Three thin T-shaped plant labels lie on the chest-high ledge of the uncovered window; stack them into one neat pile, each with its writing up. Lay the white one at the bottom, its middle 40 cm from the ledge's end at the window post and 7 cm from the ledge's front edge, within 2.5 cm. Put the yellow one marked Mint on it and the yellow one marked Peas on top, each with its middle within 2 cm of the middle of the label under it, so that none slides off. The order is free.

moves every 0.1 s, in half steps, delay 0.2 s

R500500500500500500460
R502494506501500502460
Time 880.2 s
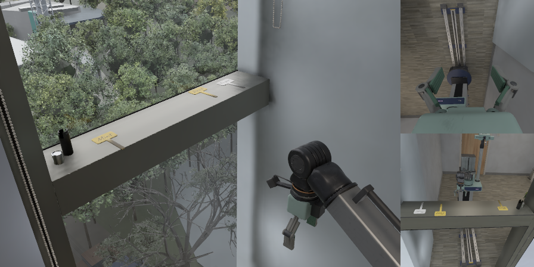C529 R555670420500600500571500571096e567624401

R507484512503500503460
R516466526504500505460
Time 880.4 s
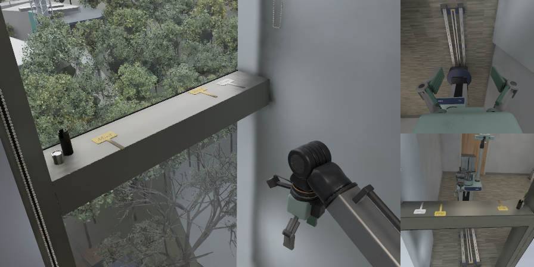C529 R555670420500600500571500571092e567624401

R526446539508500508471
R535426555511500510500
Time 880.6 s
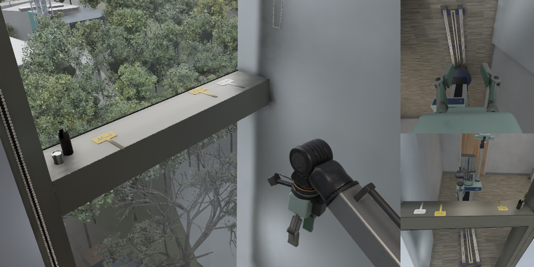C529 R556669421499600501571500571046e567623401

R542412567514500513500
R545404574515500515500
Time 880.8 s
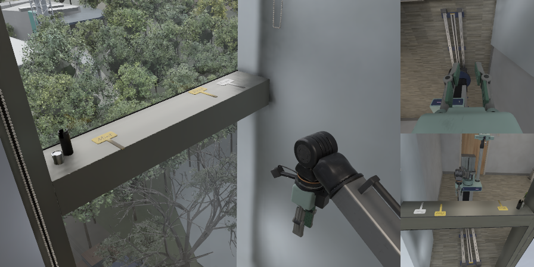C529 R558664425497600503571500571031e570619403

R548402575515500515500
R548400575515500515500
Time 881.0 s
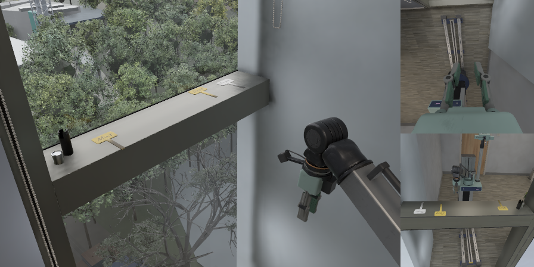C529 R561656431493599507571500571031e574613406

R549400577515500515500
R549400577515500515500
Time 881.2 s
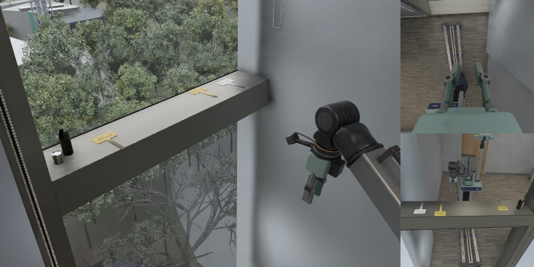C529 R565647438488599512571500571031e580606410

R548400575517500514500
R548402575517500514500
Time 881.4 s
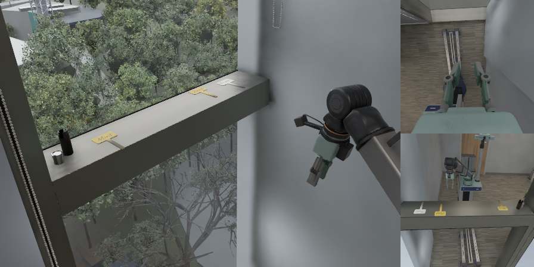C529 R570639444483597516571500571031e586598414

R548402575517500514500
R548402575515500515500
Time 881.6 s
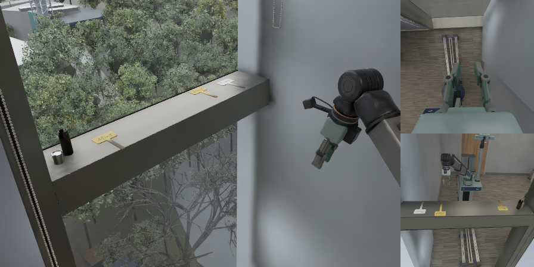C529 R574630451479596521571500571031e591591418

R547400578513500514500
R546402576508500509500
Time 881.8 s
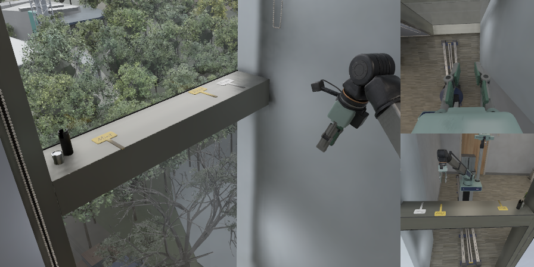C529 R578622457475593525571500571031e597584422

R544404577
R541414569
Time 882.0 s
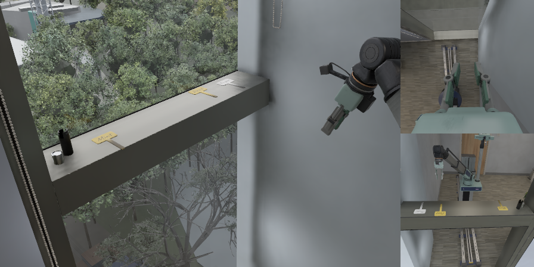C529 R582613464471591528570500571031e602577427

R535424561
R529440546
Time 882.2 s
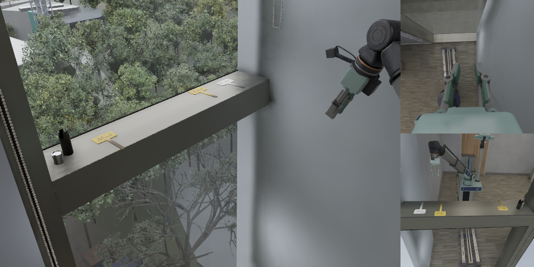C529 R586605470470591529570500571031e607570433

R520456535
R511474521
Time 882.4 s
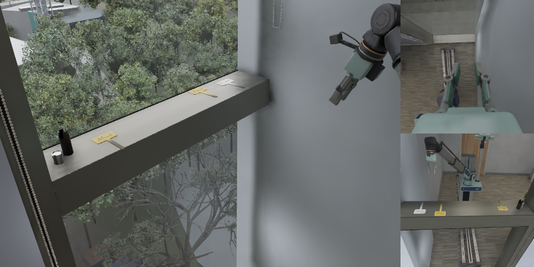C529 R589598476470591529570500571031e609563438

hold
R502496504
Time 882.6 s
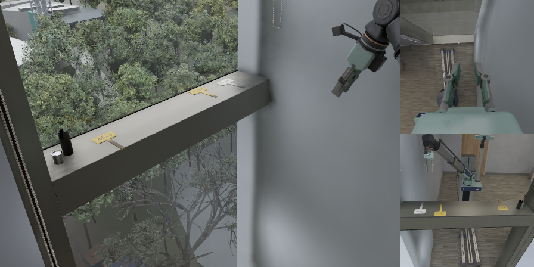C529 R590595478470591529570500571031e611559442

hold
hold
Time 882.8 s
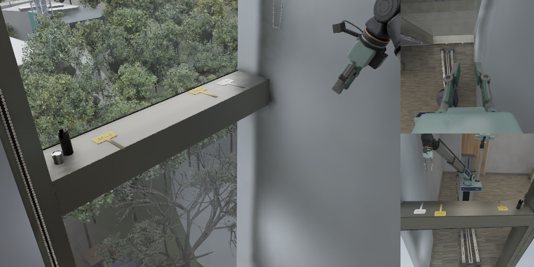C529 R591594479470591529570500571031e612557443

hold
B503500500
B510500500
B521500500
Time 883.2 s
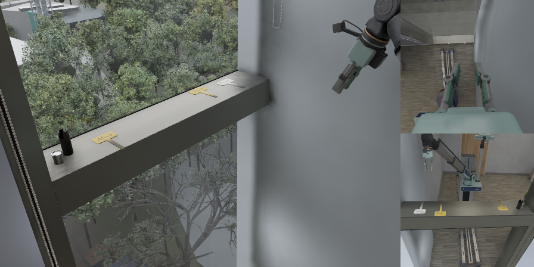C529 R591594479470591530570500571031e612557443

B532500500
B542500500
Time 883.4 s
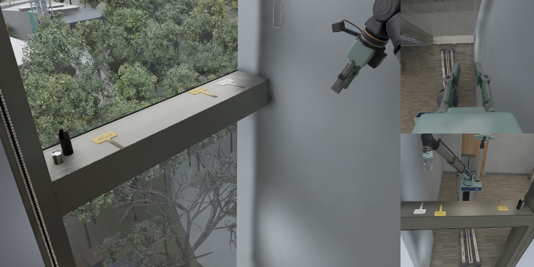C529 R590593480470591530570500571031e610557444

B551500500
B558500500
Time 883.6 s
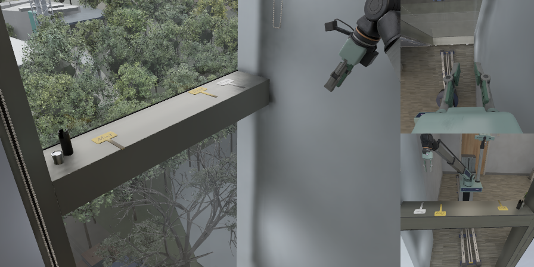C529 R585593485470591530570500571031e606557448

B563500500
B566500500
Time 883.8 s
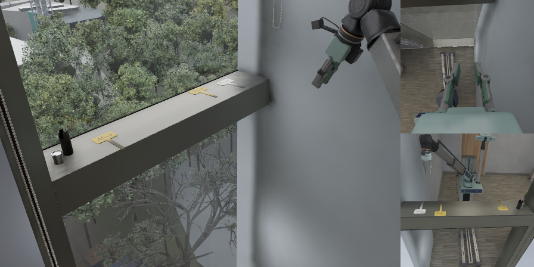C529 R578593492470591530570500571031e599557456

B569500500
B569500500
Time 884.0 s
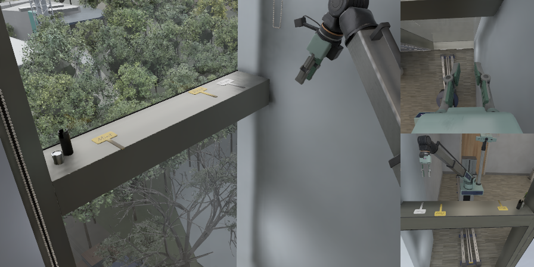C529 R568594501470591530570500571031e589557465

B568500500
B565500500
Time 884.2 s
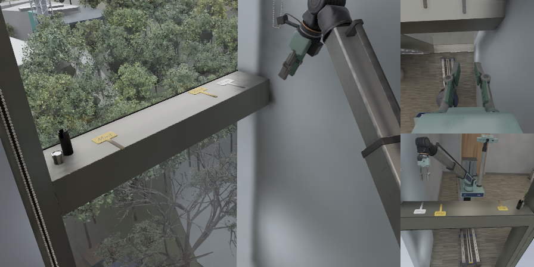C529 R558594512470591530570500571031e579557476

B560500500
B553500500
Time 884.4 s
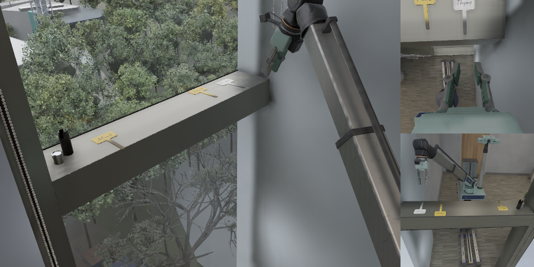C529 R548594522470591530570500571031e569557486

B546500499
B537500499
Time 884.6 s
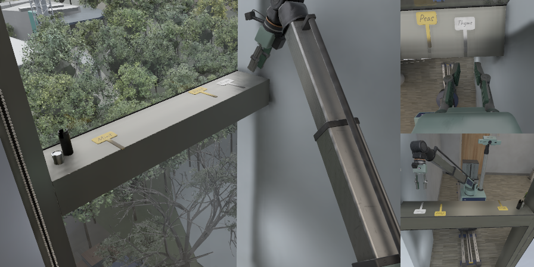C529 R538594532470591529570500571031e559557495

B527500500
B517500501
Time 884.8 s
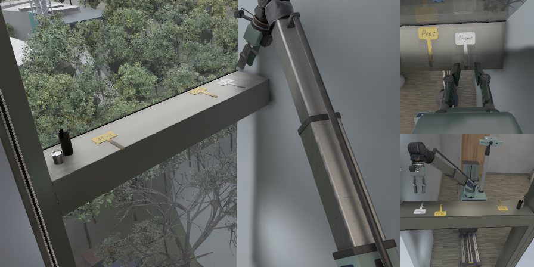C529 R531594539470591529571500571031e552557502

hold
hold
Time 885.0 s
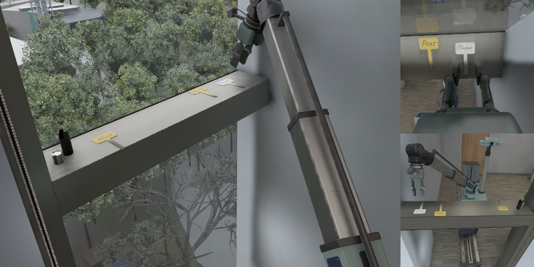C529 R527594543470591529571500571031e548557507

hold
hold
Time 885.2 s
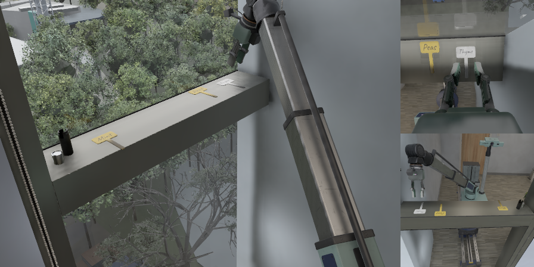C529 R525594545470591529570500571031e546557508

hold
hold
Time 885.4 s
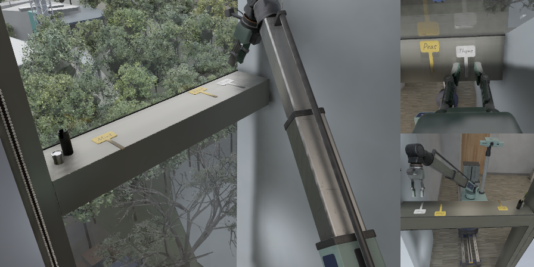C529 R526593544470591530570500571031e546557508

R494518502
R488538507
R479564511
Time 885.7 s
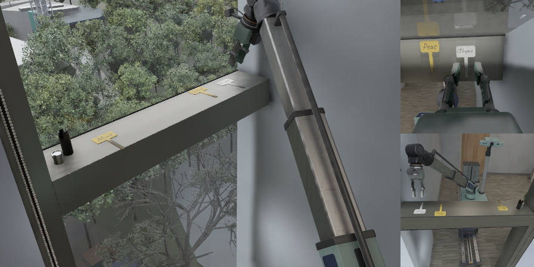C529 R525594544470591530570500571031e546557508

R475576513
R480572509
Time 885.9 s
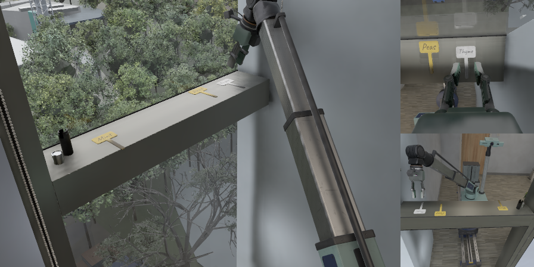C529 R525596545470591530570500571031e546560508

R487562506
R494542502
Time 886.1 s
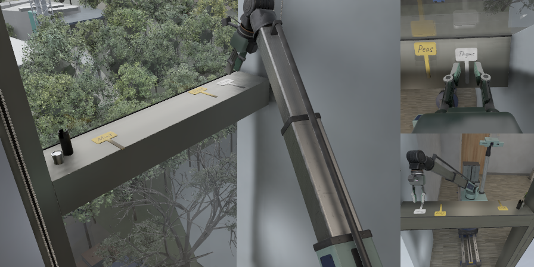C529 R523602546470591529570500571031e544565509

R498526501
R498514501
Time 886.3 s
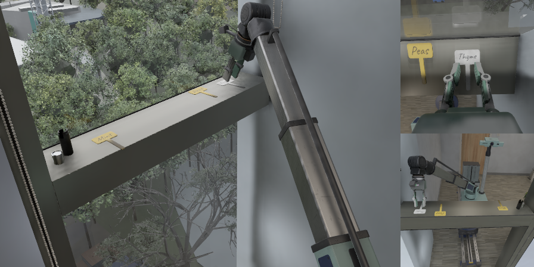C529 R521608547470591529570500571031e543571510

R500510500
hold
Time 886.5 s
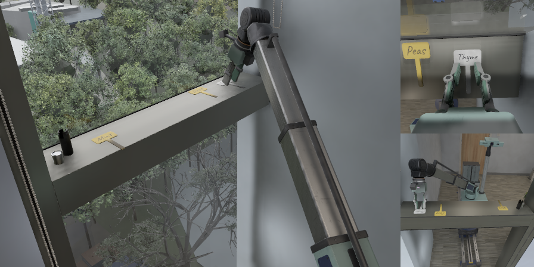C529 R521611547470591530570500571031e543573510

hold
R500506500
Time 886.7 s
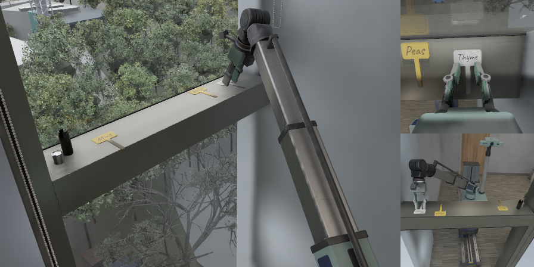C529 R521611547470591530570500571031e543574509

R500504500500500500490
R500504500500500500490
R500504500500500500490
R501504502499502498482
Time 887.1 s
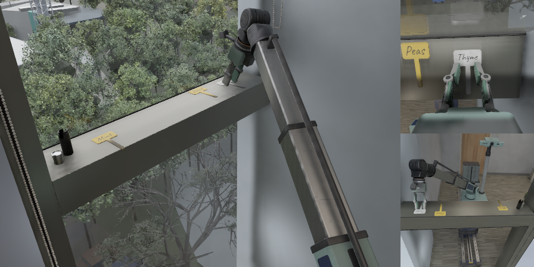C529 R521611547470591530570500571031e543574509

hold
hold
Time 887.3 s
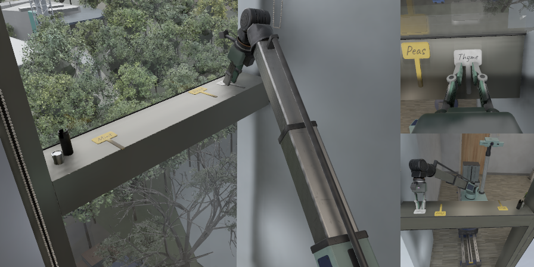C529 R521611546470590530570500571021e543574509

R499504503500500500497
hold
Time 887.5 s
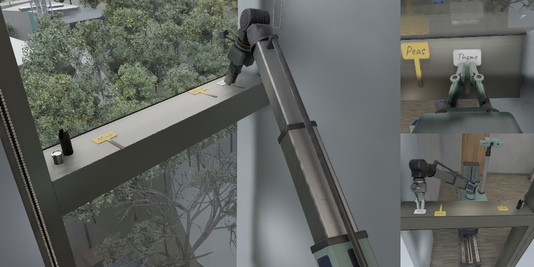C529 R521611546470591530571500571010e542574509

hold
R499490503
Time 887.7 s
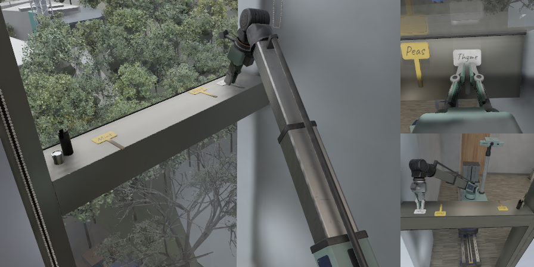C529 R521611546470591530571500570010e542574509

R497476499
R482458484
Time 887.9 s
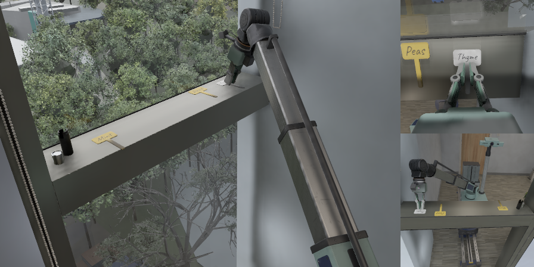C529 R521611546470591530571500570010e542574509

R465448465
R440456441
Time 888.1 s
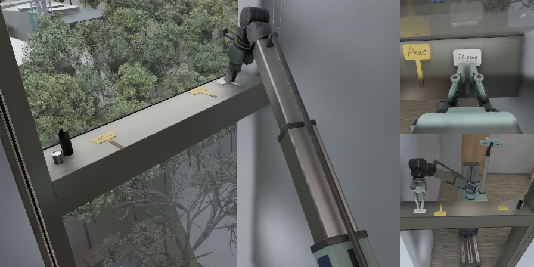C529 R521609547470591530571500570010e542572509

R424472424
R409490411
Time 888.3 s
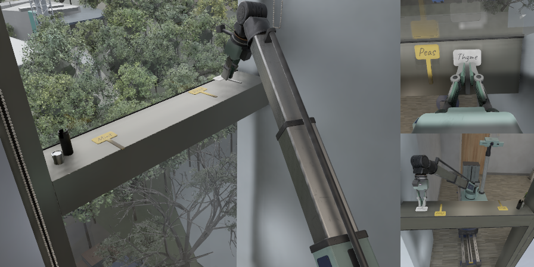C529 R517605543470591530571500571010e540569507

R407498407
R407498407
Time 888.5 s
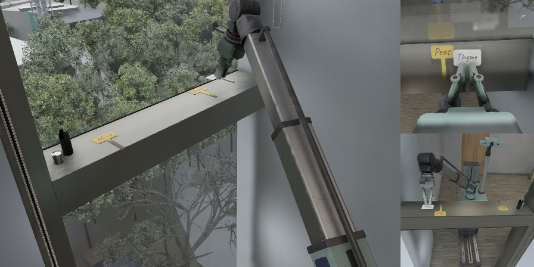C529 R510602536470591530571500570010e535566502

R406498408
R406500408498498501500
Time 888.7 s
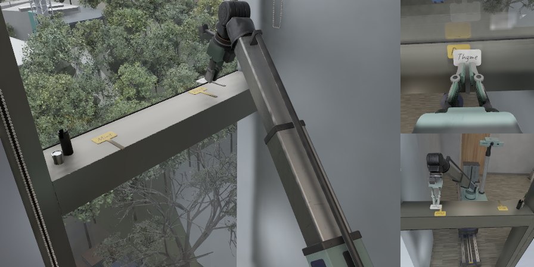C529 R502602528471591530571500570010e527566494

R406502408
R408502409
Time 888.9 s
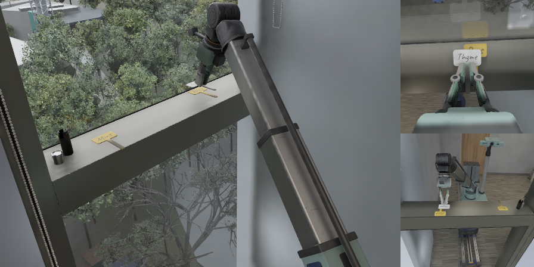C529 R494602520471591530571500570010e520566487

R412502412
R421504423
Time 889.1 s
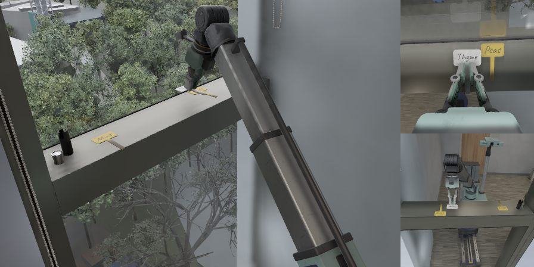C529 R486602512470591530571500571010e513566480

R433506435
R451508452
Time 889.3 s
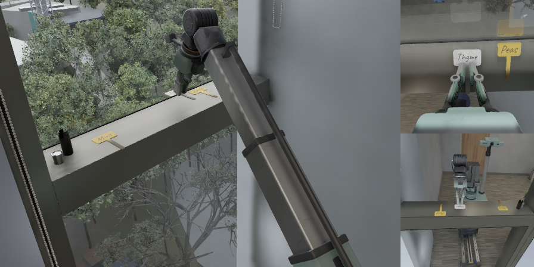C529 R479602505470591530570500571010e507566473

R466506467
R481504482
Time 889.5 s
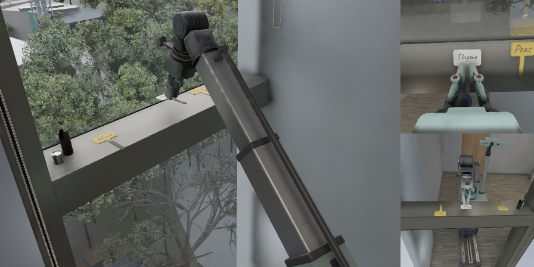C529 R473603499470591530570500571010e501567467

hold
hold
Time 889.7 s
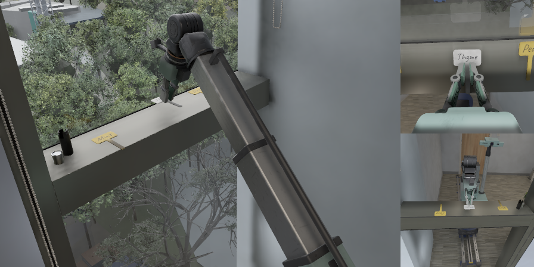C529 R470603497470591530570500571010e498568464

hold
R500514500
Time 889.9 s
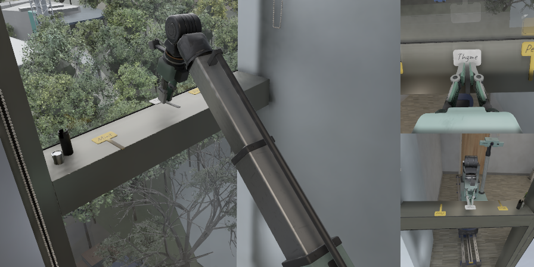C529 R470604496470591529570500571010e497568463

R499528503500498500500
R499538503
R499536503
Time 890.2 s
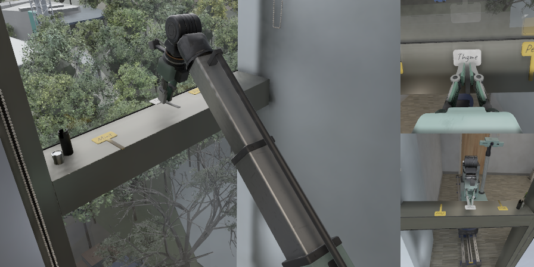C529 R470604496470591529570500571010e497568463

R501526502
R500516500
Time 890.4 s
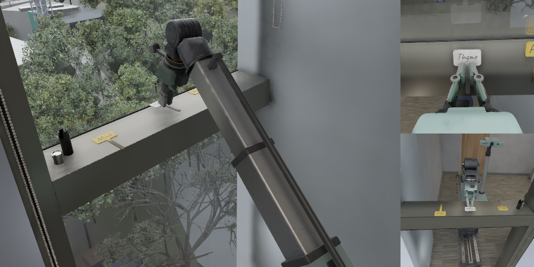C529 R469607496470591529570500572010e497571463

R500508500
R500504500500500500521
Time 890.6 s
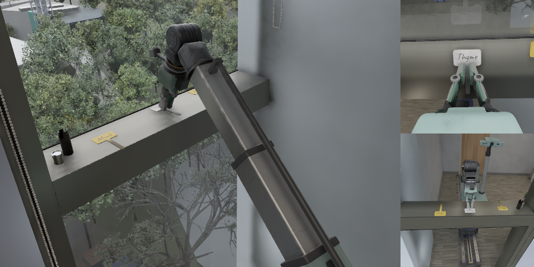C529 R469610496470591529570500572010e497574463

hold
hold
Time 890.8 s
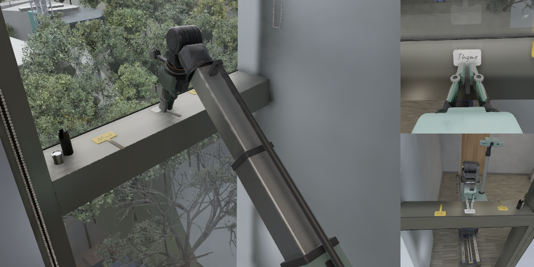C529 R469611496470591529570500572010e497575463

hold
hold
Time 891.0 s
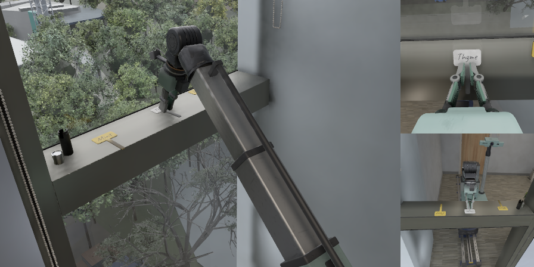C529 R469611496470591529570500572016e497575463

hold
R500488500
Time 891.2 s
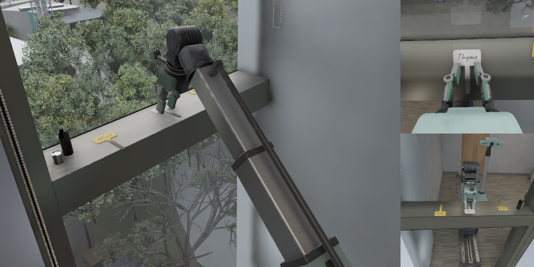C529 R469611497470591529570500572031e497575463

R498474496
R492454486
R479444472
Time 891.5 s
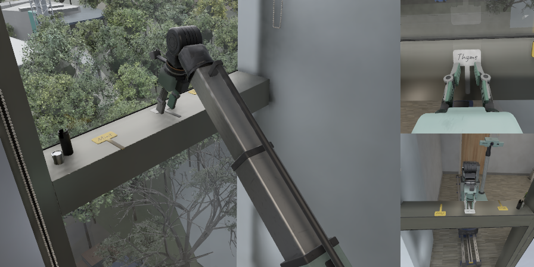C529 R469611497470591529570500572031e497574463

R460450448
R443464424
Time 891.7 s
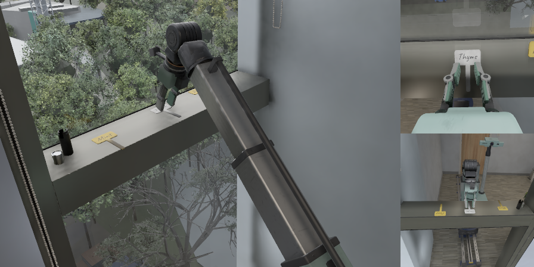C529 R469608496470591529570500572031e497571463

R432484408
R428494400
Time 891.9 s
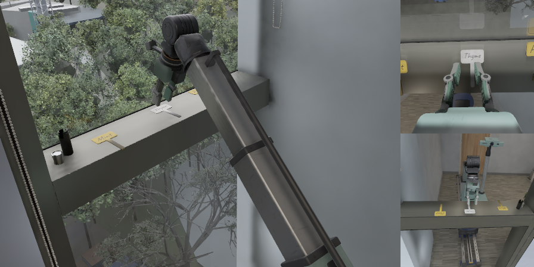C529 R467602492470591529570500572031e495567460

R427502401
R427504401
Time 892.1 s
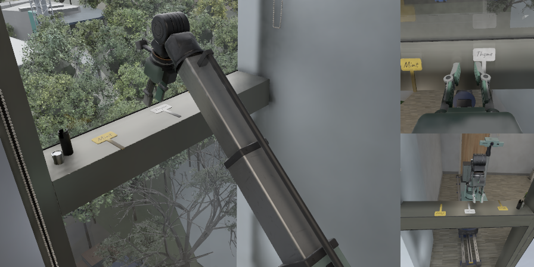C529 R461600485470591529570500572031e490565453

R427504403
R432502408500502500500
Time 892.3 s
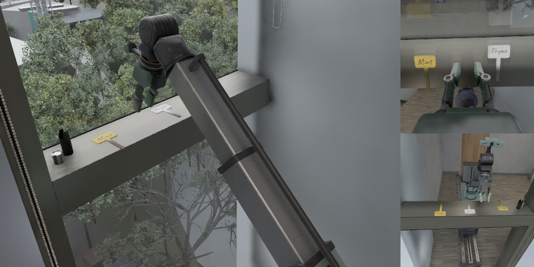C529 R455600476470591529570500572031e484565445

R439502420
R449502433
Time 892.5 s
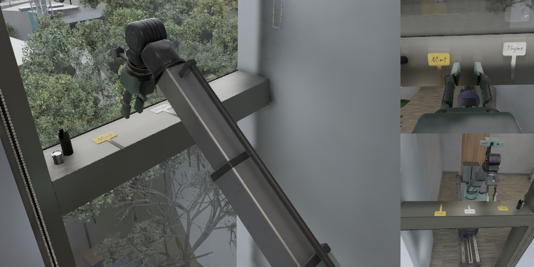C529 R448601468470591529570500572031e479566437

R463502449
R473500464
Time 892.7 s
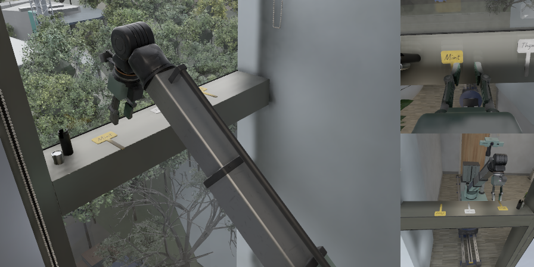C529 R443601460470591530570500571031e474566430

R485500480
R494500492
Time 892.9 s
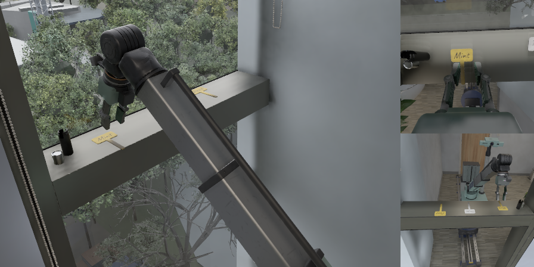C529 R439601455470591530571500571031e470566426

hold
hold
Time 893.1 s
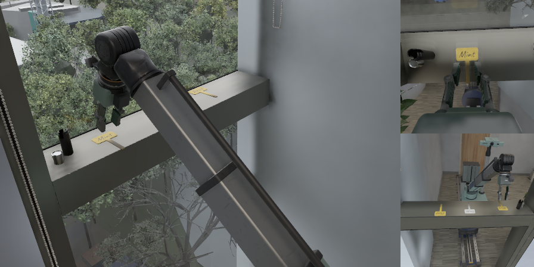C529 R437601453470591530571500571031e469566424

R500500500
R498502501
R495518504
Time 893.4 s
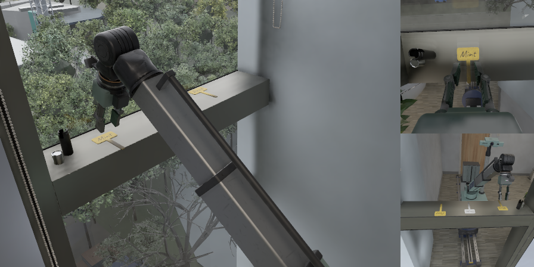C529 R437601452470591530570500571031e469566424

R493534509
R493548509
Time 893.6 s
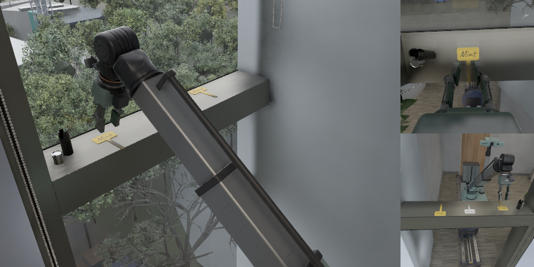C529 R437601452470591530570500571031e469566424

R495548509
R497538503
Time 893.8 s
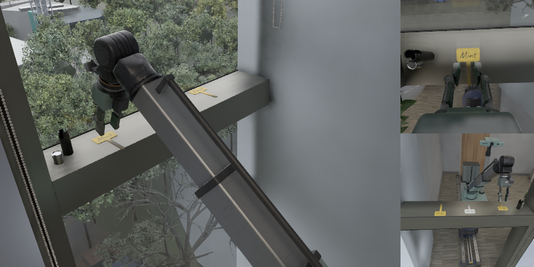C529 R436605453470591530570500571031e468568424

R501526502
R500516500
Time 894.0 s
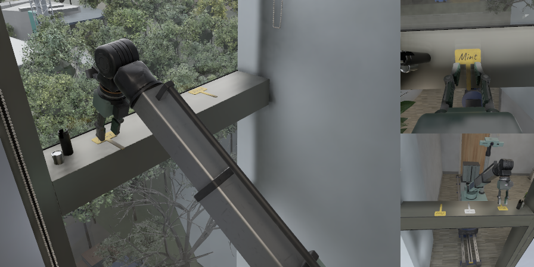C529 R436609454470591530570500571031e468572425

hold
R500504500
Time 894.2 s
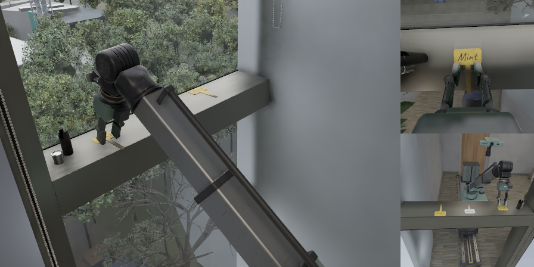C529 R436611454470591530570500571031e468575425

R500504500500500500490
R500504500500500500490
R500504500500500500490
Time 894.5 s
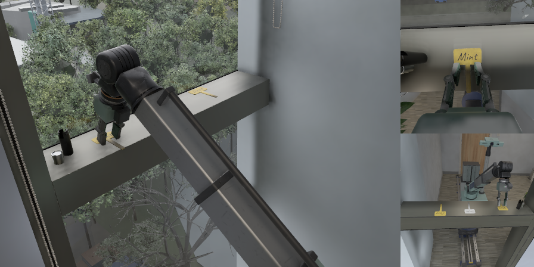C529 R436611454470591530570500571031e468575425

R500504500500500500490
R498506501500500500490
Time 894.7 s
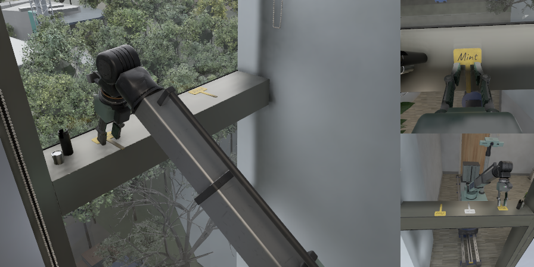C529 R436611454470591530570500571023e468575425

hold
hold
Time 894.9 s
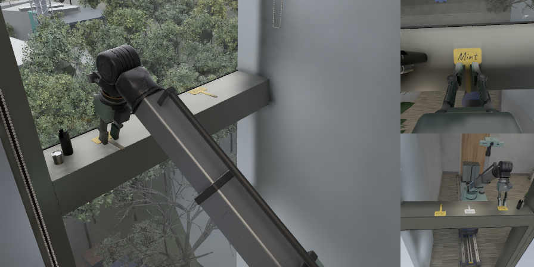C529 R436611454470591530570500571021e468575425

hold
R498504501500500500497
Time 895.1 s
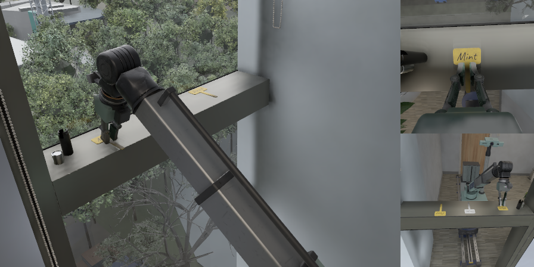C529 R436611454470590530570500571010e468576425

hold
hold
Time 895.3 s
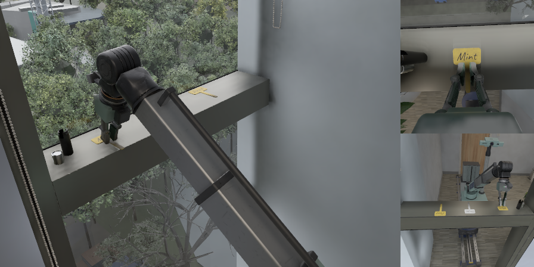C529 R436611454470590530570500571010e468576425

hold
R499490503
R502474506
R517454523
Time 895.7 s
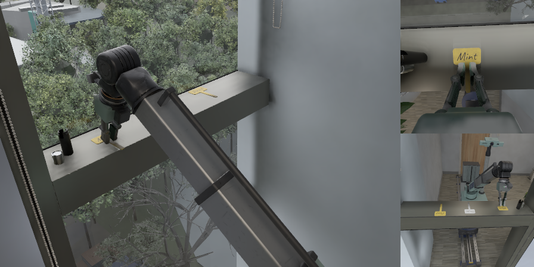C529 R436611454470590530570500571010e468576425

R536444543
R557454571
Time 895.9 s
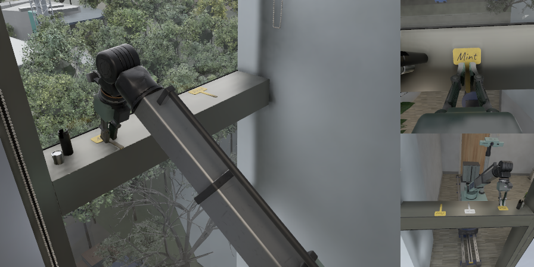C529 R436610454470591530570500571009e468574425

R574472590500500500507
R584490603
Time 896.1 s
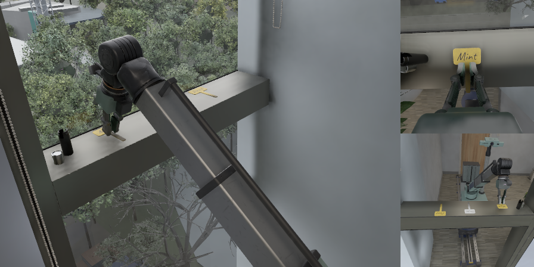C529 R438605457470590530571500571011e470570428

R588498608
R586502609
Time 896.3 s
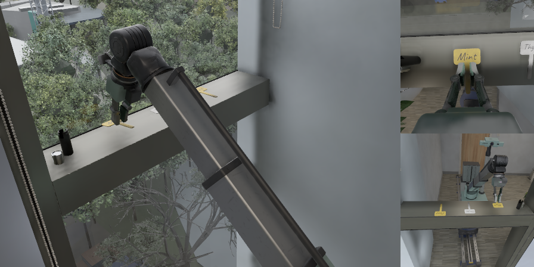C529 R444602464470591530570500571011e475567434

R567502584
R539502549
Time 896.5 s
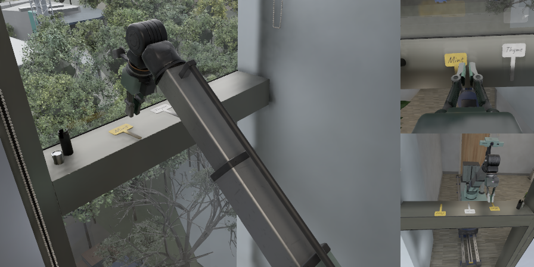C529 R452602474470591530570500571008e482567443

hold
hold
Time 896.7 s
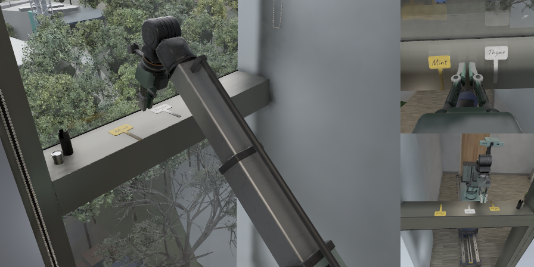C529 R459602482470591530570500571008e488567451

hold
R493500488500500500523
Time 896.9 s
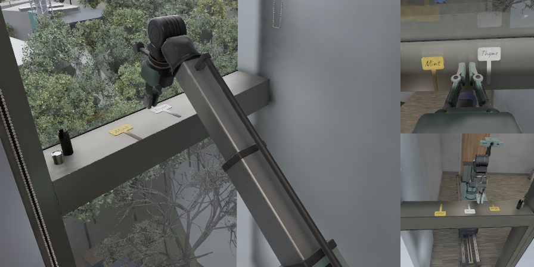C529 R460602484470591530570500571008e489567452

R484498474
R470498450500498500500
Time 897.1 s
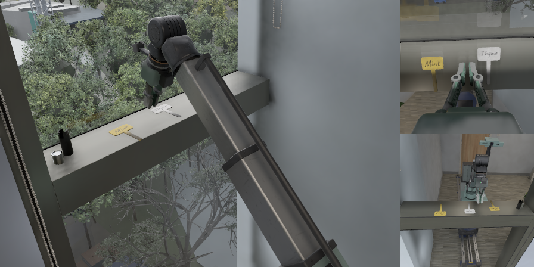C529 R460602484470590530571500571008e489567452

R460498432
R454498424
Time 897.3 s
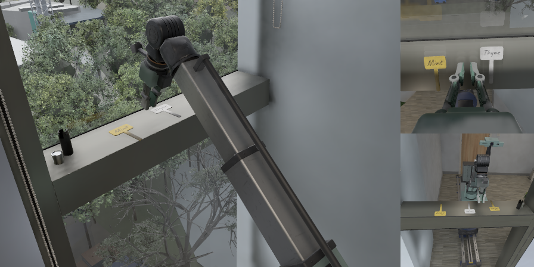C529 R459602482470590530570500571023e488567451

R455498426500498500500
R463498440
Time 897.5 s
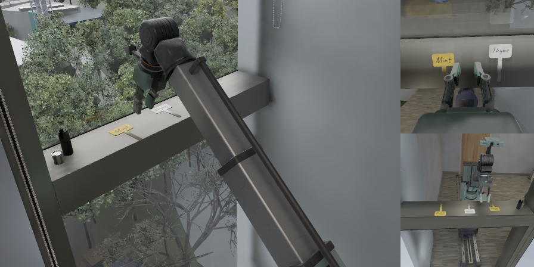C529 R455602476470590530570500572031e486567446

R473498457
R485498476
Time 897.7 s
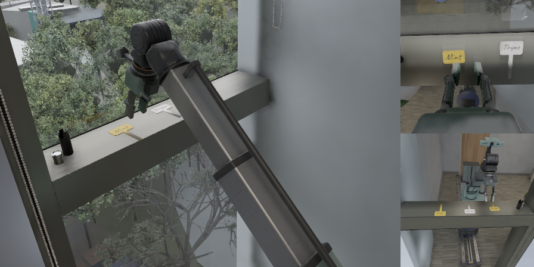C529 R451601469469590530570500572031e482566440

hold
hold
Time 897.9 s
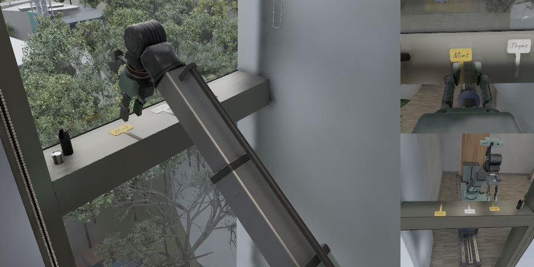C529 R449601466469590530569500572031e480566436

hold
R488518498
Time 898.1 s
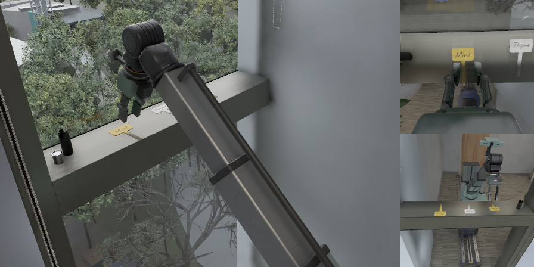C529 R449601465469590530569500572031e479566435

R479534496
R476550495
R483550496
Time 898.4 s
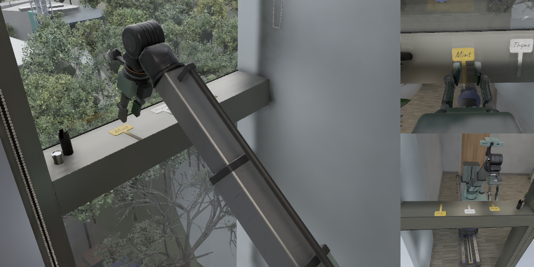C529 R448602465469590530569500572031e479567435

R492540497
R497526499
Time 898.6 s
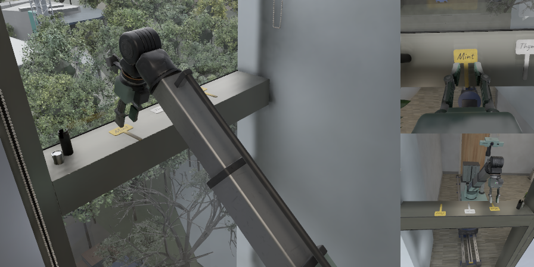C529 R446606465469590529569500572031e477570435

R497514499
R500508500
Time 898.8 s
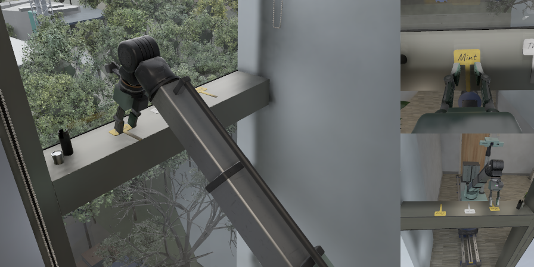C529 R445610464469590529569500572031e477574434

hold
R500506500499500498490
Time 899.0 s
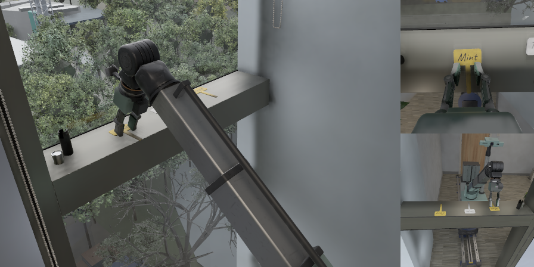C529 R445611464469590530569500572031e477576434

R500506500499500498490
R500506500499500498490
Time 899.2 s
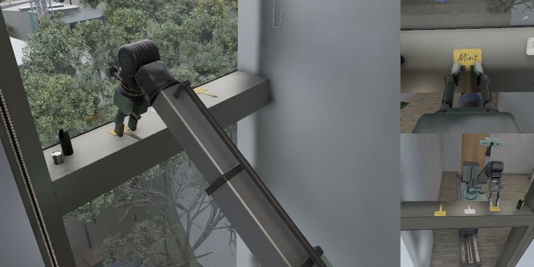C529 R445611464469590530569500572031e477576434

R499506503500500500488
hold
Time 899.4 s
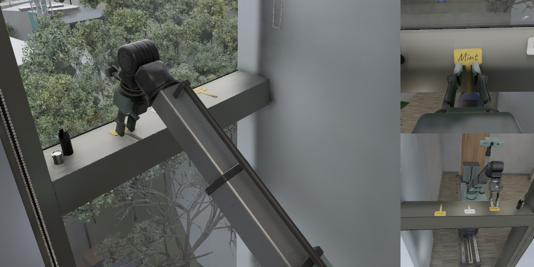C529 R445611464470591530569500572020e476575434

hold
hold
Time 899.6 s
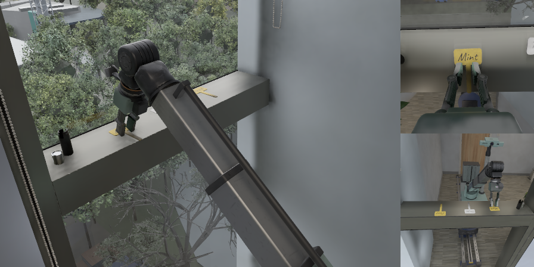C529 R445611464469591529569500572020e476575434

hold
R498504501500500500497
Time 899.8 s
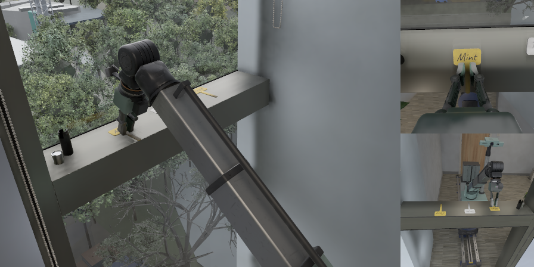C529 R445611464469590530569500572010e476576434

hold
hold
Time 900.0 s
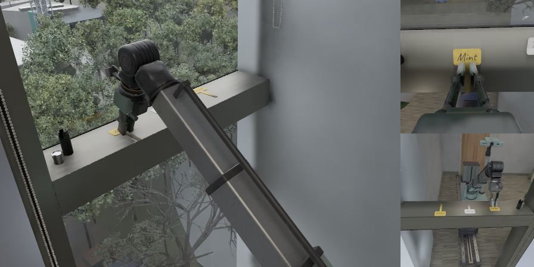C529 R445611464469590530569500572010e476576434

R501490502
R502476506
R516454521
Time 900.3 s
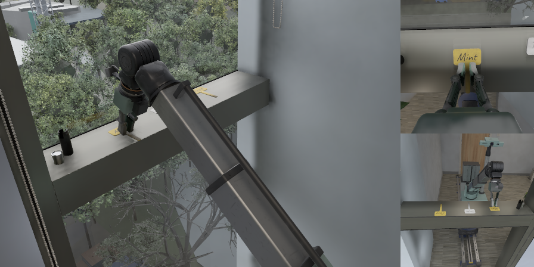C529 R445611464469590530569500572010e476576434

R533444540
R554454568
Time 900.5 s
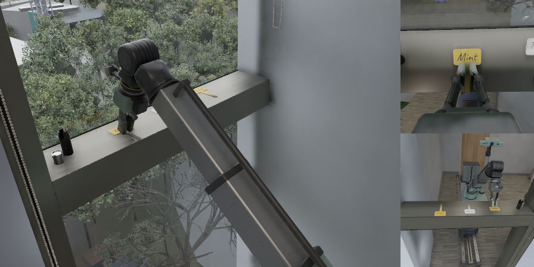C529 R445610465469591530569500572010e476574434

R571472589
R580490600499502498500
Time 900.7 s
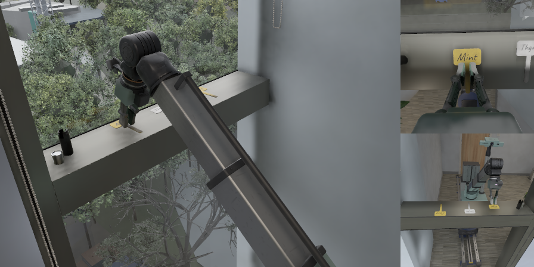C529 R447605467469590530569500572010e478570437

R581500602
R572504591
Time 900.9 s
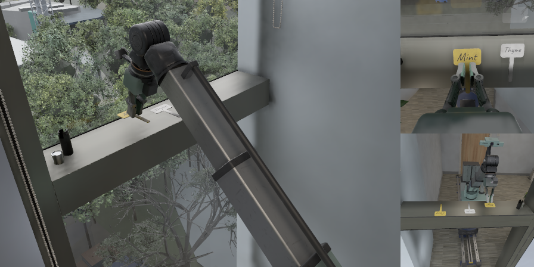C529 R453602474469590530569500572010e483567443

R562506578500502500500
R547506558
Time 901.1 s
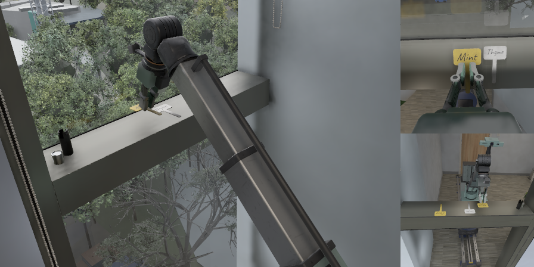C529 R460602483470591529570500572010e489566452

R533506540
R517504523
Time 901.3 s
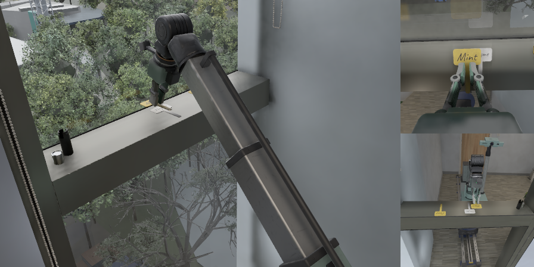C529 R465602490470591529570500571010e494567458

R507502510
hold
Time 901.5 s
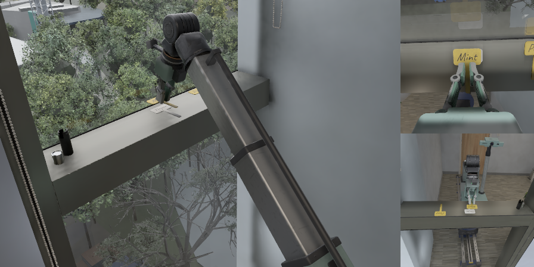C529 R469603495470591529570500571010e497567462

hold
hold
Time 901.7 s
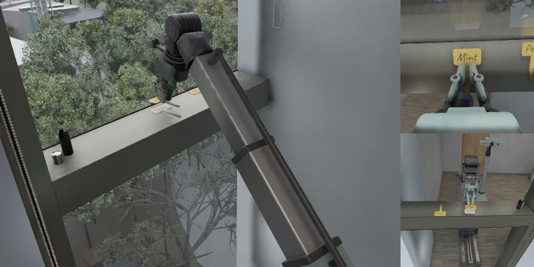C529 R470603496470591529570500571010e497567463

R501516502
R501530502
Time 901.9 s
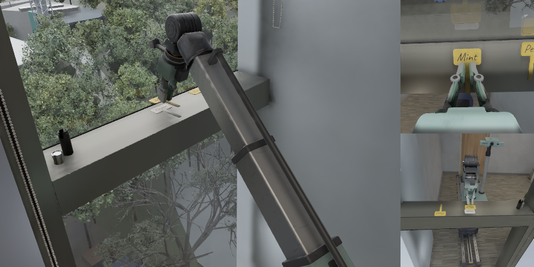C529 R470603496470591529570500571010e497567463

R499538503500498500500
R499536503
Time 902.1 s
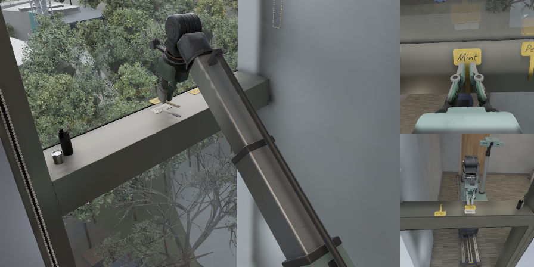C529 R470604496470591529570500571010e497568463

R500526500
R500516500
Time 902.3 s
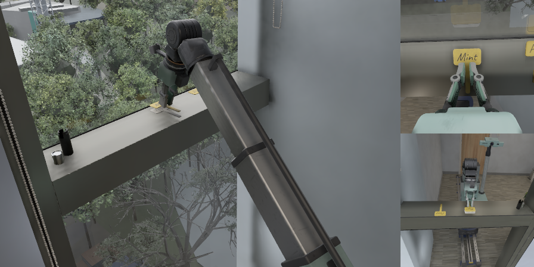C529 R470608496470591529570500571010e497571463

hold
R500504500500500500521
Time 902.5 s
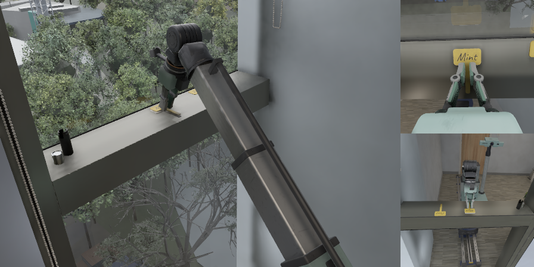C529 R470610496470591529570500572010e497573463

hold
hold
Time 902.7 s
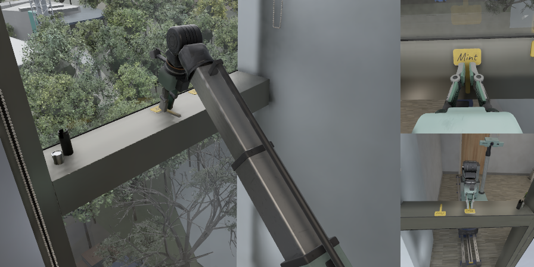C529 R470610496470591529570500572010e498574463

hold
hold
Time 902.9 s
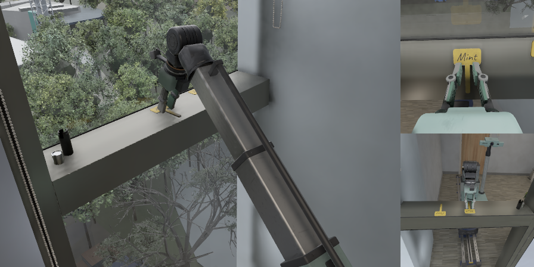C529 R470611496470591529570500572031e498574463

hold
R500484500
R504468505
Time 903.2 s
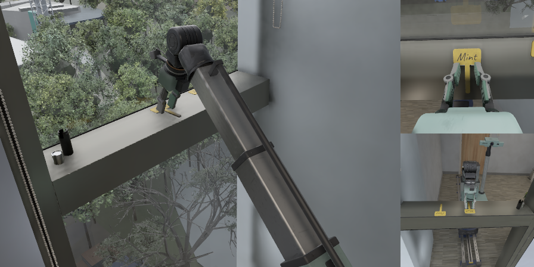C529 R470611496470591529570500572031e498574463

R520448520
R540442542
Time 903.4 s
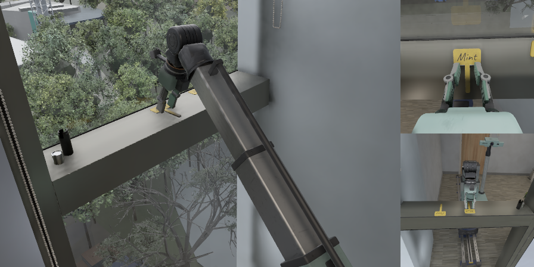C529 R470610496470591529570500572031e498574463

R562454569
R580476590
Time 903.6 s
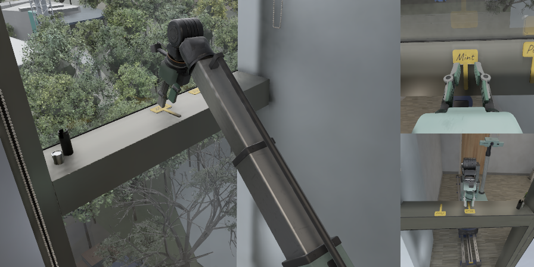C529 R471605498470591529570500572031e498570464

R589494601
R592502602500502500500
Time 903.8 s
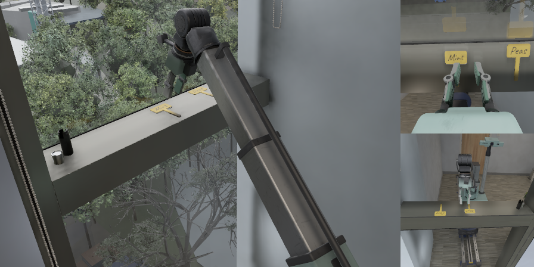C529 R477601504470591529570500572031e502566469

R584502592
R573502577
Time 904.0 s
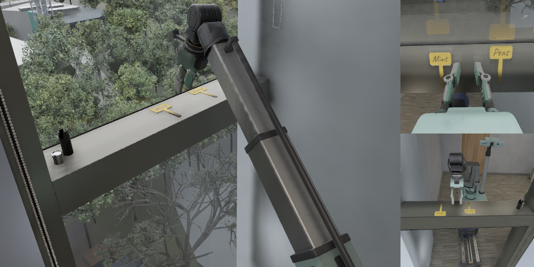C529 R485601513470591529570500572031e509565477

R554502559
R539502540
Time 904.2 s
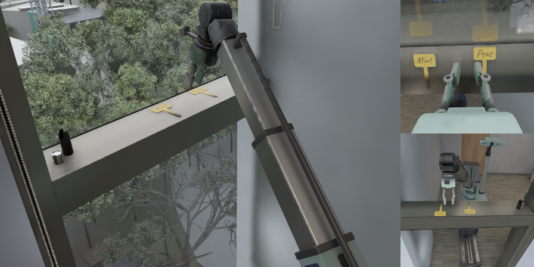C529 R492601521470591529570500571031e515565485

R521502524
hold
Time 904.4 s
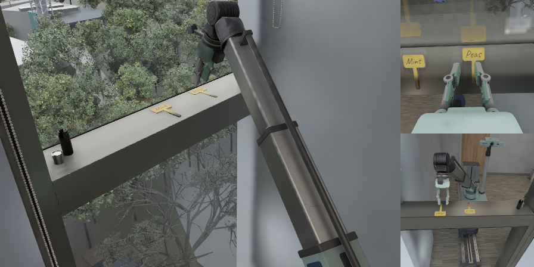C529 R497601526470591529570500571031e520565490

hold
hold
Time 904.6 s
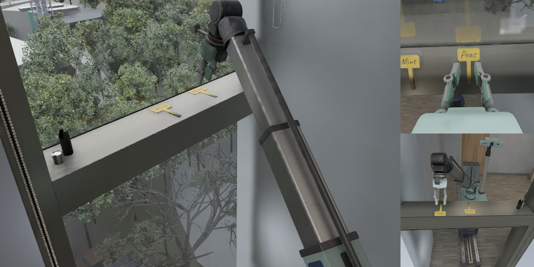C529 R498601528470591529570500571031e522565492

R497518503
R494536507
R492550508
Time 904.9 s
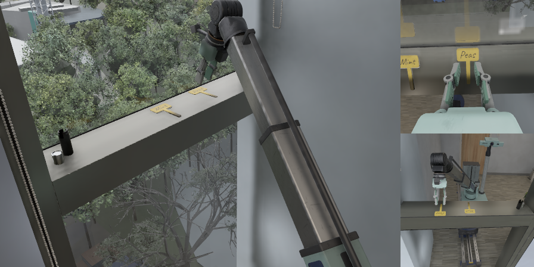C529 R498601528470591529570500571031e522565493

R496548506
R499536503
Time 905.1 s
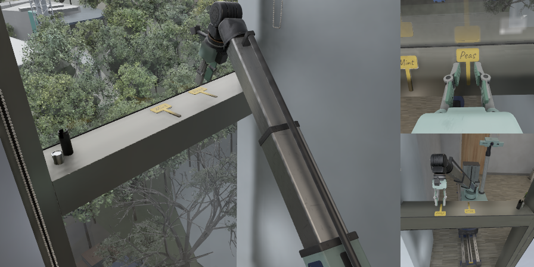C529 R498604529470591529570500571031e522567493

R499526503
R498516501
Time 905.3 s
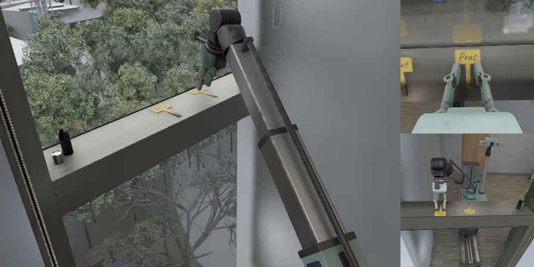C529 R497608529470591529570500571031e522571493

hold
R500504500
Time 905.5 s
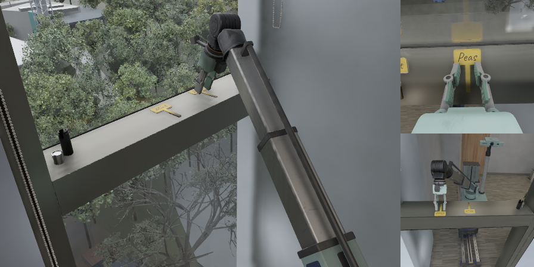C529 R497611529470591529570500571031e522573494

R500504500500500500490
R500504500500500500490
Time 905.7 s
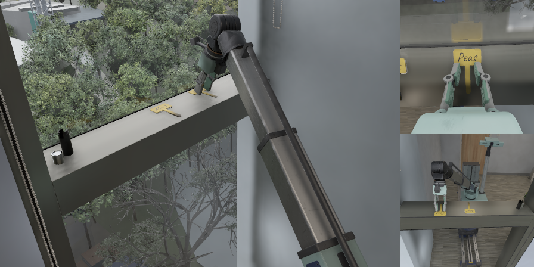C529 R497611529470591530570500571031e521574494

R500504500500500500490
hold
R500504500500502500489
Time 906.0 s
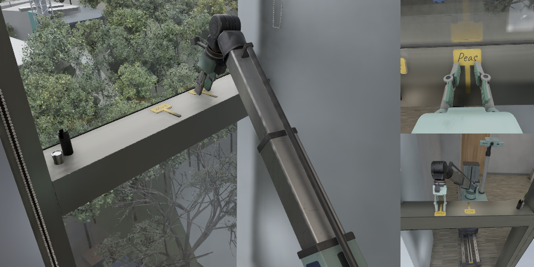C529 R497611529470591530570500571031e522574493

hold
hold
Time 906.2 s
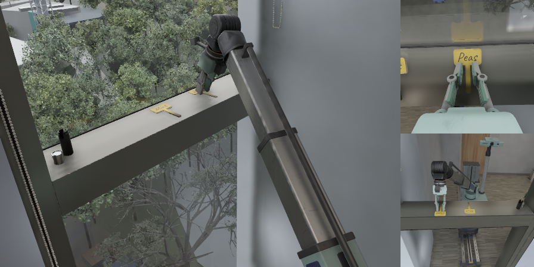C529 R497611529470591530570500571021e522574493

hold
hold
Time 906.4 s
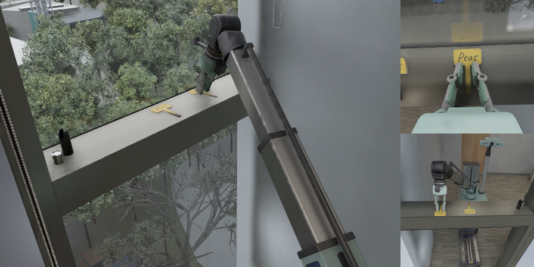C529 R497611529470590530571500571021e522574493

R500504500500500500497
hold
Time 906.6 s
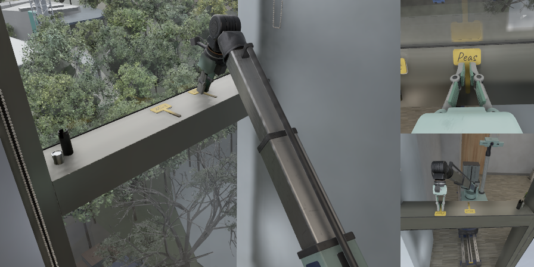C529 R497611529470590530571500571010e522574493

hold
hold
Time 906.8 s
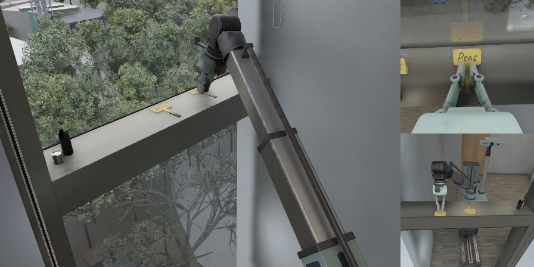C529 R497611529470590530571500570010e522574493

hold
R500492500
R497478499
R489458490
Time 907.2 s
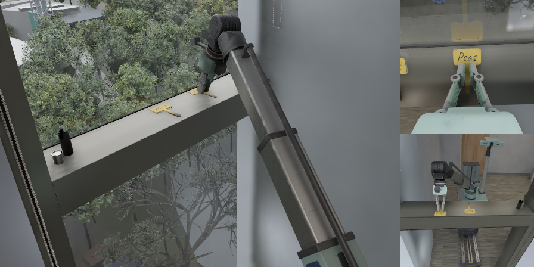C529 R497611529470590530571500571009e522574493

R477446473
R456452449
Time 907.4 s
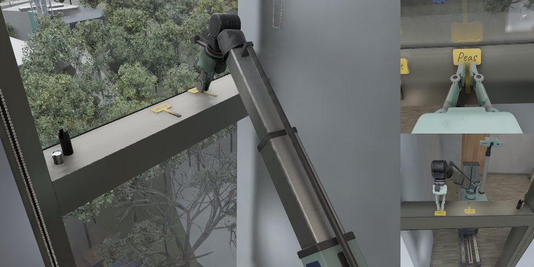C529 R497609529470590530571500570010e522573493

R440464428
R427482412
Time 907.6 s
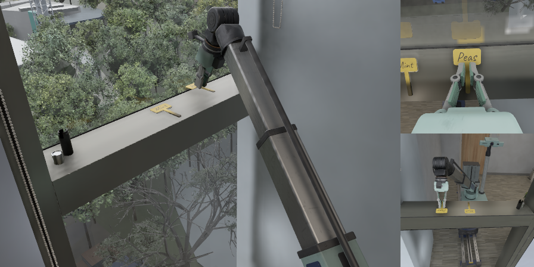C529 R495605527470591530571500570010e520569492

R424494409
R424502409
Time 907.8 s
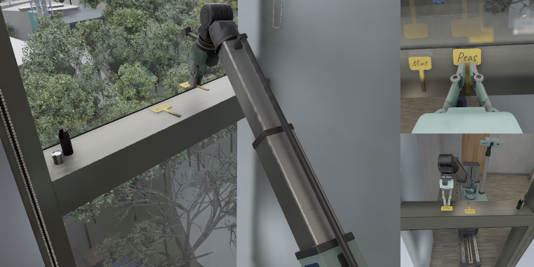C529 R490602520470590530571500570009e516566487

R428504414
R436506423
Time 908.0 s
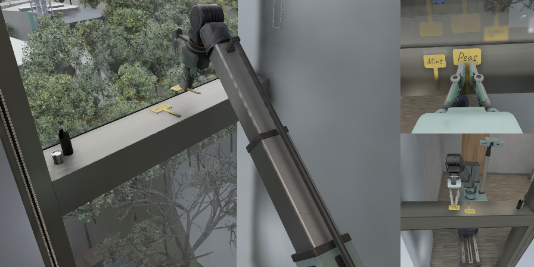C529 R483601512470591530571500570010e510565479

R446506436
R460506454
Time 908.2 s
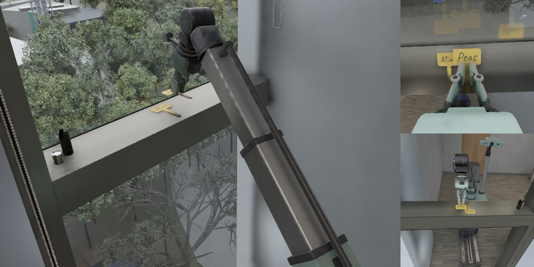C529 R477602505470590530571500570010e505566472

R473504468
R484504483498498501500
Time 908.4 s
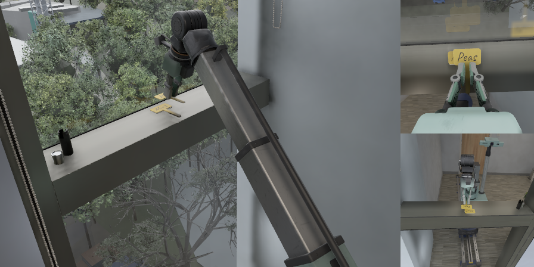C529 R472602499470590530571500570010e500566467

R492502492
hold
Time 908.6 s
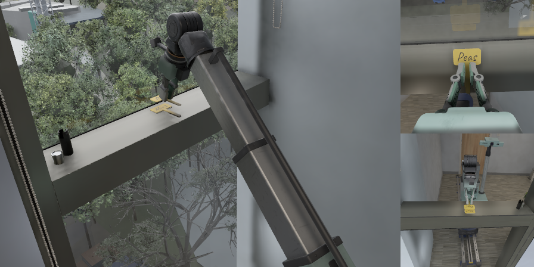C529 R470603497470590530571500570009e498567464

hold
R502514499
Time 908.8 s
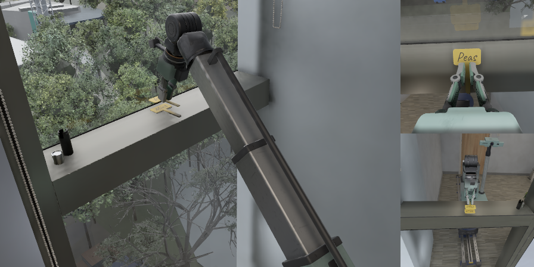C529 R470603496470591530571500571009e497567463

R504528498
R504538498
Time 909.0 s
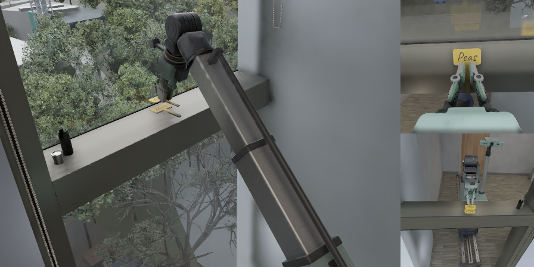C529 R470603496470591530570500571009e497567463

R503536501
R501526502
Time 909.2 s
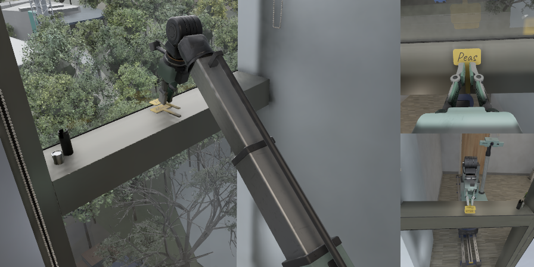C529 R470605496470591529570501571009e498569463

R500516500
hold
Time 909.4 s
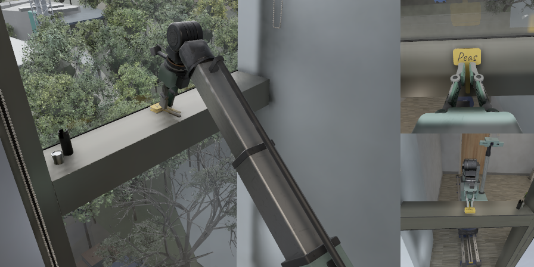C529 R470609496470591529570501571009e498572463

R500504500502500499521
hold
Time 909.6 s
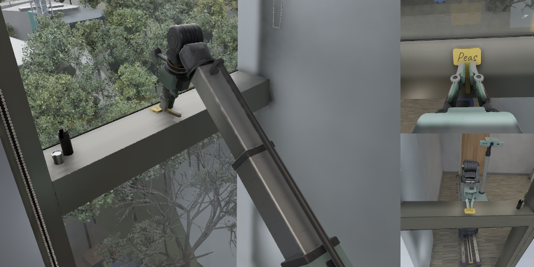C529 R470610496470591529570501571009e498574463

hold
hold
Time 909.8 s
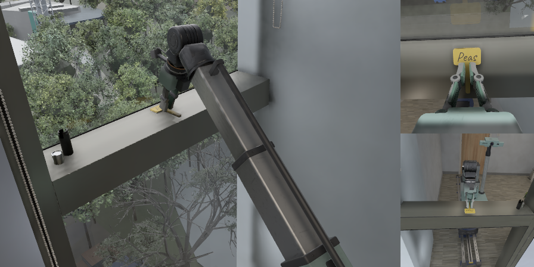C529 R470610496470591530570500571011e498574463

hold
hold
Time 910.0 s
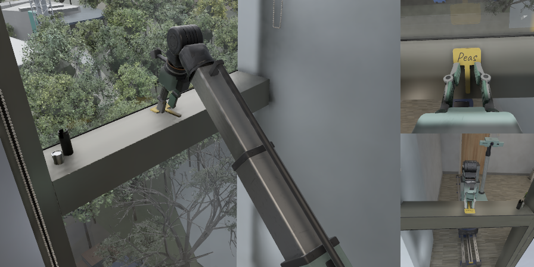C529 R470610496470590530570500571031e498574462

R500488500
R501474497500500500540
R509454490500500500540
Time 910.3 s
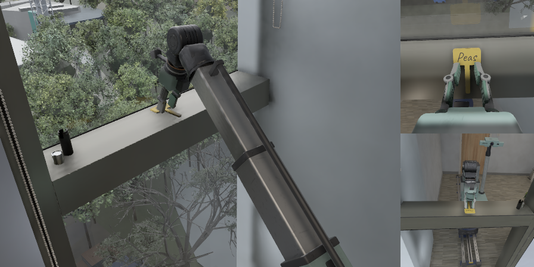C529 R470610496470590530570500571031e498574462

R519442479500500500540
R538440462500500500540
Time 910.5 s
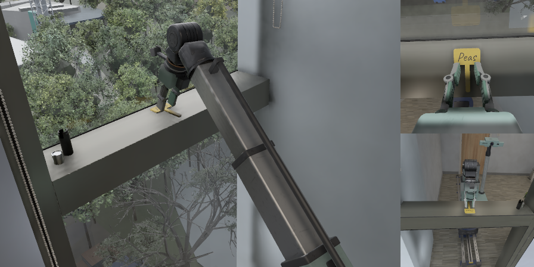C529 R470608496470590530570500571031e498573462

R552448449500500500540
R558462442
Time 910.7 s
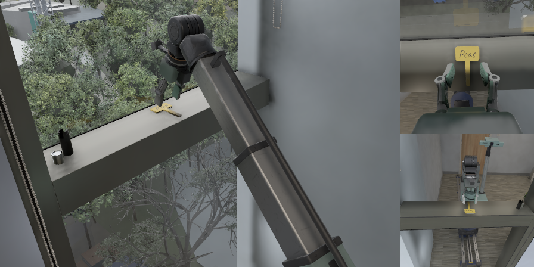C529 R472602494470590530570500571068e499568461

R553476446
R541486458
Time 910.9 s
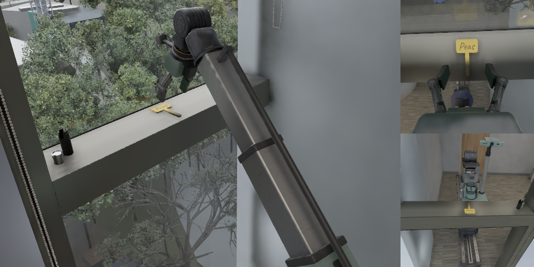C529 R477598489470590530570500571084e503564458

R529492470
R517494484
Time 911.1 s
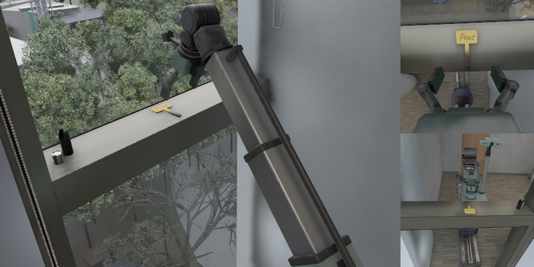C529 R481596485470590530570500571095e507562453

R508498492
hold
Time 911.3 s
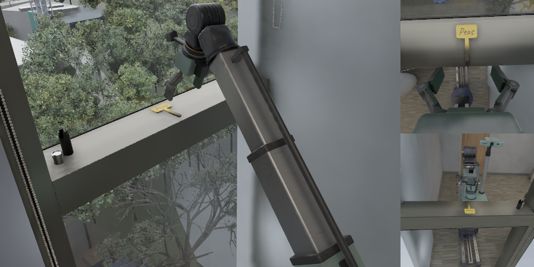C529 R484595482470590530570500571095e510561450

hold
hold
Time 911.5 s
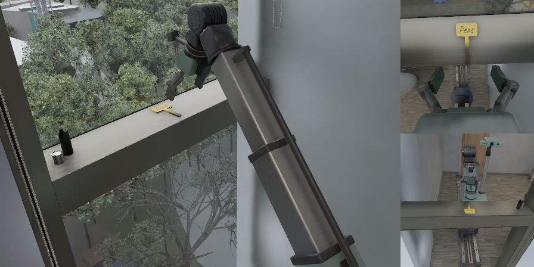C529 R484595482470590530570500571095e511561449

hold
hold
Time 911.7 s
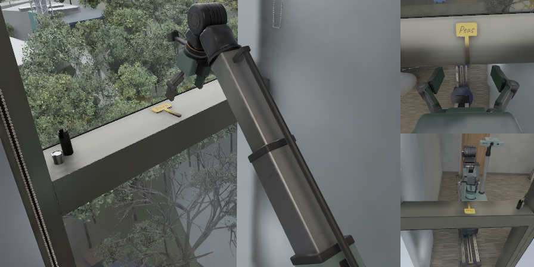C529 R484595482470590530570500571095e511561449

hold
hold
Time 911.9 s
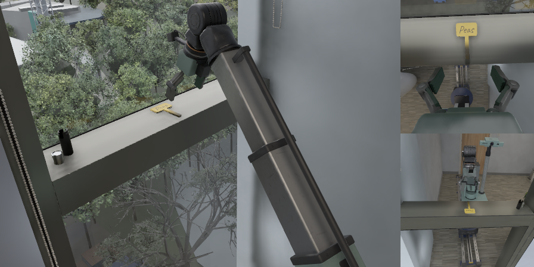C529 R484595482470590530570500571095e511561449

hold
hold
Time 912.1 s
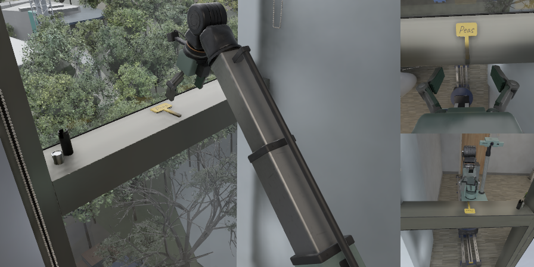C529 R484595482470590530570500571095e511561449

done
